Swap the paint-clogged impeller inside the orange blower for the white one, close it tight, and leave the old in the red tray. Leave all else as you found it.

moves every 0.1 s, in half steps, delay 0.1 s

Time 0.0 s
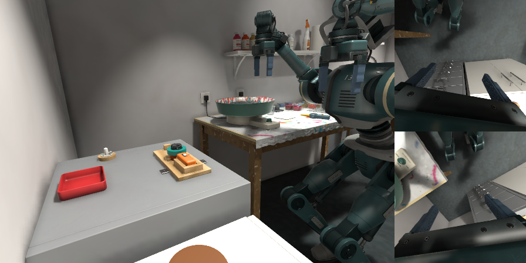C514 R570501490500600500514500401110e606459554 L601512407500600500515500401110e663463367

hold
B503501502
B510503506
B521506511
B532509517
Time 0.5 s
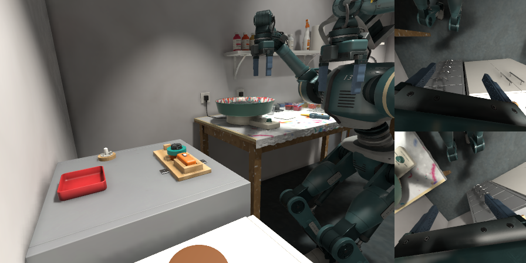C514 R568500487499600500515500401110e604459553 L599512405500600500517500401110e662463366

B541512522
B548515527
B554518531
B558519532
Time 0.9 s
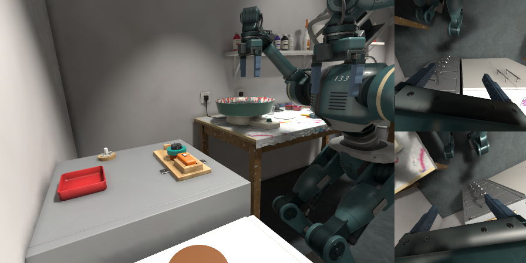C514 R549501471500600500523500403110e583459540 L587512391500600500524500403110e654463358

B561519534
B562520535
B562520535
B560519534
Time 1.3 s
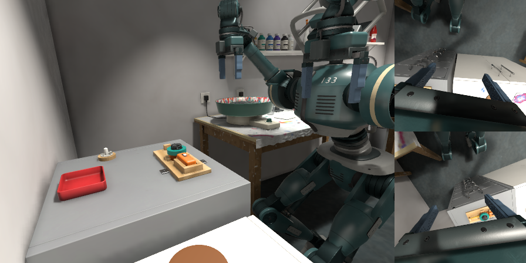C514 R526501445500600500533500405110e553459518 L571512369500600500534500406110e642463344

B555517531
B550516528
B543514524
B534510519
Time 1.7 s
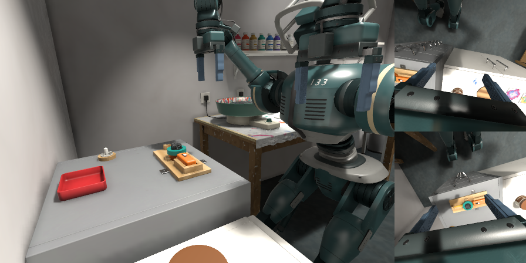C514 R508501420500600500541501409110e526459494 L560512349500600500542500409110e632463329

B524507514
B514504508
hold
hold
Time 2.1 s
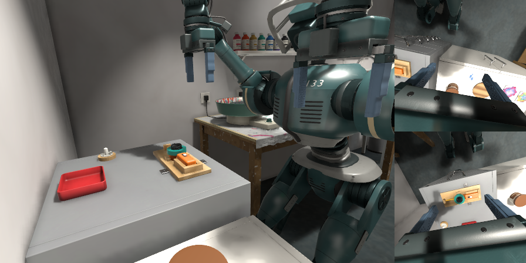C514 R501501409500600501544501410110e515459482 L556512340500600500546500411110e628463322

B500500500
hold
L500500496
L505496496499498502500
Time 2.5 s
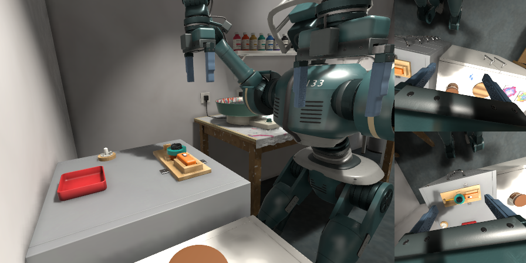C514 R501501409500600500545501410110e515459482 L556512340500600500546500411110e628463322

L507492495498496503500
L511490493499496506500
L513490489499496506500e524504502
L516488488497494505500e528502504
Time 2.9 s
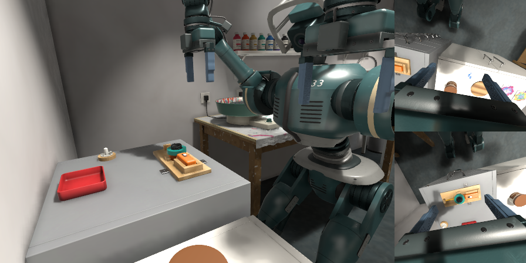C514 R501501409500600500545500410110e515459482 L558511339497600499548501412110e631464322

L519486488498492508500e530506504
L520484486497492510500e537512500
L523484484497492510500e537516500
L525484485498492511500e541518501
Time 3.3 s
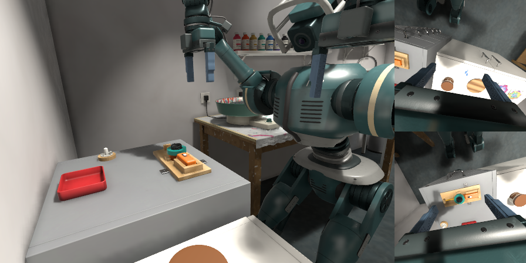C514 R501501409500600500545500410110e515459482 L562507336490599496552502415110e638466322

L527484486497490512500e543522502
L530484485497490512500e544526500
L530484485497492512500e542528499
L529486487498492515500e543532497
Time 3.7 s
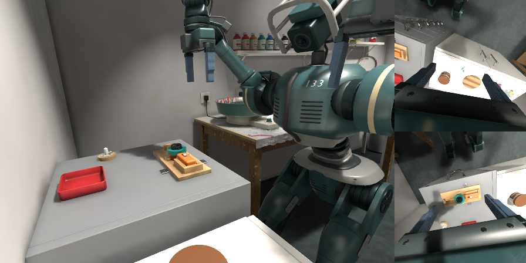C514 R501501409500600500545500410110e515460482 L569504333481598494558506419110e648471322

L529488489498492515500e543538497
L528490491500492516500e539542497
L527492493499494518500e535546495
L526492494499494518500e532550493
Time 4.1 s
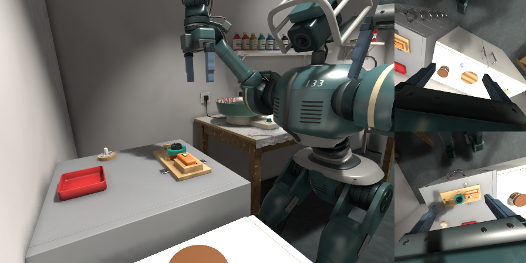C514 R501501409500600500545500410110e515459482 L575502331469595492561513422110e657480322

L523494497499496518500e524550491
L520494498499498518500e517554487
L516496500499498518500e512552486
L511496504497500517500e509552484
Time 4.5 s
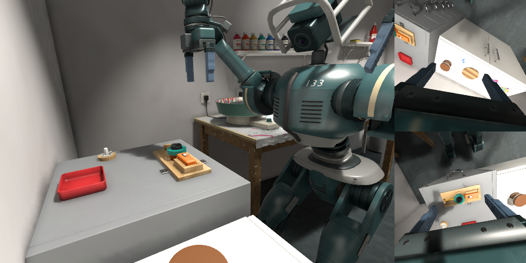C514 R501501409500600500545500410110e515459482 L579500330458590490561520423110e663492319

L509496508496502519500e498552483
L506496510496502519500
L502494513494504518500
L498492515492506518500
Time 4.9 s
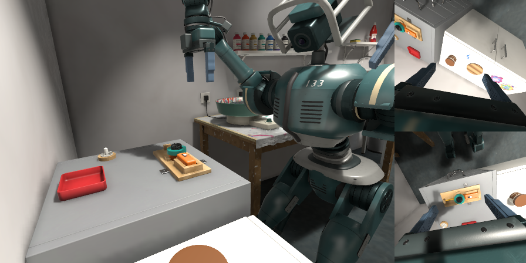C514 R501501409500600500545500410110e515459482 L581499332444582488556527422110e663503315

L495490516492506518500
L494488518490506517500e473524479
L492486521488506516500e468518479
L493484524488508516500e462514478
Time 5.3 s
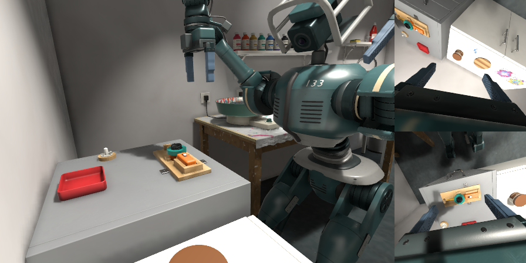C514 R501501409500600500545500410110e515459482 L580497336433572485549528417110e657511310

L492484526486508517500e459510479
Re502498501 L491482527484508516500e458498480
L491478527482506515500e455490481
L486476531482508515500e448480482
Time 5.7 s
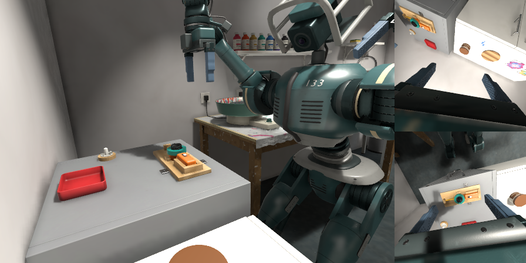C514 R501501409499600500545501410110e515459482 L578494341424562482541524412110e649513306

L470484529497514501500e434474482
L447498520515518479500e418470482
L433510516523516465500e407468485
L430518517523514460500e410472492
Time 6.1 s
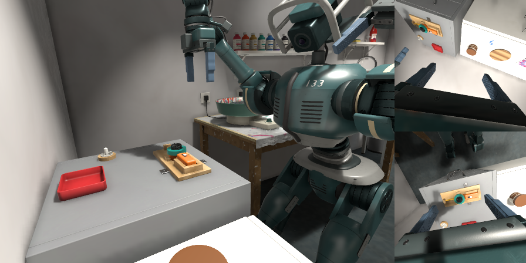C514 R501501409499600500545501410110e515459482 L570491346426567491533523409110e634507302

L432524518520512461500e415476499
L433528519515508462500e419478504
L438532519509504464500e423478509
L444534521507502465500e428480512
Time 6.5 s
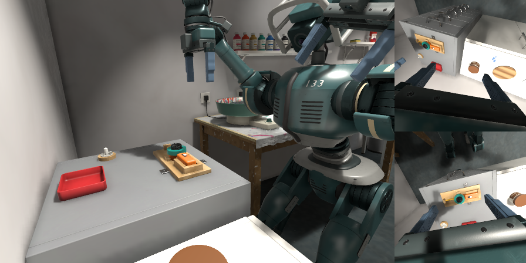C514 R501501409499600500545501410110e515459482 L555497350450586506534526409110e615502301

L447536520503502467500e434480515
L452536519499500469500e439480518
L458536517498498471500e445482519
L463534516499498474500e451484520
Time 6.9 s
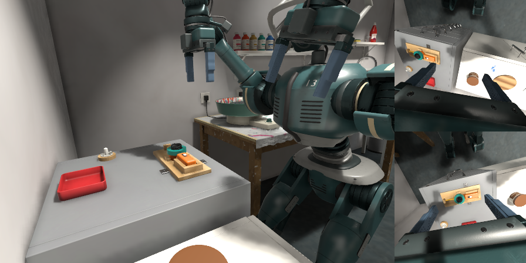C514 R501501409499600500545501410110e515459482 L543505355474596507539518410110e599497304

L469532514497498477500e457488519
L474530513495496481500e458490520
L478526510494496483500e467490518
L482522508495498485500e473492514
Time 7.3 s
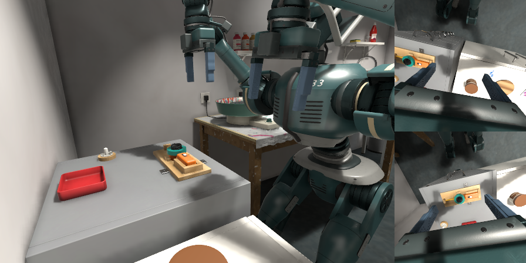C514 R501501409500600500544501410110e515459482 L537511358491599504544508410110e589494308

L484520507495498488500e480494511
L488516505498498492500
L492510502499498495500
L496506502498500496500
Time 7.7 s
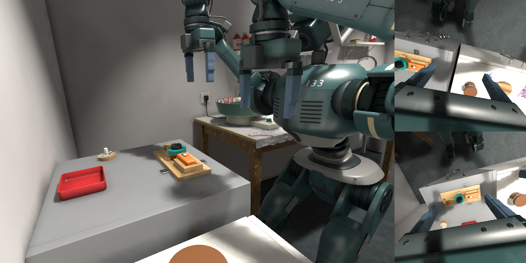C514 R501501409500600500545501410110e515459482 L534515359499600501546502411110e584493311

hold
hold
hold
R488506509499500502500 L491502508500514500500e497490505
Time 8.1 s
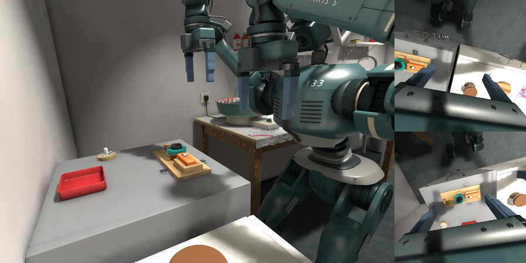C514 R501501409500600500545501410110e515459482 L533516359500600500546500411110e583493312

R474510522497502505490 L477506519500532500500e489478515
R453518537495502509500 L460510532500556500500e480466526
R437524549496502511485 L447512543501578503500e472460537
R426530556495504513500 L439514550501590503500e453478545
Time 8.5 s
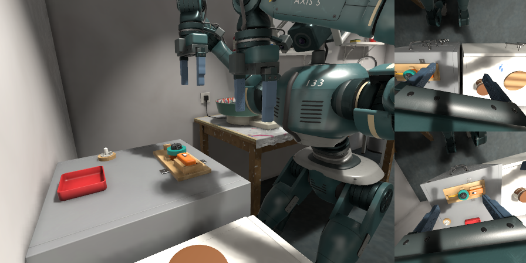C514 R494504415495600498544500410096e514461487 L527517364501600500515500401110e580489315

R423530562494504515492 L436516551499594502500e438504547
R419530564494502515500 L434518554499598502500e440502551
R420530562493502517492 L433518556501600503494e443500555
R423530562493504517500 L435516552501598503500e442510556
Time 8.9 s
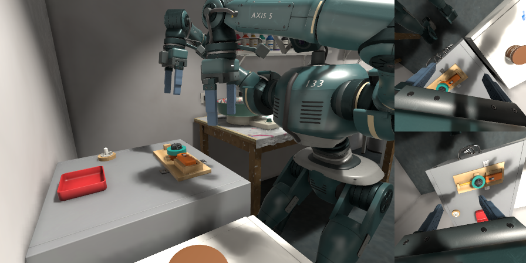C514 R476510429484599493542500409081e511467500 L513521376501600500446500416110e568486326

R420532562494504515492 L434518554501598503483e442520561
R420532562494504515500 L434518554501598503500e446520566
R423528562494504515500 L435516552499598502472e452516571
R427526557494504515500e494546543 L435516552498598503500
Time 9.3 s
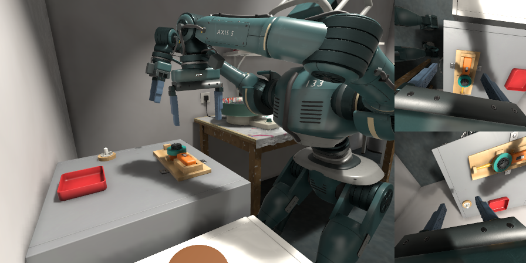C514 R459517443473596489539500408069e510475512 L498525388501600501403501475099e556489339

R432524553495504513491e495544536 L434518554501600503500
R449518540497502510500 L439524550501598503500
R470510524498500508500 L447528543498598503488
R487504511 L461538531499594502500
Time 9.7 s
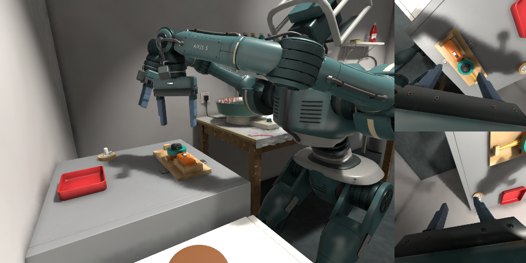C514 R446522453465593486537500407060e510483520 L485529399501600500412501547078e546493357

L476546518499584502500
L487542506501562503500
R501500498 L496530502501538503500
L499516502500518500500
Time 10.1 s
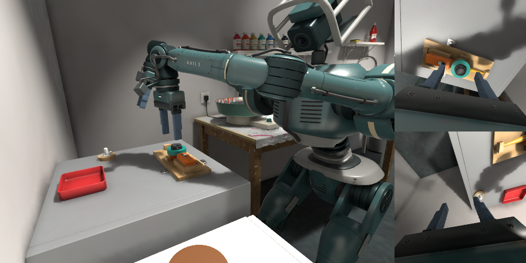C514 R445522454464592486537500407060e510485521 L480538403501600500449500586070e543499365

L500504500500506500500e500496500
Le501492498
hold
hold
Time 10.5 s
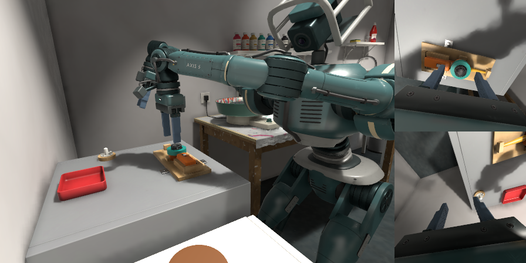C514 R445522453464592486537500407060e510485521 L480539403500600500454500589070e543500365

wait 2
L504510505
L511520509
L513526510
L510528510
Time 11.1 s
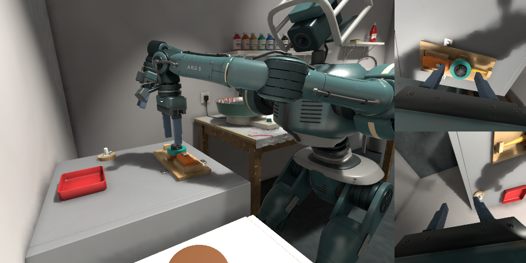C514 R445523453464592486537500407060e510485521 L481541404500600500454500589070e543501363

L505526507
L502522504
L502520501
L500518500
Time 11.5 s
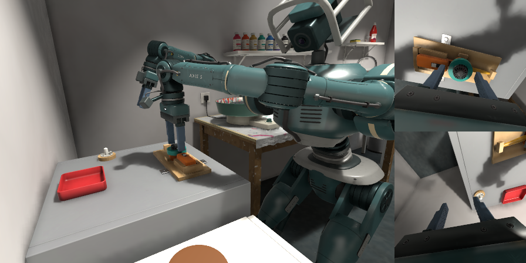C514 R445523453464592486537500407060e510485521 L483547406500600500454500589070e543504362

hold
hold
hold
L500502500
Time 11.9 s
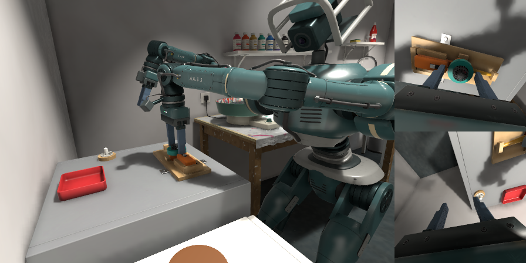C514 R446522454463592486537500407060e510484521 L483549406500600500454501589070e543505362

L500498500500500500474
hold
L500498500502500501500
hold
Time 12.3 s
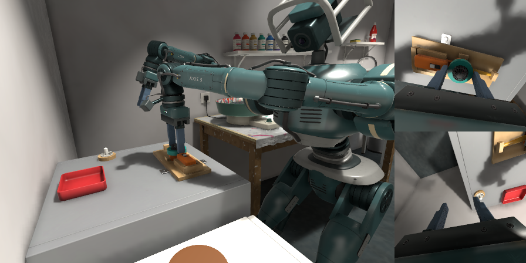C514 R445523453464592486537500407060e510485521 L483548406501600499454501589059e543505362

L500500500500492500500
L500500500500454500500
L500500500501412498500e502492501
L500500500501394498500
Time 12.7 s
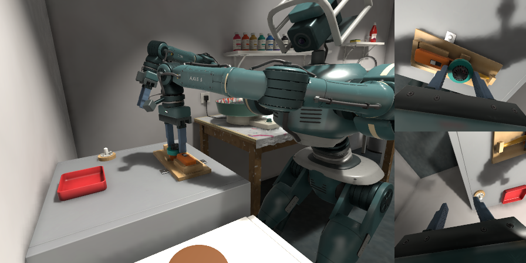C514 R445523453464592486537500407060e510485521 L483548406500600500434501575058e543505361

L500500500500392500500
L500498500500392500500
L500498500500392500500e503492499
L500500500501390498500
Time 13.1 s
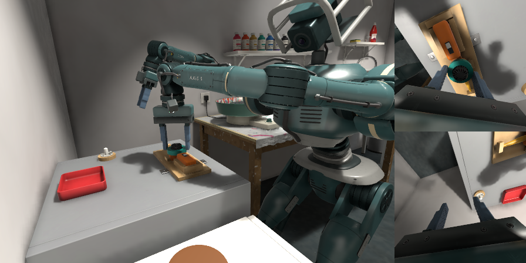C514 R445523453464592486537500407060e510485521 L483548406500600500400500503058e543504361

L500498500501390498500
L500500500501388498500e502490501
L500500500500390500500
L500498500498392499500
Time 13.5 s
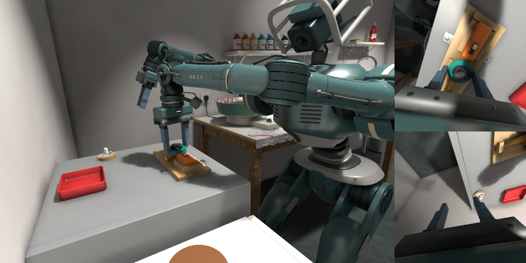C514 R445522453464592486537500407060e510485521 L482548406500600500431500428058e543502362

L500498500499390497500
L500500500501390498500e503490499
L501500498500392500500
L501500498500390500500
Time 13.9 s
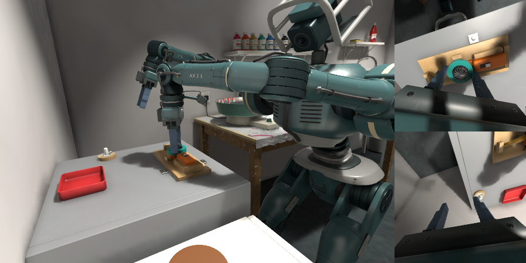C514 R445522453464592486537500407060e510485521 L482548406501600500496500400058e543501362

L500500500501390498500
L500500500501390498500e503490502
L500500500500388500500
L500498500500390500500
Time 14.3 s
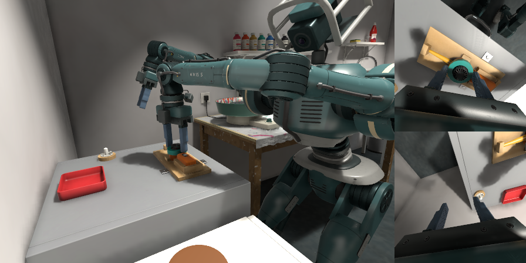C514 R445523453464592486537500407060e510485521 L482548405501600500578499437058e544499362

L500498500500390500500e502492501
L500498500500390500500
L502498501500398500500e503486502
L500500500500428500500
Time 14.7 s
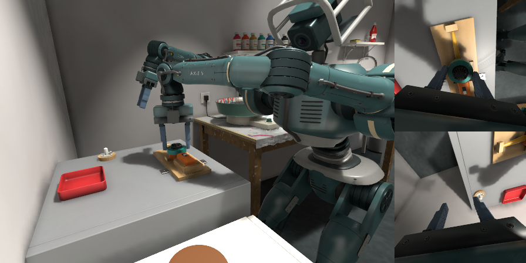C514 R445523453464592486537500407060e510485521 L483548406500600500599500515058e544497362

L500500500500462500510
L500500500500484500507
hold
hold
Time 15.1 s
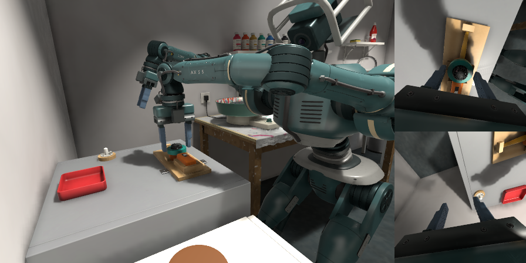C514 R445523453464592486537500407060e510485521 L483548406500600500591500541065e544496363

L500500500500510500500
L500500500500548500500
L500500500500586500500
L500500500500606500500e498506499
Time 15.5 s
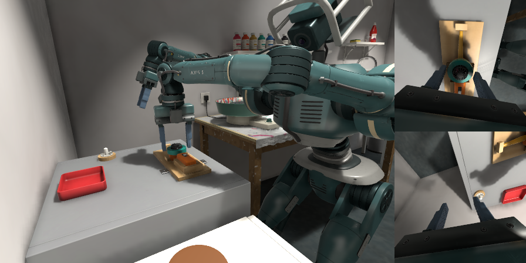C514 R445523453464592486537500407060e510485521 L483548406500600500599500517065e544497362

L500500500500610500500
L500500500500608500500
L500502500500610500500
L500500500502610501500e499506497
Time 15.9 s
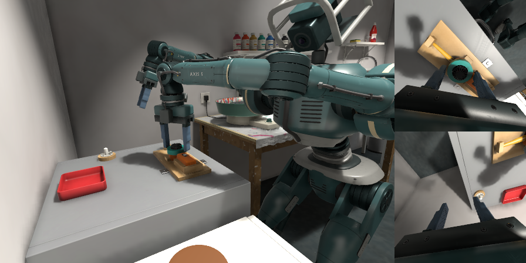C514 R445523453464592486537500407060e510484521 L483548406501600500579499439065e544499362

L500500500501608503500
L500498500499610502500
L500500500500608500500e499504502
L499502502500610500500
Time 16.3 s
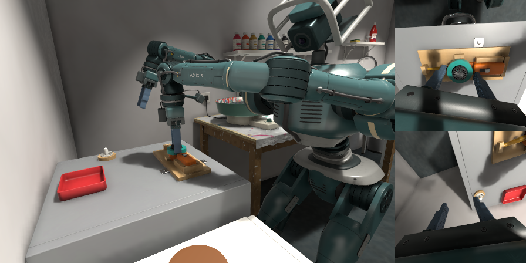C514 R445523453464592486537500407060e510485521 L483548405500600500509500400065e543501362

L500500500499610502500
L502500501499610502500
L501500498499608502500e497500501
L500500500500608500500
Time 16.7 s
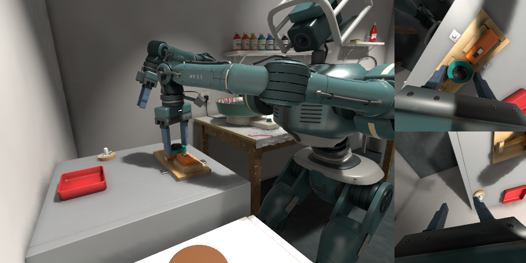C514 R445523453464592486537500407060e510485521 L483548406500600500433500426065e543502361

L500500500500610500500
L500500500500608500500
L500500500499610502500e500500500
L500500500501608503500
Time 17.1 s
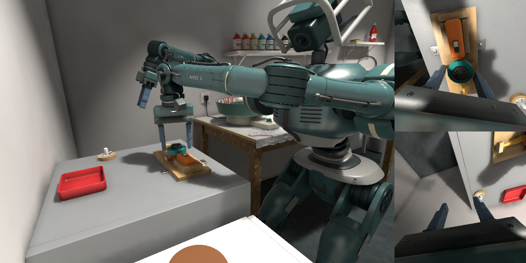C514 R445523453464592486537500407060e510485521 L483548405501600500400501500065e543503362

L500500500502610501500
L500500500500610500500e499502502
L500500500499602502500
L500500500499564502500
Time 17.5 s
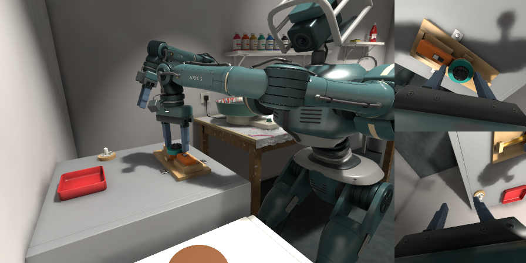C514 R445522453464592486537500407060e510485521 L483548406501600500432500573065e543504361

L500500500500522500500
L499500502
L500500500500500500479
hold
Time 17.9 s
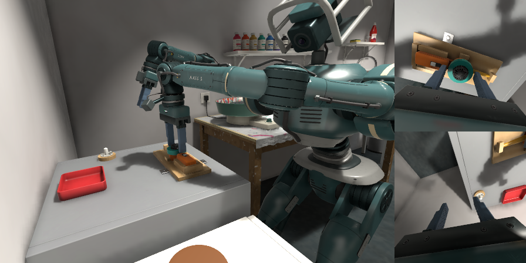C514 R445523453464592486537500407060e510485521 L483548406500600500447500585064e543504361

hold
hold
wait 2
L500500500500454500500
L500500500500406500500e500496500
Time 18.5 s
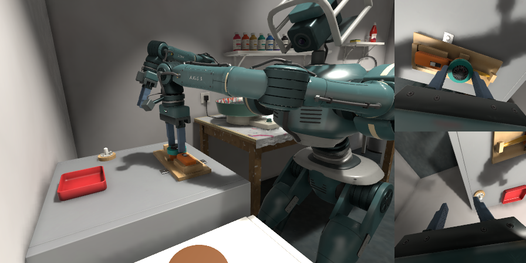C514 R445523453464592486537500407060e510485521 L483548406500600500447500585057e543504361

L500500500501392498500
L500500500501390498500e502492501
L500500500501392498500
L500500500498390499500
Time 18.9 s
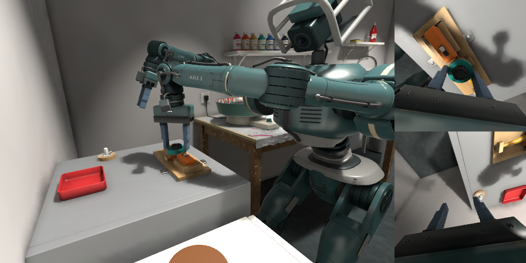C514 R445523453464592486537500407060e510485521 L483548406500600500403500525057e543503361

L500500500499390497500e500496504
L500500500501390498500
L500500500500392500500e504492498
L500500500500392500500
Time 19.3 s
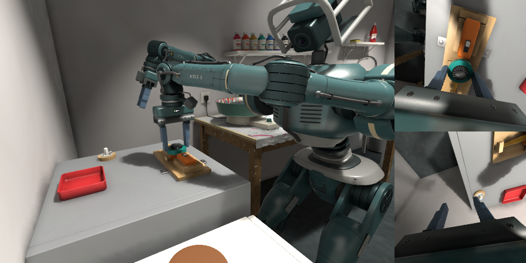C514 R445522453464592486537500407060e510485521 L482548406500600500416500445057e543502362

L500500500501390498500
L500500500501390498500e502492501
L502500501501390498500
L502500501501390498500
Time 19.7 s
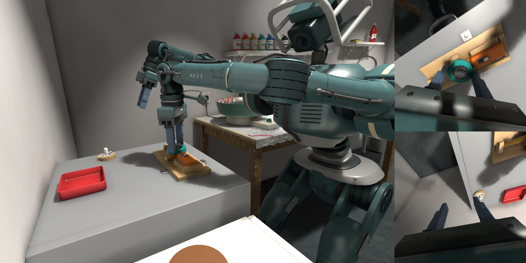C514 R445522453464592486537500407060e510485521 L482548405500600500483500401057e543501362

L500500500501392498500e501494503
L500500500501390498500
L500500500502390501500e505488496
L500500500502392501500
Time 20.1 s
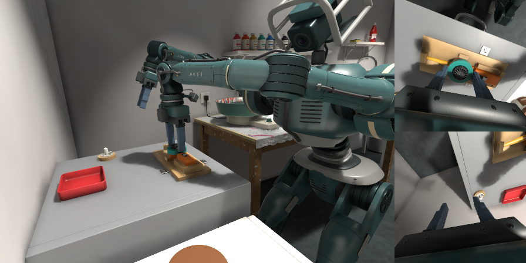C514 R445523454464592486537500407060e510485521 L483548405501600499562499421057e543499363

L500500500502390501500
L500500500500396500500
L500500500500428500500
L500500500500462500510e502492501
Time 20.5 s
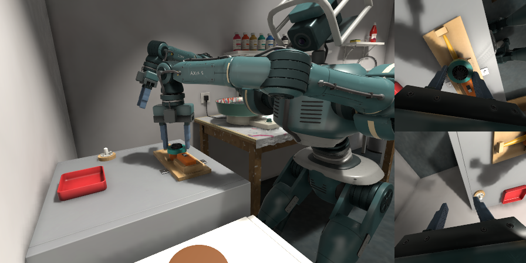C514 R445523453464592486537500407060e510485521 L483548406500600500600500491057e544498362

L500500500500486500508
L500500500500496500500
hold
L500500500500508500500
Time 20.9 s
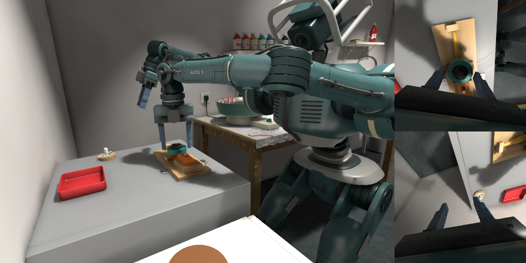C514 R445522453464592486537500407060e510484521 L483548406500600500600500508065e544497362

L500500500500544500500
L500500500500582500500
L500500500500600500500e500504500
L498500499499602502500
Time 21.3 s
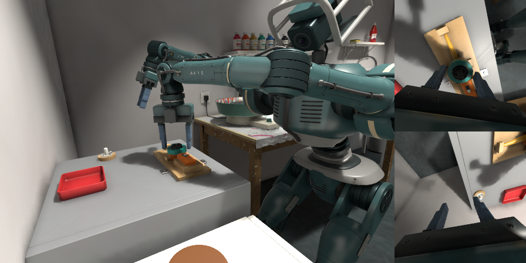C514 R445523453464592486537500407060e510485521 L483548406501600500597499477065e544498362

L500500500501602503500
L500500500500602500500
L500502500500602500500e499504502
L499500502500602500500
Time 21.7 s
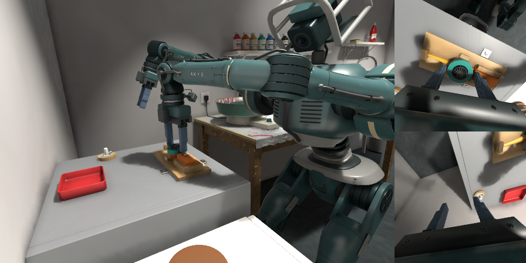C514 R445523453464592486537500407060e510485521 L483548405500600500553500415065e544500362

L500498500499602502500
L500500500499604502500
L500502500500602500500e501504498
L500502500500602500500
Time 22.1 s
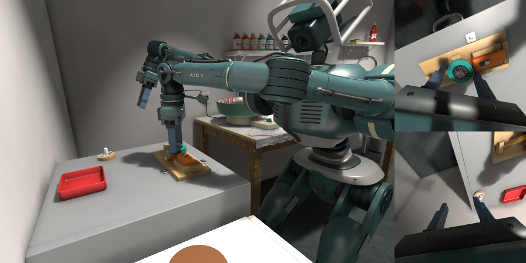C514 R445522453464592486537500407060e510485521 L483548406500600500478500402065e543501362

L500500500499602502500
L500500500500602500500
L500500500500604500500e500502500
L500500500499602502500
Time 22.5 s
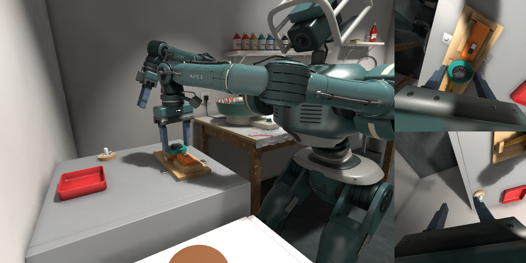C514 R445523453464592486537500407060e510485521 L483548406501600500416500446065e543503362

L500500500499602502500
L500502500500602500500
L500500500500602500500e499502502
L500500500500596500500
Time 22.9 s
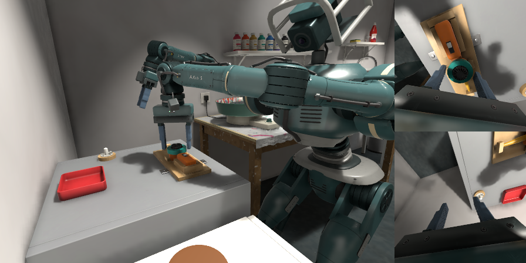C514 R445523453464592486537500407060e510485521 L483548406501600500402501520065e543504362

L500500500499560502500
hold
hold
L500500500500500500479
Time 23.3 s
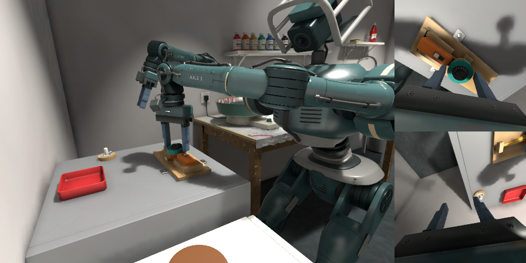C514 R445523453464592486537500407060e510485521 L483548405500600499421501562065e543504361

hold
hold
hold
hold
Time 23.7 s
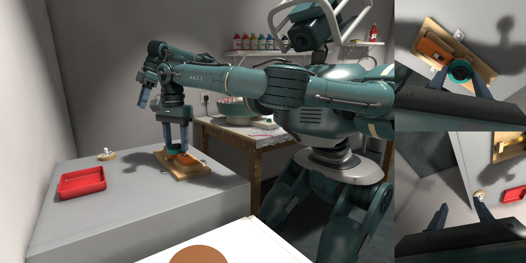C514 R445523453464592486537500407060e510485521 L483548405500600499421500562056e543504361

hold
L500498500501456498500
L500498500501414498500e502492501
L500500500500398500500
L500500500500398500500
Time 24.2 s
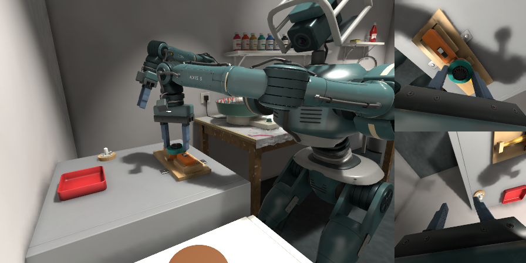C514 R445523453464592486537500407060e510485521 L483548406501600500406501534056e543503362

L500500500501398498500e502494501
L500498500501396498500
L500500500500396500500
L500500500500398500500
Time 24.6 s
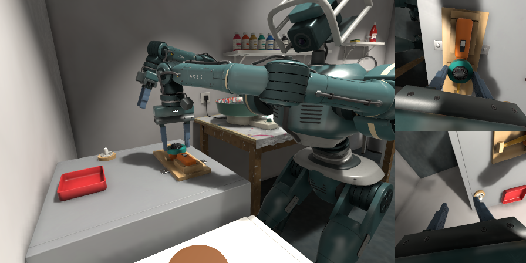C514 R445523453464592486537500407060e510485521 L482548405500600500409500459056e543502362

L500498500501398498500e502490501
L500498500501396498500
L500500500500398500500
L502500501500398500500
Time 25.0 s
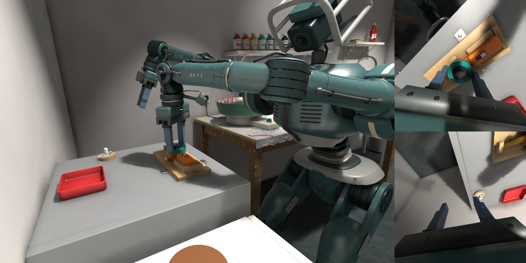C514 R445522453464592486537500407060e510484521 L482547405500600500464500407056e543501362

L500500500501400498500e503488502
L500500500501398498500
L500500500500396500500
L500500500500396500500
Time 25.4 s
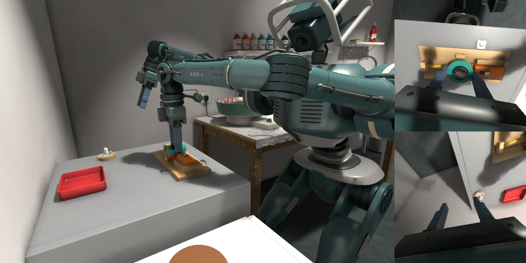C514 R445523454464592486537500407060e510485521 L483548405500600499539499408056e544499362

L500500500501398498500
L500500500503398499500e502488501
L500500500500398500500
L500500500500398500500
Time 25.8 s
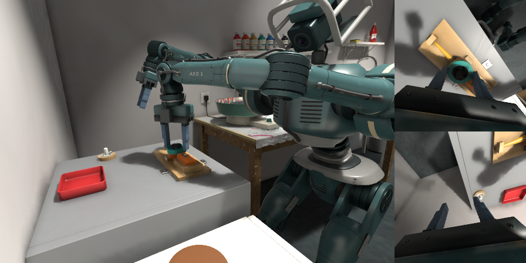C514 R445523453464592486537500407060e510485521 L483548406501600500593499462056e544498363

L500500500500398500500
L500500500500404500500
L500500500500430500500e502492501
L500500500500464500510
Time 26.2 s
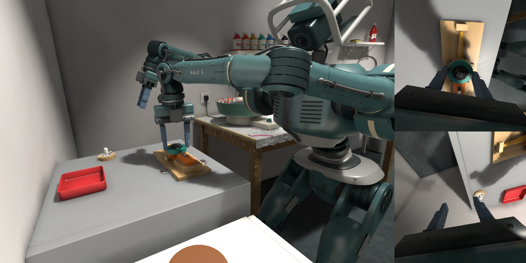C514 R445523453464592486537500407060e510485521 L483548406500600500593500536056e544497363

L500500500500486500508
hold
hold
L500498500
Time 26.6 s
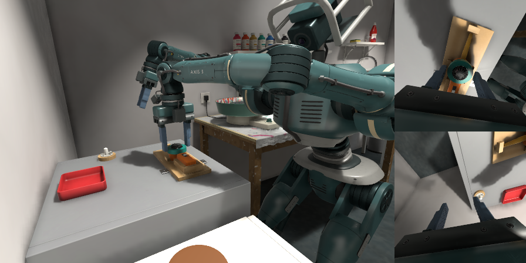C514 R445523453464592486537500407060e510485521 L483548406500600500586500551064e544496363

L500492500
L500488500
L500492500
hold
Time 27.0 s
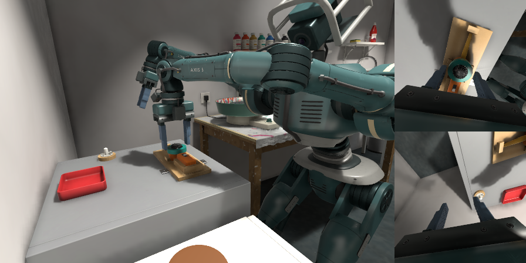C514 R445523453464592486537500407060e510485521 L483546406500600500586500551064e544496363

hold
L500500500500500500464
hold
hold
hold
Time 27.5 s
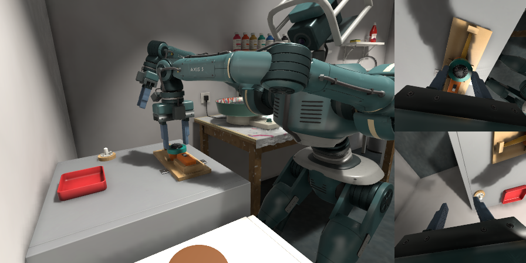C514 R445523453464592486537500407060e510485521 L483546406500600500586500551049e544495363

hold
hold
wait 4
L500492500
L500482500
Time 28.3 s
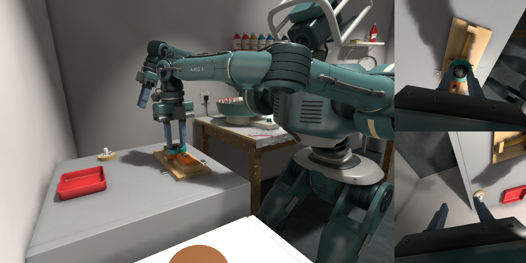C514 R445523453464592486537500407060e510485521 L483546406500600500586500551033e544495363

L500468500
L500460500
L500462500
L499470502
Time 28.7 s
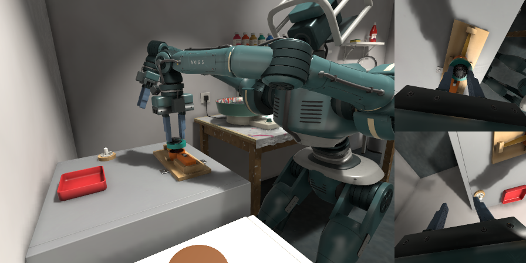C514 R445523453464592486537500407060e510485521 L483540405500600500586500551033e545493364

L500482500
hold
hold
hold
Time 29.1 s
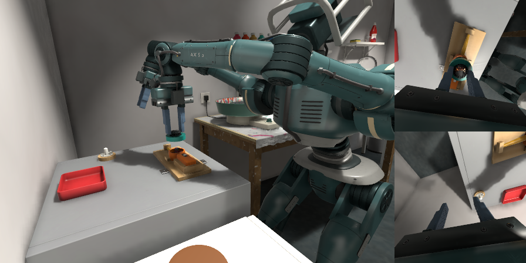C514 R445523453464592486537500407060e510485521 L483535406500600500586500551033e545491366

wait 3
L499502490500514500500
L498502480500534500500e503498488
L495502465500558500500e502502480
L493502452500576500500e505506471
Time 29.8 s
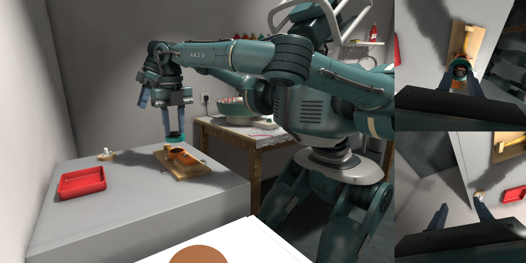C514 R445523453464592486537500407060e510485521 L482536403500600500592500540033e546491364

L494504443500590500500e505510464
L493506440499596502500e505510464
L492506438499600502500e503512467
L492504438499598502500e505512468
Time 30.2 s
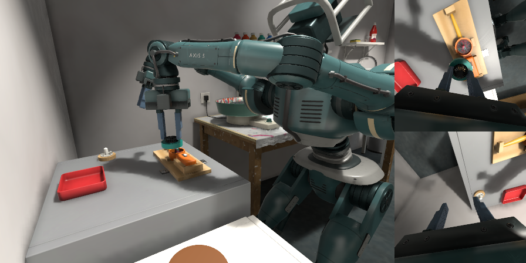C514 R445522453464592486537500407060e510484521 L481536392500600500597500476033e547493357

L492504438500598500500e507510472
L491504439498600499500e506510478
L491504439497600501500e506510478
L493506440499600502500e507510476
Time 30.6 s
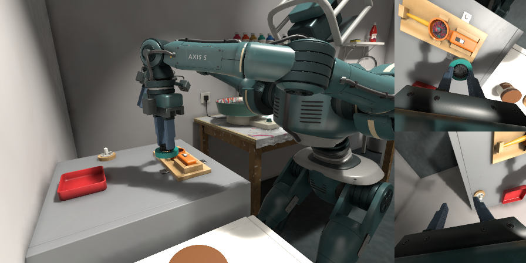C514 R445522453464592486537500407060e510484521 L479537378500600500555500416033e548496351

L493508440500600500500e507512481
L493510445498600499500e505510487
L495520458497600501500
L495532469499600502500
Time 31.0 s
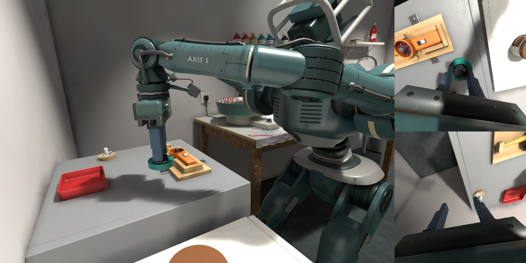C514 R445523453464592486537500407060e510485521 L477539365500600500483500401033e549498346

L498544483500598500500
L500552493500594500500
L500546500499578502500e504520486
L500534500499556502500
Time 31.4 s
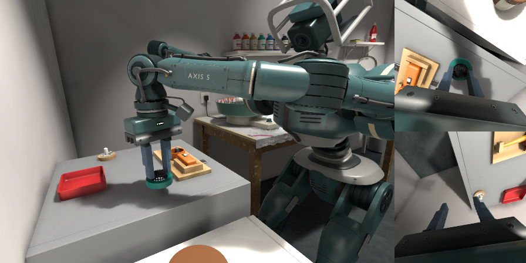C514 R445523453464592486537500407060e510485521 L477548361500600500421500438033e549504343

L500524500500530500500
L500518500501512498513
L500508500500504500500
hold
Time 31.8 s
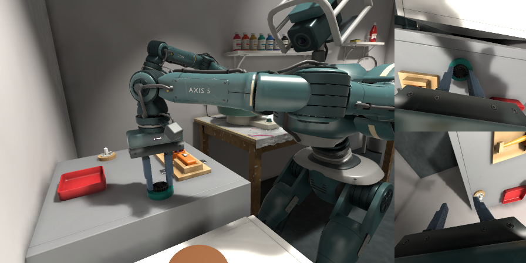C514 R445523453464592486537500407060e510485521 L477554361500600500407500462037e549507342

hold
hold
hold
L500482500
R501500498 L501464503
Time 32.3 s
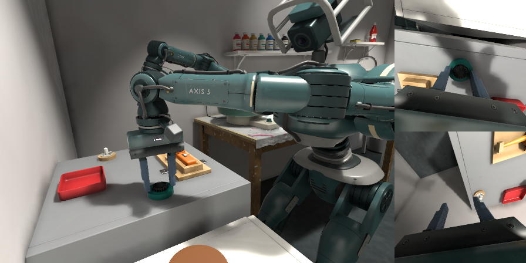C514 R445523453464592486537500407060e510485521 L477554361500600500407500463046e549507341

R509502489 L504454509502500501500
R519506476500502500493 L507452516505498503493
R533510459 L510464522517498507500
R544514444498500499489 L513478533530496513492
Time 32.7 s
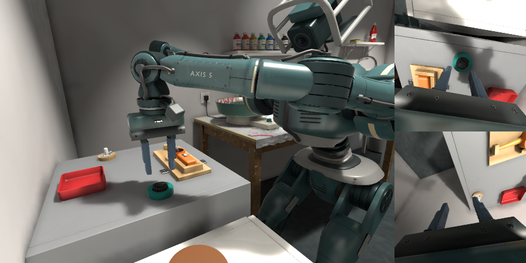C514 R448523450463592486536500407053e509484520 L478544363498600503407499462038e550503342

R552516431 L516490540536496514500e536514442
R557518426501500498494 L519492543535496516495
R559520426 L521492547535496516500
R559518423500500500493 L521492547535496516494
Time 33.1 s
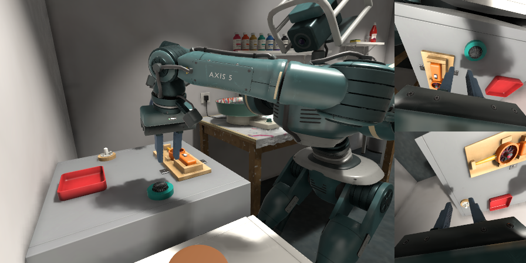C514 R460527435464592486536500407039e507481513 L482542372486595528409499459028e557505330

R559518423e492474447 L520492546535496516500
R559520426e493472440 L520492546536496514495
R559518426e493476436 L521490544536496514500
R557518426498500499490e494480434 L521490544535496516495
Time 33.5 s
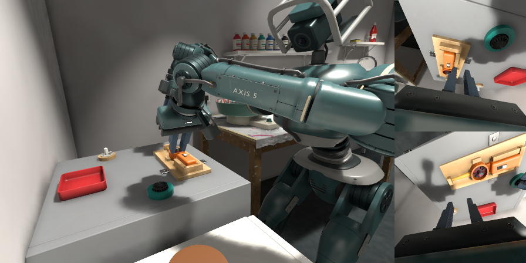C514 R473531418463592486536500407032e505475501 L486540382475582551410499456017e564513321

R547524439e496486442 L517494542533496515500
R535528456 L511500541530498513500
R519528476 L502518536518498508500
R508526491 L494532534
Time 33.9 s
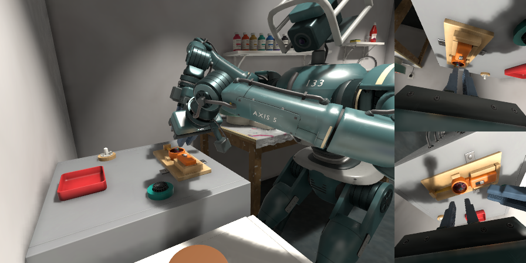C514 R482536406464592486536500407022e504472488 L489539391465565567411501454012e570522316

R503516499 L490536529
L491532520
L495528509
L499524502
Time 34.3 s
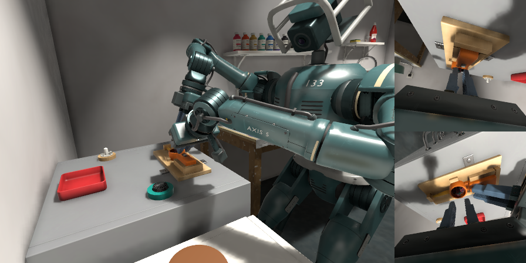C514 R483539406464592486536500407022e503473487 L487547397465564568411501453012e568527318

L501526498
L501532498e504504498
L501534498
hold
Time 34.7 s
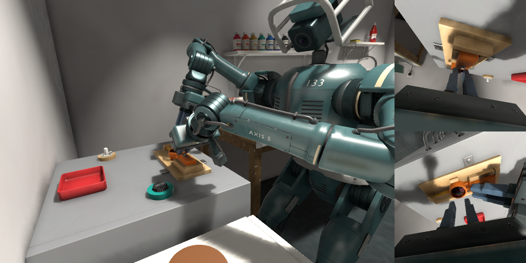C514 R483539406464592485536500407022e503473487 L487547397463562569412499453012e569528317

hold
hold
R497502498 L503534499494502494500
R492502498
hold
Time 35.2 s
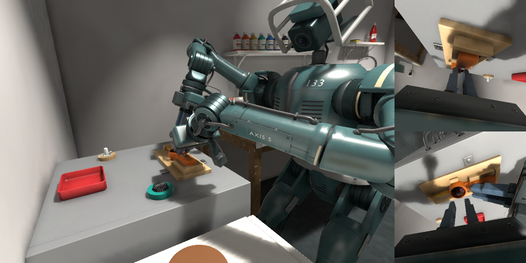C514 R483539406464592485536500407022e503473487 L487547397463562570411499454012e569528317

hold
hold
R494512499
R489524498501500498496
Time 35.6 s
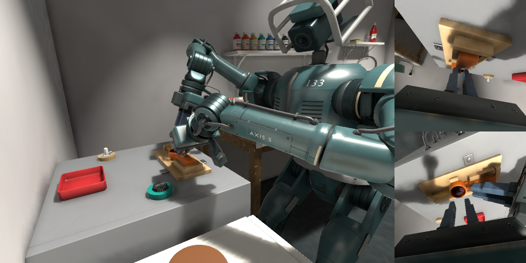C514 R482539406463592485536500407022e503473487 L487547397463562570411499454012e569528317

R486532496
R486534496
R489530498
R494526499
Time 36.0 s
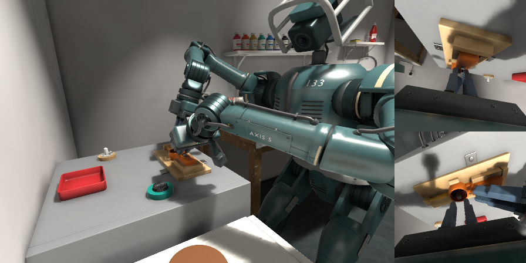C514 R480546405464592486536500407018e501476485 L487547397463562570411499454012e569528317

R497522501
R497518501
R498512499
hold
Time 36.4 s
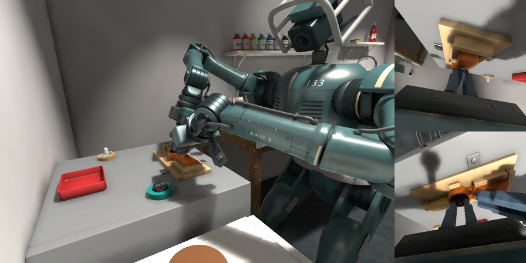C514 R480550405464592486536500407018e500477485 L487547397463562570411499454012e569528317

hold
R497502501500500500482
hold
hold
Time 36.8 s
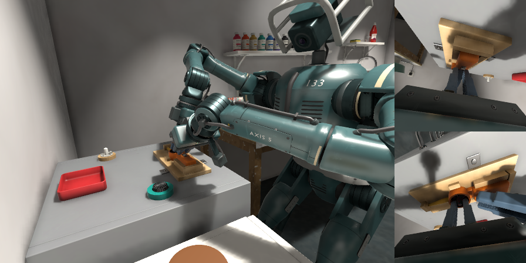C514 R480550405464592486536500407012e500478485 L487547397463562570411499454012e569528317

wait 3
R496494500 L501534498
R496488500e506490501
R496480500e508486502
R497472498
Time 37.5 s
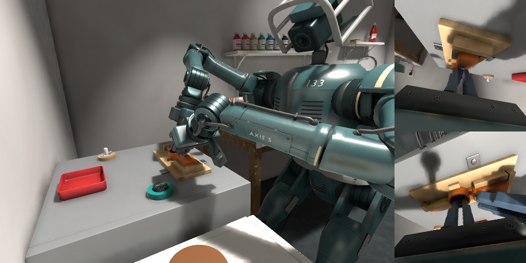C514 R480550405465592486537500407011e500477485 L487547397463561570411499454012e569528317

R498458499
R498462499
R497468498
R498474499
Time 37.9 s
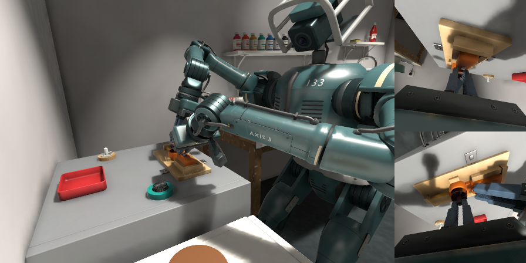C514 R480543405464592486536500407011e502474486 L487547397463562570411499454012e569528317

R498486499
hold
hold
hold
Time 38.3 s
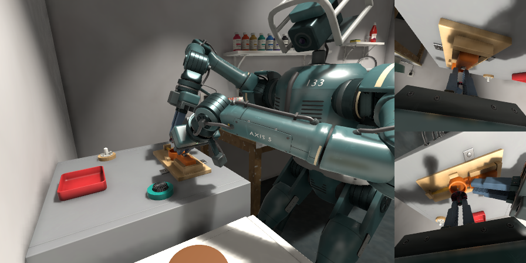C514 R480539405464592486536500407011e503473486 L487547397463562570411499454012e569528317

hold
hold
R497504501
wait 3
R483502490500498500500 L501530498
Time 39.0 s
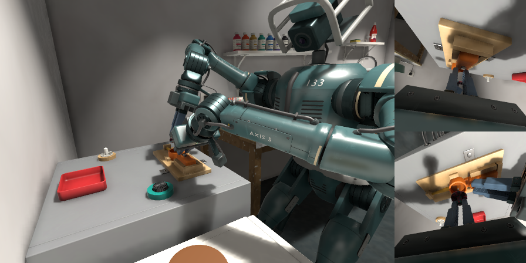C514 R480539405464592486536500407011e503474486 L487547397463562570411499454012e569528317

R466504478499496502500 L501524498
R447504464498496503500 L499518497
R429502454496496507500e490514462 L501512498
R417500447496494507500e490516453
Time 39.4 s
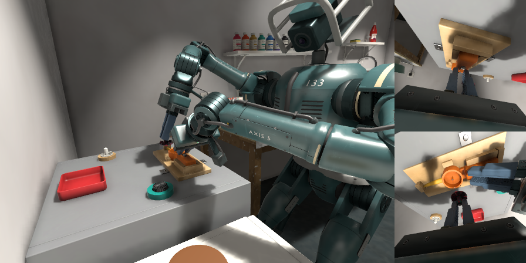C514 R471539400463591484539500408011e501476483 L487547397464563569411500454012e569528317

R411500446496494507500
R408502444495494509500
R407502441495494509500
R407502441497494510500
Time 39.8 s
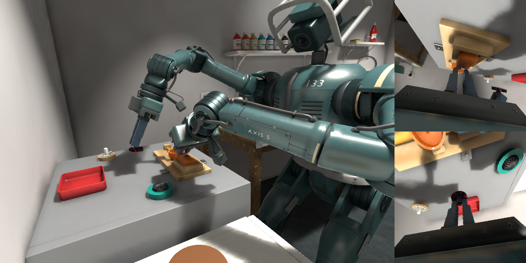C514 R454539389459589480542499409011e498481471 L487547397464563569411500454012e568527317

R409502442497494510500
R416502446495494509500
R426506452496494507500
R454516471497496505500
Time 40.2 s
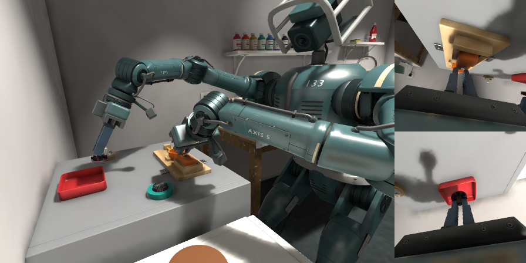C514 R435539377456586476546499411011e497492455 L487547397464563569411500454012e568527317

R478524487
R490516497 L500512500
hold
hold
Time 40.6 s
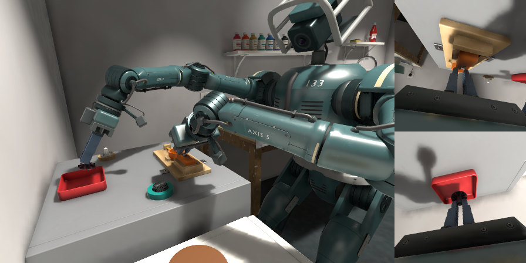C514 R429543373454585474548500412011e498498448 L487547397464563569411500454012e568527317

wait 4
R503500499
hold
hold
hold
R496516507501502498500
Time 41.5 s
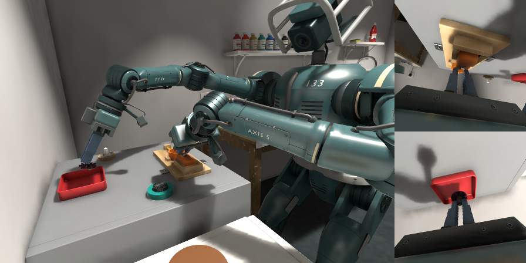C514 R429542373454585474548500412011e498497448 L487547397464563569411500454012e568527317

R493532512502502497500
R494544510
R497546505
R500536500
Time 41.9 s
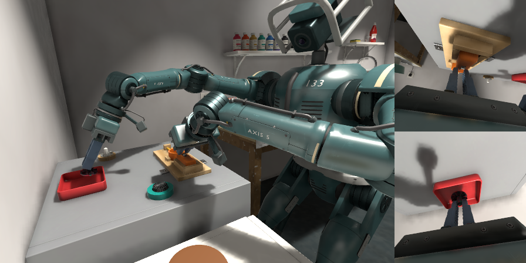C514 R428548375455586475547499412011e497500449 L487547397464563569411500454012e568527317

R500524500500500500511
R500510500
hold
hold
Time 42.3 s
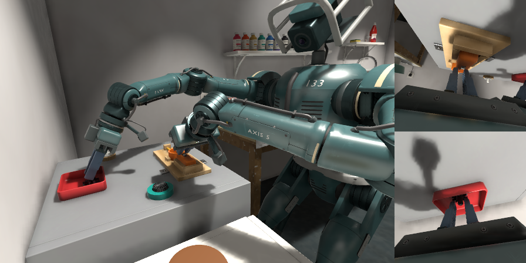C514 R428554375455586475547500412022e496502450 L487547397464563569411500454012e568527317

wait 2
R498486499
R498468499
R500452504
R496446514501502498500
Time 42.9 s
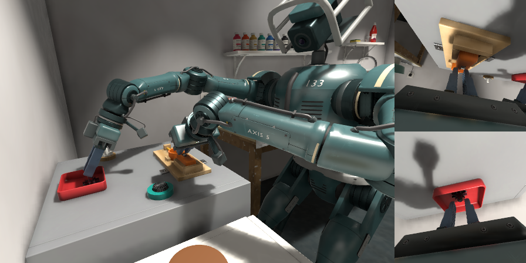C514 R428550375455586475547499412022e496501450 L487547397464563569411500454012e568527317

R489460542502508497500
R483478573503514495500e491470551
R480492595502516492500
R480496602503516490500
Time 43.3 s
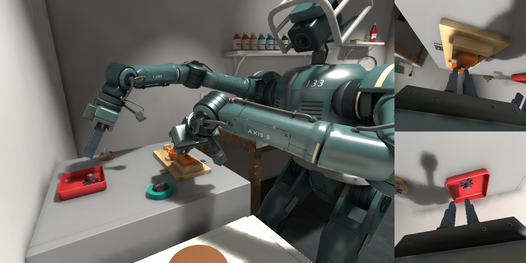C514 R426541384455587479542500409022e496495456 L487547397464563569411500454012e568527317

R480498606503518490500
R480498602503518490500
R481500597505516491500
R483500585504514493500
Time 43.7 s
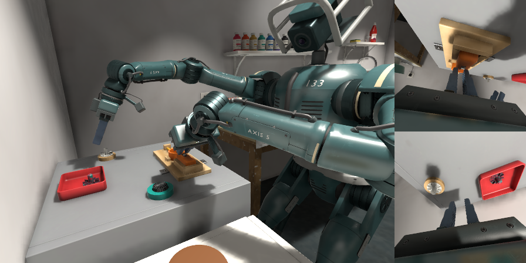C514 R422540407459590486530499405022e493492471 L487547397464563569411500454012e568527317

R487506557503510495500
R493514533502506497500
R496512511
R498506503
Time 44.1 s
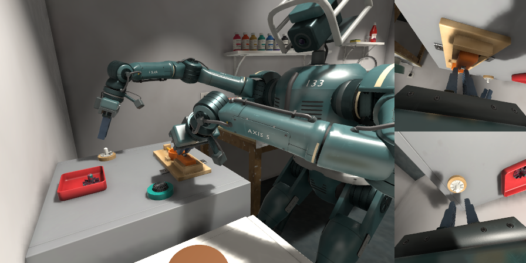C514 R420541420462592491522500403022e493492479 L487547397464563569411500454012e568527317

hold
hold
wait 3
R501516498
R502530497
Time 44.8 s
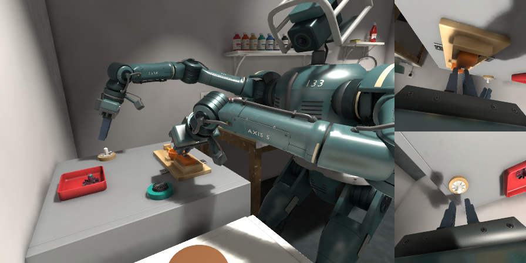C514 R420542421462592491522500402022e493492479 L487547397464563569411500454012e568527317

R501536498
R501534498e497506501
R500532500e498504499
R500524500
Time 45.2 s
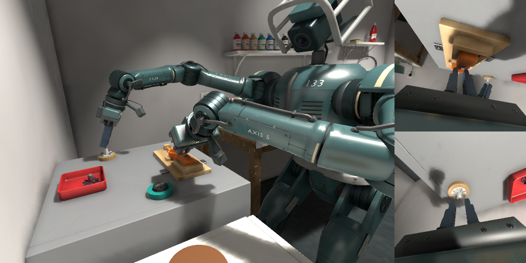C514 R420549421462592491522500402022e492494480 L487547397464563569411500454012e568527317

R500514500
R498506499
hold
R500500500500500500478
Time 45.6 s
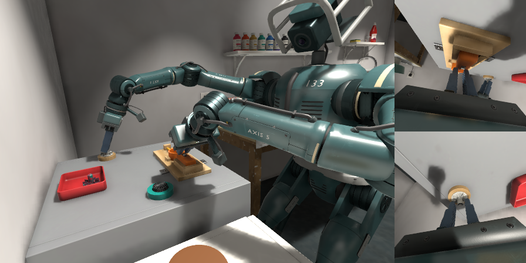C514 R420552421462592491522500402022e492495480 L487547397464563569411500454012e568527317

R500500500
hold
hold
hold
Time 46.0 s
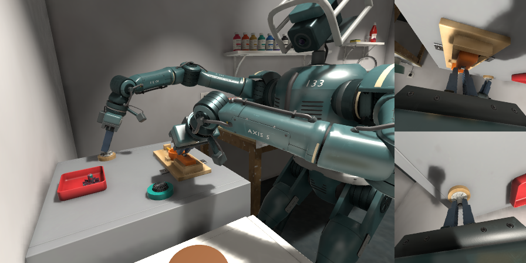C514 R420552421462592491522500402011e492495480 L487547397464563569411500454012e568527317

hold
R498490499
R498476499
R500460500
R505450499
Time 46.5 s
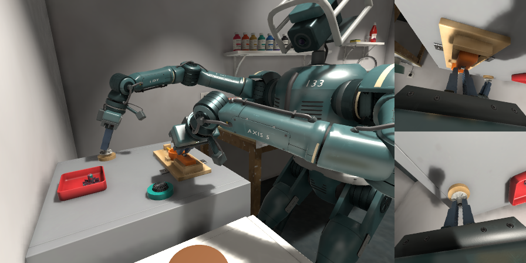C514 R420550420462592491522500402011e492494480 L487547397464563569411500454012e568527317

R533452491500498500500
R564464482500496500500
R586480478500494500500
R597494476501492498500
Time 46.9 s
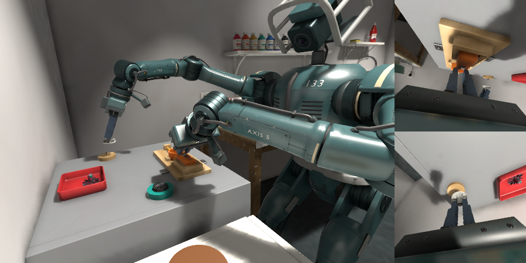C514 R427540418462592491524500403012e495488483 L487547397464563569411500454012e568527317

R600502475501492498500
R601504473501492498500e516472516
R600502475499492497500e516472509
R600502475499492497500
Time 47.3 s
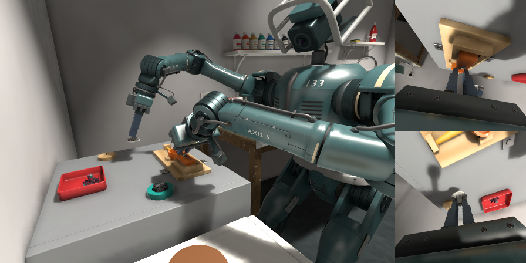C514 R449539413462592489529500404011e498482488 L487547397464563569411500454012e568527317

R600502475501492498500
R596504475501492498500
R580508477
R561512482500496500500
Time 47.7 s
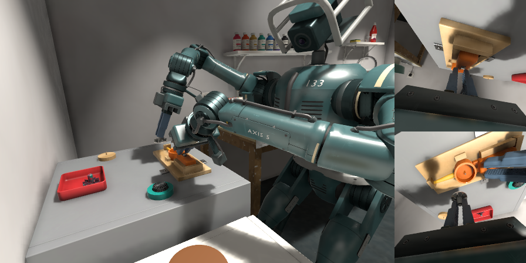C514 R471539408463592487535500406011e501477488 L487547397464563569411500454012e568527318

R533520491500496500500
R511526497
R503520499
hold
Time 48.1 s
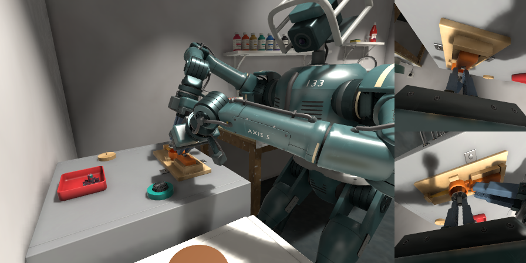C514 R480543405464592486537500407011e501477486 L487547397464563569411500454012e568527317

hold
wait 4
R497502501
R499508502
R501512503e500498500
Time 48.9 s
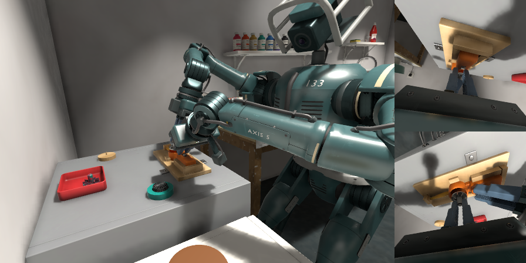C514 R480544405464592486537500407011e500477486 L487547397464563569411500454012e568527317

R499512502e501498498
R500510500
R500512500
R500512500
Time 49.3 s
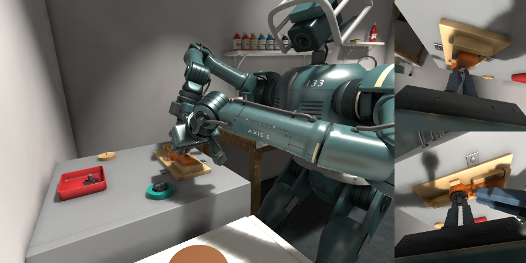C514 R480546406464592486537500407011e500477486 L487547397464563569411500454012e568527317

R498514499
R498514499
R498512499
R498512499
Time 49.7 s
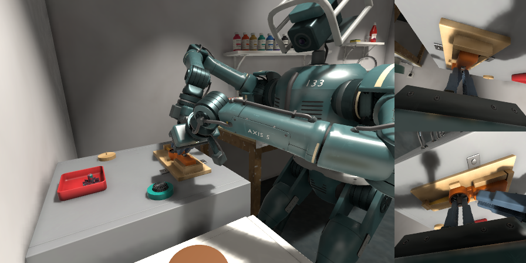C514 R480549406464592486537500407011e500478486 L487547397464563569411500454012e568527317

R498510499
R498510499
hold
R498502499 L498502499500500500500
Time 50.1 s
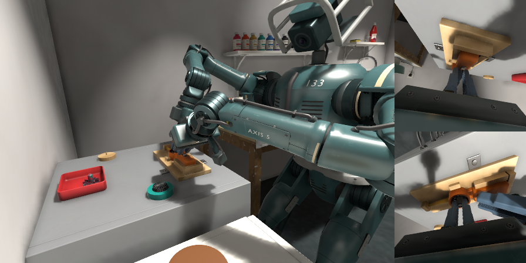C514 R480550405463592486537500407011e499478485 L487547397464563569411500454012e568527317

hold
hold
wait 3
R498502499500500500510
R498502499498500499507
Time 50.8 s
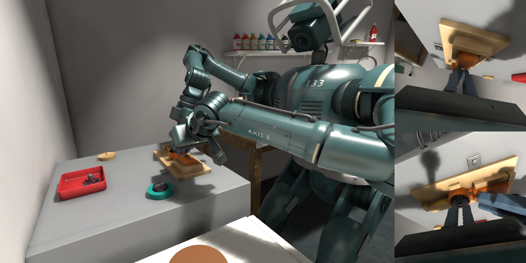C514 R480550405464592486537500407011e500478485 L487547397464563569411500454012e568527317

hold
R500500500500500500500
hold
hold
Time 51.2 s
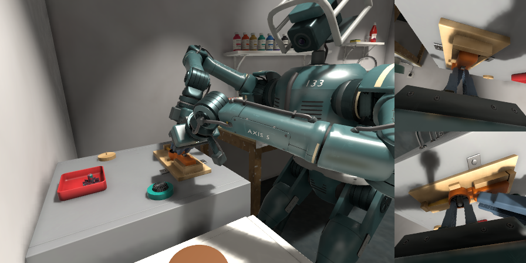C514 R480550405464592485537500407018e499479485 L487547397464563569411500454012e568527317

hold
R500484500 L502488497
R499466502 L502472492
R496450507 L502454485
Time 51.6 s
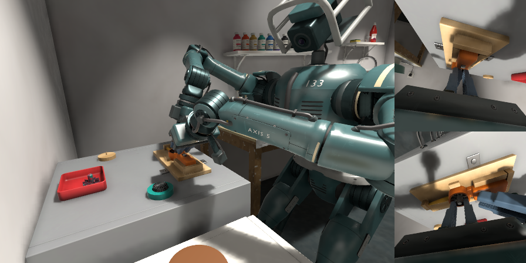C514 R480548405464592486537500407018e500478486 L487545396464563569411500454012e568527317

R489446515500500500511 L500452479498500499505
R471450539 L497466473490502494500
R454462563500500500518 L492486470478502490508
R443470578e512512572 L488500465470504487500
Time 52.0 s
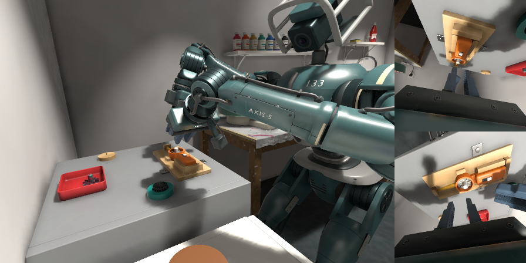C514 R476537412464592485537500407033e502476492 L487537391467568565411500454021e568522317

R441472581500500500511e515514569 L486506460469504486506
R438472582e515520566 L484508456467504485500
R437472584502500501512e514522559 L482508455467504485507
R437472584e514522552 L482510455470504485500
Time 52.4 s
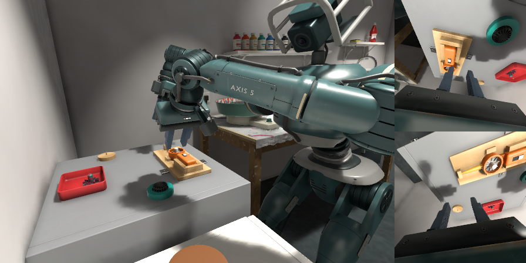C514 R462531429464592485537499407053e505480508 L484538382477585547410499457035e563513322

R441472581e513522545 L485510454469502486506
R443474578e513518538 L485508454467502485500
R448478569500500500511 L485506454469504486507
R461484551 L483506453469504486500
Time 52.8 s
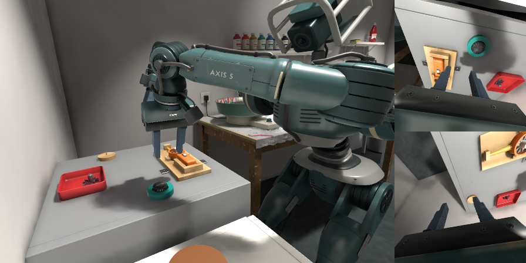C514 R450525447464592485537500407063e508485518 L481540372488596526408499460048e557506330

R477490531 L482508455469504486505
R489494515 L486510460470504487500
L490516466474502489500
L494524478483502493500
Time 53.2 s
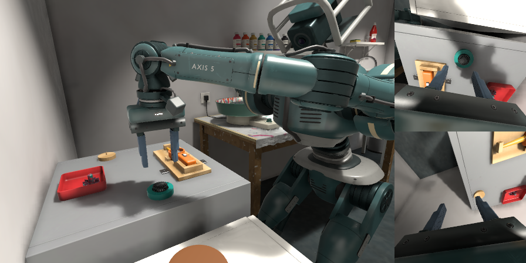C514 R445523453464592485537500407070e508487521 L477542363498600505407500463056e551502341

L496526491
L498518496
L500506500
hold
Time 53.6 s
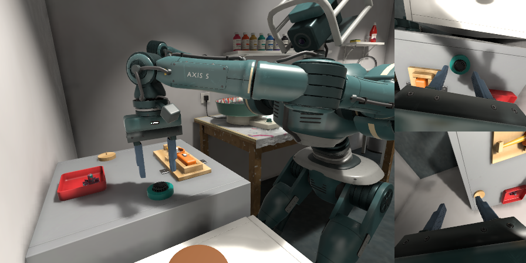C514 R445523453464592485537500407070e508487521 L477546361501600500407500463056e549503344

hold
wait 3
L500512500
L500524500500500500488e504506493
L501530498e502508492
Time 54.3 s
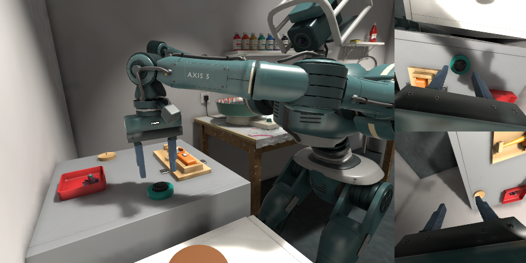C514 R445523453464592485537500407070e508487521 L477547361500600500407500463056e549504343

L501528498
L502526501
L501522503
L500512500
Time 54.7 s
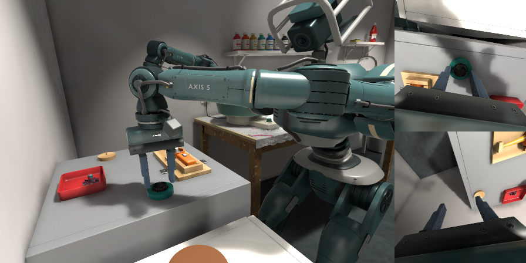C514 R445523453464592485537500407070e508487521 L477553361500600500407500463044e549506342

hold
hold
L500498500500500500484
hold
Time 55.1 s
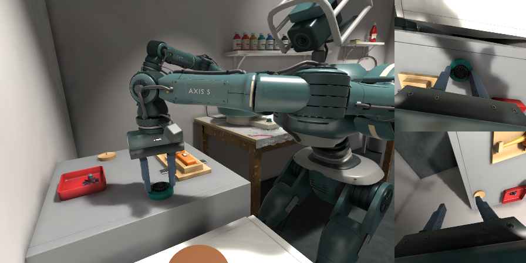C514 R445523453464592485537500407070e508487521 L477554361500600500407500463044e549507342

hold
hold
hold
hold
L500490500500484500500
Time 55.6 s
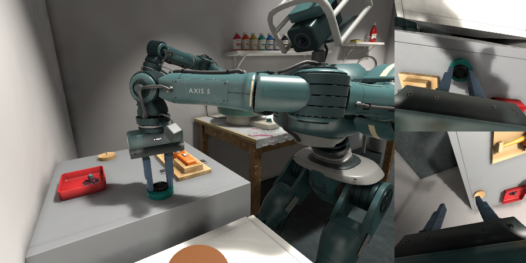C514 R445523453464592485537500407070e508487521 L477554361500600500407500463033e549507342

L500476500500464500500
L500458500500438500500
L499444502502418501500e500468512
L499440506502408501500e500464516
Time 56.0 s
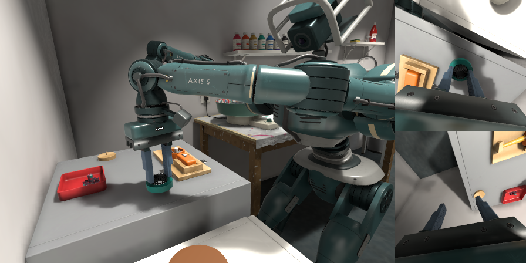C514 R445523453464592485537500407070e508487521 L477547361500600500425500433033e549504342

L500442512500400500500e500466521
L503456523500398500500e499474518
L504468537500396500500e498480520
L506482550501398498500e498488520
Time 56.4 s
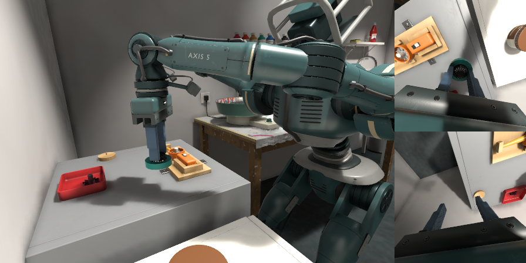C514 R445523453464592485537500407070e508487521 L477536365499600500492500400033e549497346

L509492561501398498500e498488520
L509500568503398499500e496490519
L508502570502398501500e494492522
L508500570500398500500e494492527
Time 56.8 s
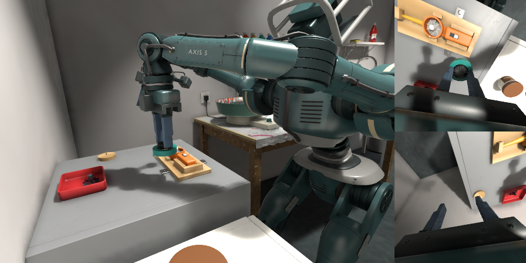C514 R445523453464592485537500407070e508487521 L479535378500600500564500423033e548494351

L508500570501398498500e494492531
L508502570503396499500e493492533
L509502568503396499500e493494533
L509500565501402498500e495492536
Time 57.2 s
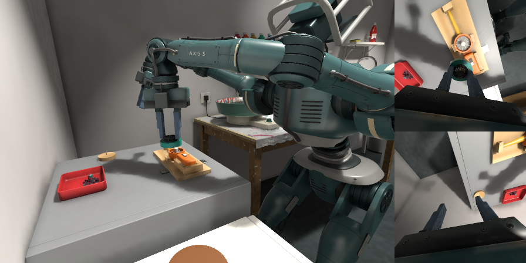C514 R445523453464592485537500407070e508487521 L481535393500600500599500490033e547493357

R500498500 L507500560500412500500e495490536
L506502545500434500500
L505502528500456500500
L500500512500480500500
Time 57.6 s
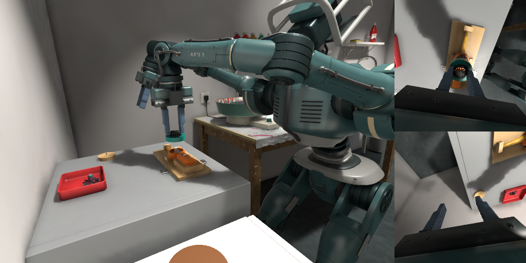C514 R445523453464592485537500407070e508487521 L483535405500600500589500546033e546491365

L500500504500494500500
L500500500
hold
hold
hold
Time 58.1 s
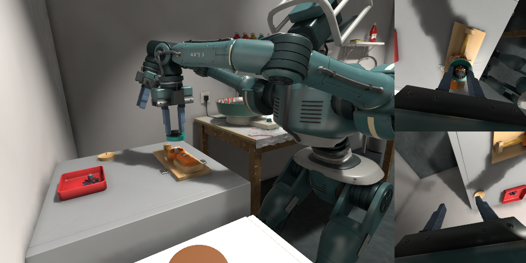C514 R445523453464592485537500407070e508487521 L483535406500600500586500551033e545491366

hold
L498516499
L496532500
L497536501
L499530502
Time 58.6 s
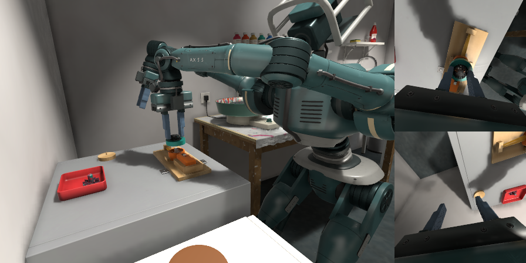C514 R445523453464592485537500407070e508487521 L482540406500600500586500551033e545493365

L500522500
L500516500
L500514500
L500512500
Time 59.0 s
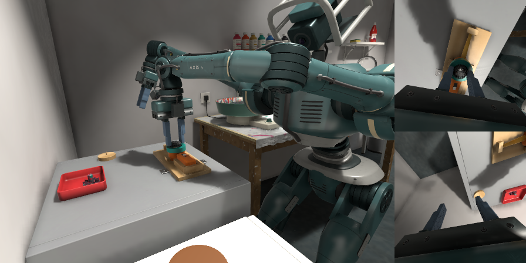C514 R445523453464592485537500407070e508487521 L482545406500600500586500551033e544495364

L500508500
hold
hold
L500500500
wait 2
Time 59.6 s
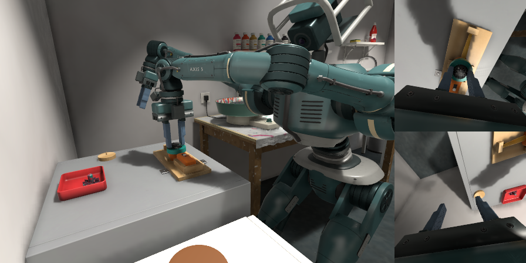C514 R445523453464592485537500407070e508487521 L482545406500600499586500551033e544496364

hold
L500500500500500500532
hold
hold
hold
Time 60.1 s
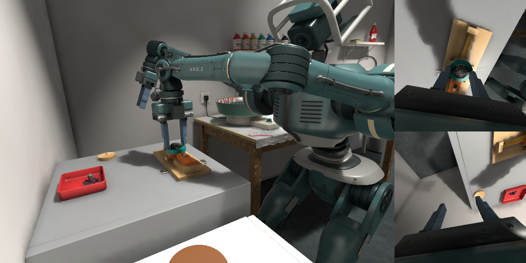C514 R445523453464592485537500407070e508487521 L482545406500600500586500551049e544496364

hold
hold
L500502500
L503510499
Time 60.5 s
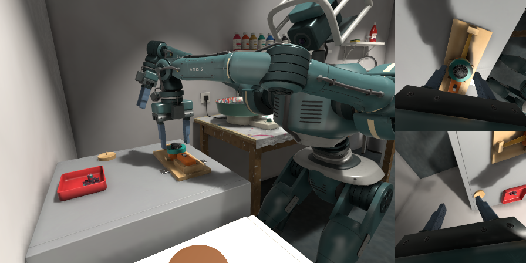C514 R445523453464592485537500407070e508487521 L482545406500600500586500551065e544496364

L503514499502500501479
L503508499
hold
hold
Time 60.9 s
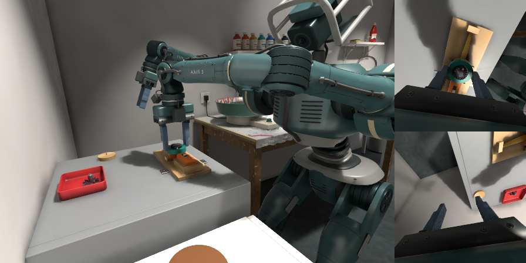C514 R445523453464592485537500407070e508487521 L482547406500600500586500551056e544497362

L500500500500516500500
L500500500500558500500
L500502500500594500500
L500502500499608502500e497504501
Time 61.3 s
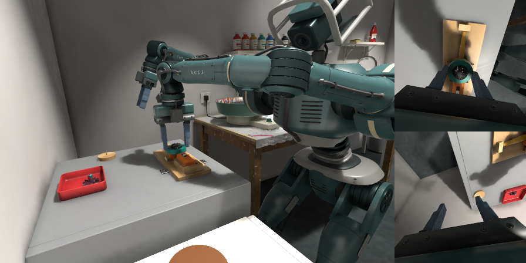C514 R445523453464592485537500407070e508487521 L482547406500600500597500524055e544497362

L500502500499612502500
L498502499499610502500
L498502499499608502500
L500504500499610502500e498506499
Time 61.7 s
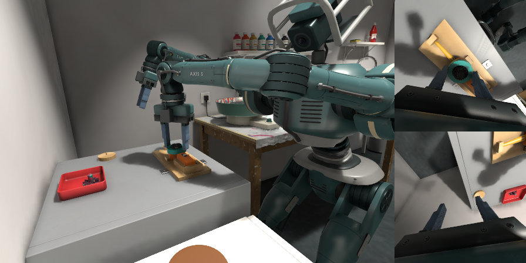C514 R445523453464592485537500407070e508487521 L482547406500600500588500453055e544499362

L500502500500610500500
L500502500500610500500
L500502500502610501500e498506496
L500502500502608501500
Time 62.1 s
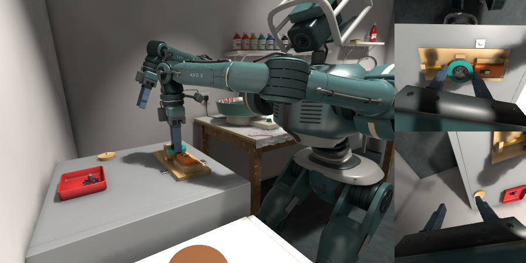C514 R445523453464592485537500407070e508487521 L482547406500600500515500401055e543501362

L500502500499610502500
L500502500499610502500e497504501
L500502500500608500500
L500502500499610502500
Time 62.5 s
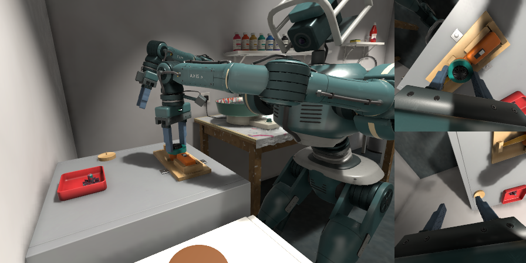C514 R445523453464592485537500407070e508487521 L483548405500600500437500422055e543502361

L500502500499610502500e501502498
L498502499499610502500
L497504501499610502500
L499504502499608502500
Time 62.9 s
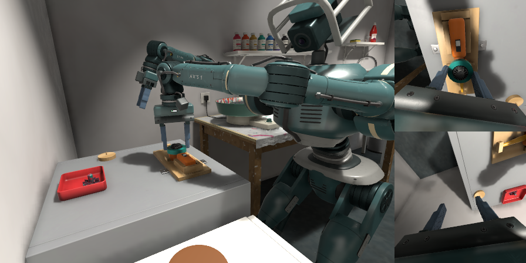C514 R445523453464592485537500407070e508487521 L483548405500600500400500494055e543503361

L499504502499610502500e501502498
L500502500501610503500
L498502499501596503500
L498502499500562500500
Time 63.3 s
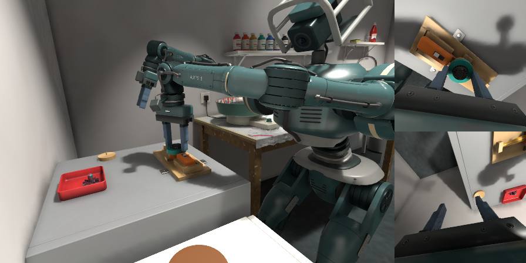C514 R445522453464592485537500407070e508487521 L483548406500600500427500569054e543504361

L498502499500530500511
hold
L500500500502502501500
hold
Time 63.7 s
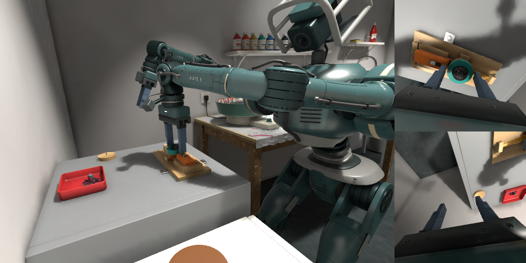C514 R445523453464592485537500407070e508487521 L482548405500600500443500582065e542505362

L500500500500482500500
L499500502500440500500e502492501
L499498502500406500500
L500498500501392498500
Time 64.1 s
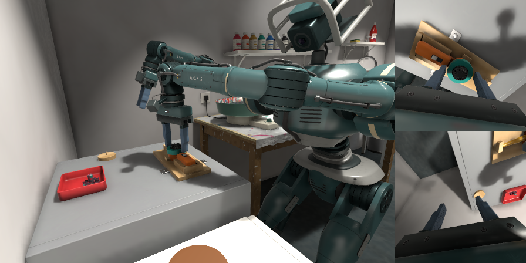C514 R445523453464592485537500407070e508487521 L482548406500600500422500562065e543504361

L500500500501390498500e502494501
L500500500501390498500
L500498500500390500500
L500500500501392498500
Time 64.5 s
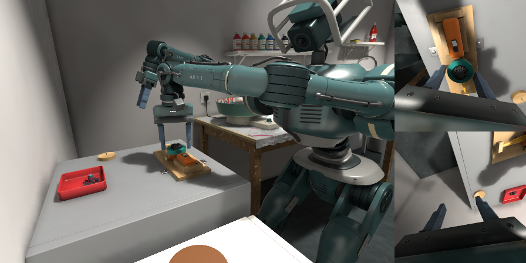C514 R445523453464592485537500407070e508487521 L482548406500600500401500483065e543503361

L500500500501392498500e502492501
L500500500501390498500
L500500500501390498500
L500500500501390498500e502492501
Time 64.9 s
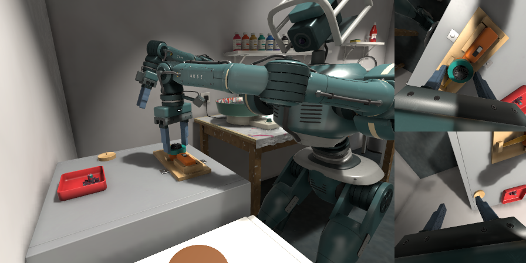C514 R445522453464592485537500407070e508487521 L482548406500600500445500416065e543502362

L500500500500390500500
L500498500500390500500
L501500498501390498500
L500500500501390498500e503488502
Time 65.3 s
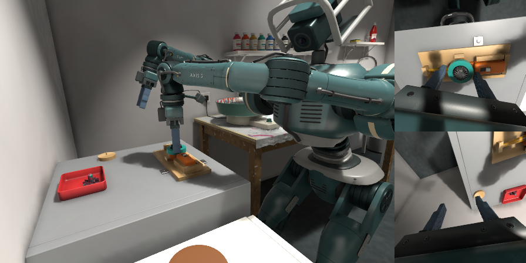C514 R445523453464592485537500407070e508487521 L482548406500600500525500403065e543501362

L500500500501392498500
L500500500501392498500
L500500500501390498500
L500500500500390500500e502490501
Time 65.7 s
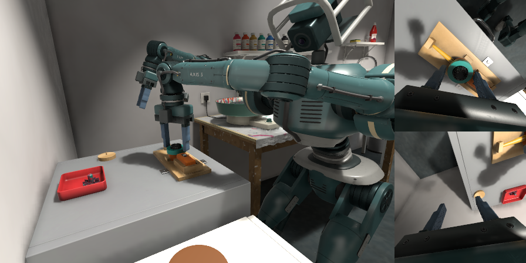C514 R445523453464592485537500407070e508487521 L482548406500600500588500452065e544499362

L500500500500408500500
L500500500500450500500
hold
L500500500500498500500
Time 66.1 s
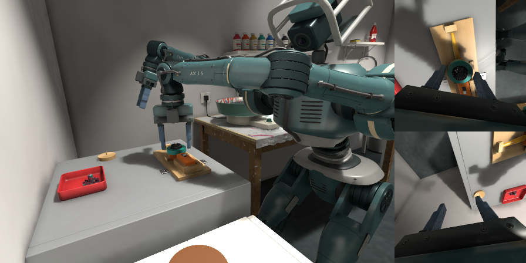C514 R445523453464592485537500407070e508487521 L482548406500600500600500503065e544498362

L500500500500500500479
hold
L500500500
hold
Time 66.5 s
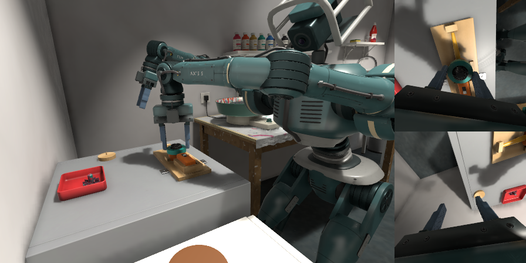C514 R445523453464592485537500407070e508487521 L482548406500600500600500504057e544498362

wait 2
L500500500500546500500
L500500500500592500500
L500500500500608500500e501504498
L500500500499610502500
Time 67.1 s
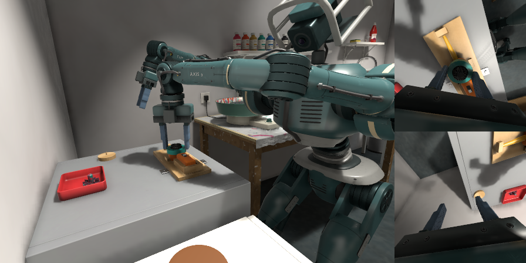C514 R445523453464592485537500407070e508487521 L482548406500600500596500471056e544500362

L500500500499610502500
L500500500500608500500
L500500500500608500500e500502500
L500500500499612502500
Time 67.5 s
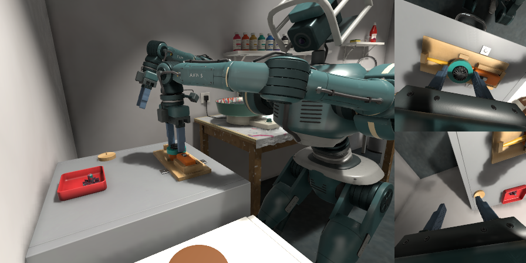C514 R445523453464592485537500407070e508487521 L482548406500600500544500410056e543501362

L500500500499610502500
L498502499500608500500
L500500500500610500500e500502500
L500500500499610502500
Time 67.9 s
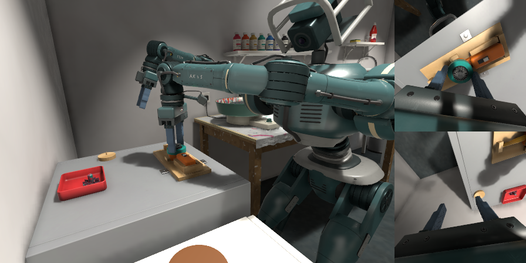C514 R445523453464592485537500407070e508487521 L482548405500600500462500407056e543502362

L500500500499610502500
L500500500500610500500
L500500500500610500500e500500500
L500500500499610502500
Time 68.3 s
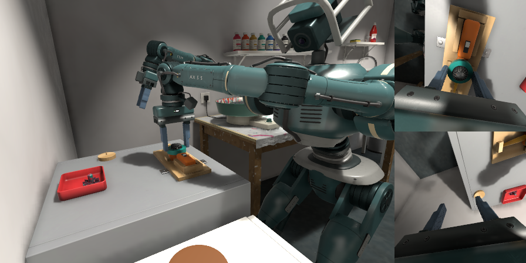C514 R445523453464592485537500407070e508487521 L482548406500600500406500465056e543504362

L500500500499610502500
L500500500500610500500
L500500500500610500500e500500500
L500500500499602502500
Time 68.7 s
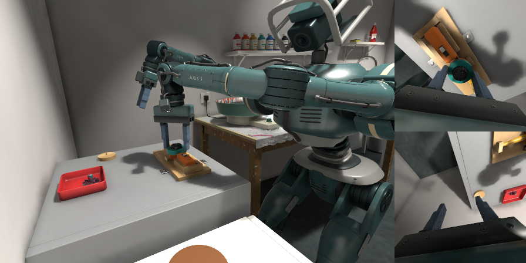C514 R445523453464592485537500407070e508486521 L483548405500600500407500537056e543504361

L498500499501572503500
L498500499500538500510
L499502502500514500509
hold
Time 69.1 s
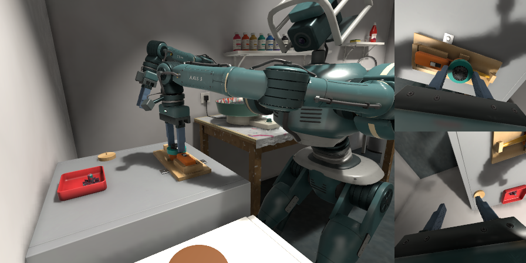C514 R445523453464592485537500407070e508486521 L482548405500600499448500586060e543505362

L500500500
L501500498500494500500
L500500500500458500500
L500500500500420500500e503494499
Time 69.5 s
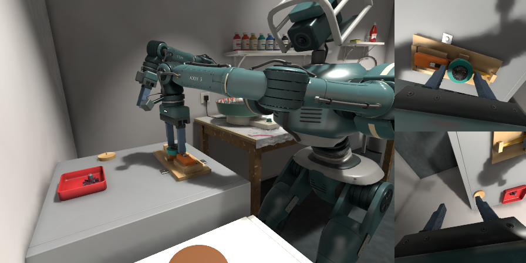C514 R445523453464592485537500407070e508486521 L482548405500600500448500586065e543505361

L500500500501404498500
L500498500501402498500
L500500500500400500500e504494498
L500500500500398500500
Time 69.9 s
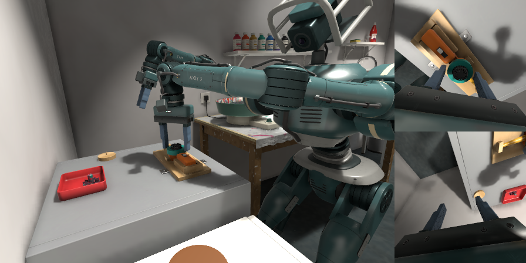C514 R445523453464592485537500407070e508487521 L482548406500600500407500536065e543504362

L500498500500400500500
L500500500501400498500
L500500500501400498500e502492501
L500500500500400500500
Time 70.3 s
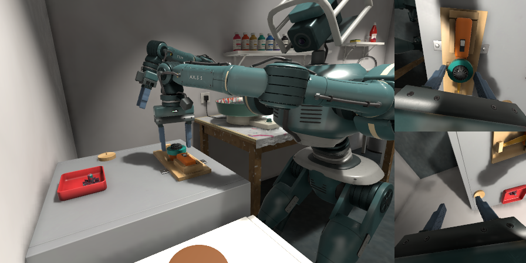C514 R445523453464592485537500407070e508487521 L482548406500600500408500461065e543504362

L500500500500400500500
L500502500501402498500
L500500500501400498500e501492503
L500500500500400500500
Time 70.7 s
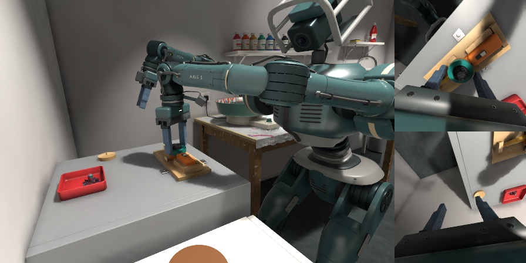C514 R445523453464592485537500407070e508486521 L482548405500600500460500408065e543503362

L500498500500402500500
L501500498500400500500
L500500500500400500500e502492501
L500500500501408498500
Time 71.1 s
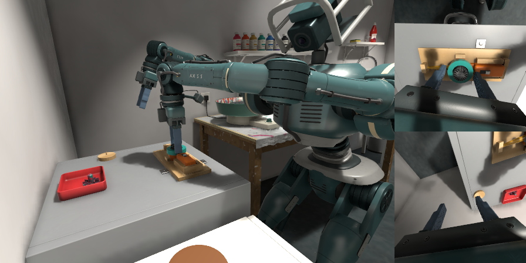C514 R445523453464592485537500407070e508487521 L482548405500600499534499406065e543501362

L500498500503444499500
L500500500500480500500
hold
L500500500500500500479
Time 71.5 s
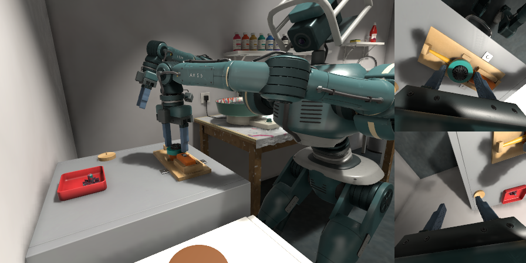C514 R445523453464592485537500407070e508487521 L482548405500600500572500430065e543500362

L500500500
hold
hold
hold
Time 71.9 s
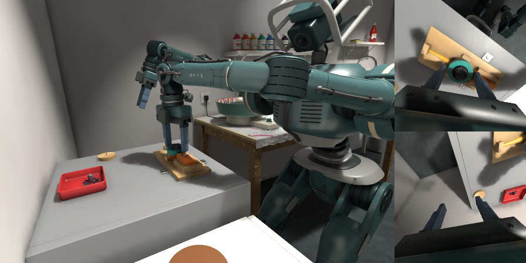C514 R445523453464592485537500407070e508487521 L482548406500600500572500430065e543500362

hold
hold
hold
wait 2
L500500500500544500500
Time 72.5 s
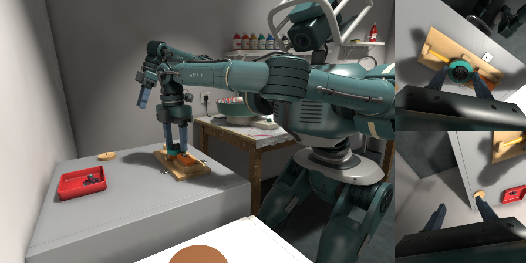C514 R445523453464592485537500407070e508487521 L482548406500600500572500430058e543500362

L500500500499586502500e500498500
L500500500499600502500
L500500500500602500500
L500500500500602500500
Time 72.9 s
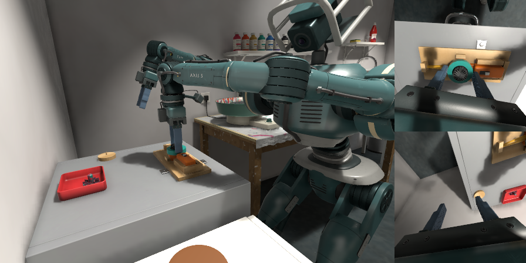C514 R445523453464592485537500407070e508487521 L483548406500600500519500402058e543501362

L500500500500602500500e501504498
L500500500502604501500
L498500499501604503500
L500500500499604502500e500502500
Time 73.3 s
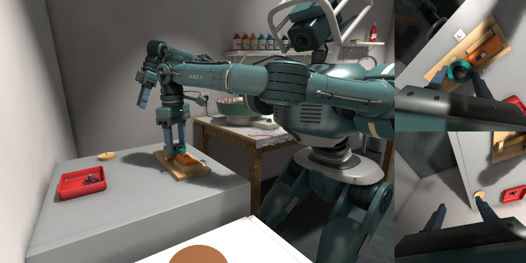C514 R445523453464592485537500407070e508486521 L483548406500600500445501417058e543502362

L500502500499602502500
L500500500500602500500
L500500500500604500500
L499500502499604502500e499502502
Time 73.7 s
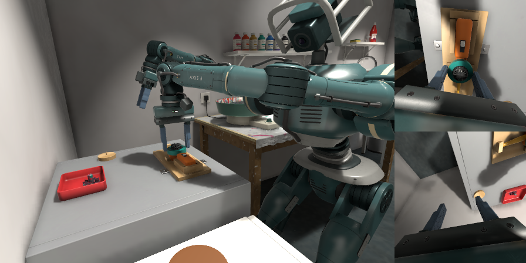C514 R445523453464592485537500407070e508487521 L483548405501600500402501479058e543504361

L500500500499602502500
L500500500499602502500
L500502500502604501500e498500499
L500502500502602501500
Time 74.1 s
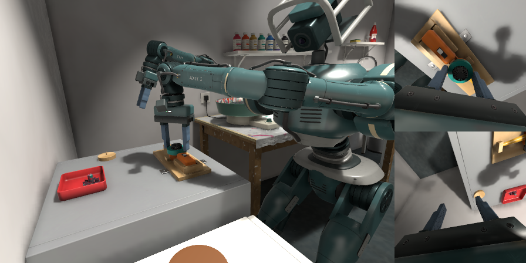C514 R445523453464592485537500407070e508487521 L483548406500600500416501554058e543505362

L498502499501596503500
L498502499501574503500
L500502500502546501500
L500502500502532501500
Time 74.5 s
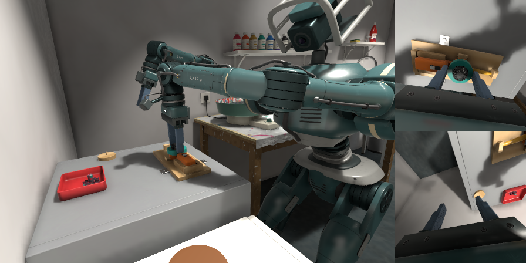C514 R445523453464592485537500407070e508486521 L482548406500600499463501593058e542505362

L500502500502530501500
L500502500502530501500
L500502500501530498500
L500502500501530498500e502494501
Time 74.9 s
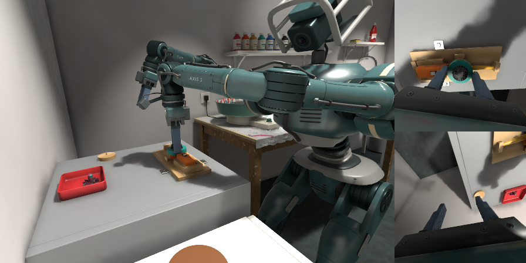C514 R445523453464592485537500407070e508486521 L482548406500600499482501598058e542505361

L500500500500498500500e500500500
hold
hold
hold
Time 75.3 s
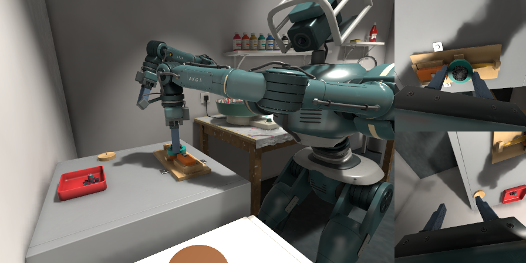C514 R445523453464592485537500407070e508487521 L482548405500600499488501599058e542506362

hold
L502500501500498500512
hold
hold
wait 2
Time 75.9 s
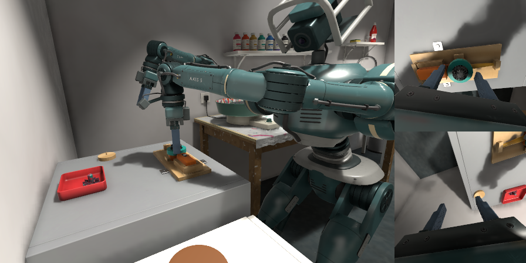C514 R445523453464592485537500407070e508487521 L482548406500600499487501599070e542506362

L500490500
L500476500
L500458500
L499442497500500500508
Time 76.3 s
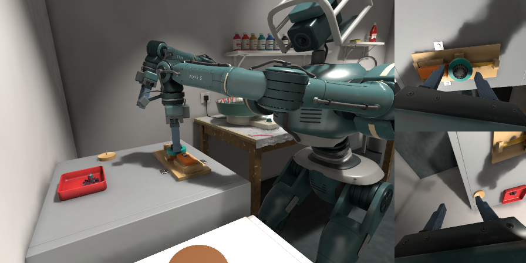C514 R445523453464592485537500407070e508487521 L482546406500600499487501599070e542504362

L501430494
L505422491
L508424486
L508430482500500500512
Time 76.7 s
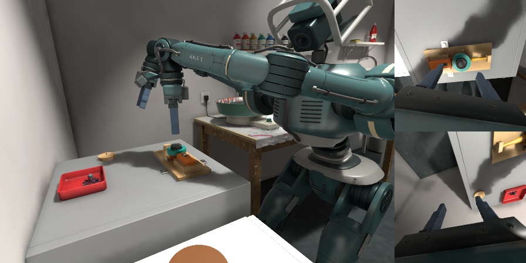C514 R445523453464592485537500407070e508487521 L483531404500600499487501599078e544497365

L507444483e511464504
L505464491e510470503
L503482495e502484504
Le502494501
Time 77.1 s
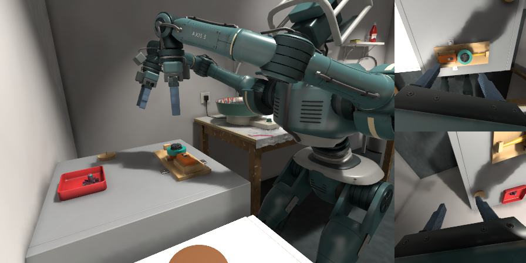C514 R445522453464592485537500407070e508486521 L485519401500600499487501599090e546490366

hold
hold
hold
hold
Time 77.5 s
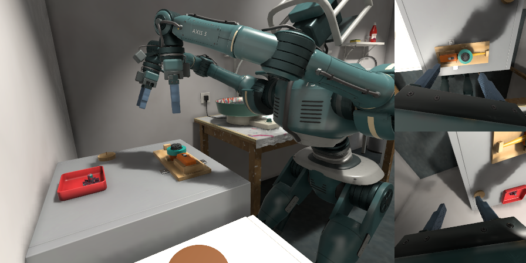C514 R445523453464592485537500407070e508487521 L485518401500600499487501599090e546489366

hold
hold
hold
hold
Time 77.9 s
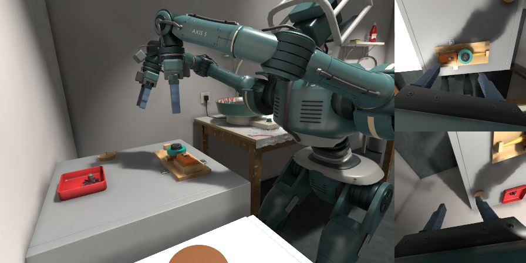C514 R445523453464592485537500407070e508487521 L485518401500600499487501599090e546489366

hold
hold
hold
hold
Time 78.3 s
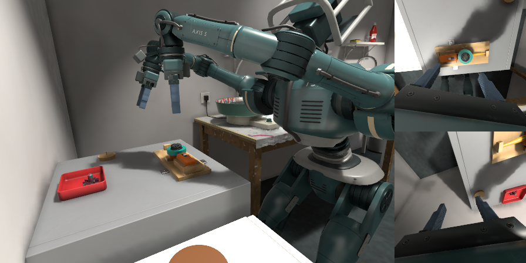C514 R445523453464592485537500407070e508487521 L485518401500600499487501599090e546489366

done
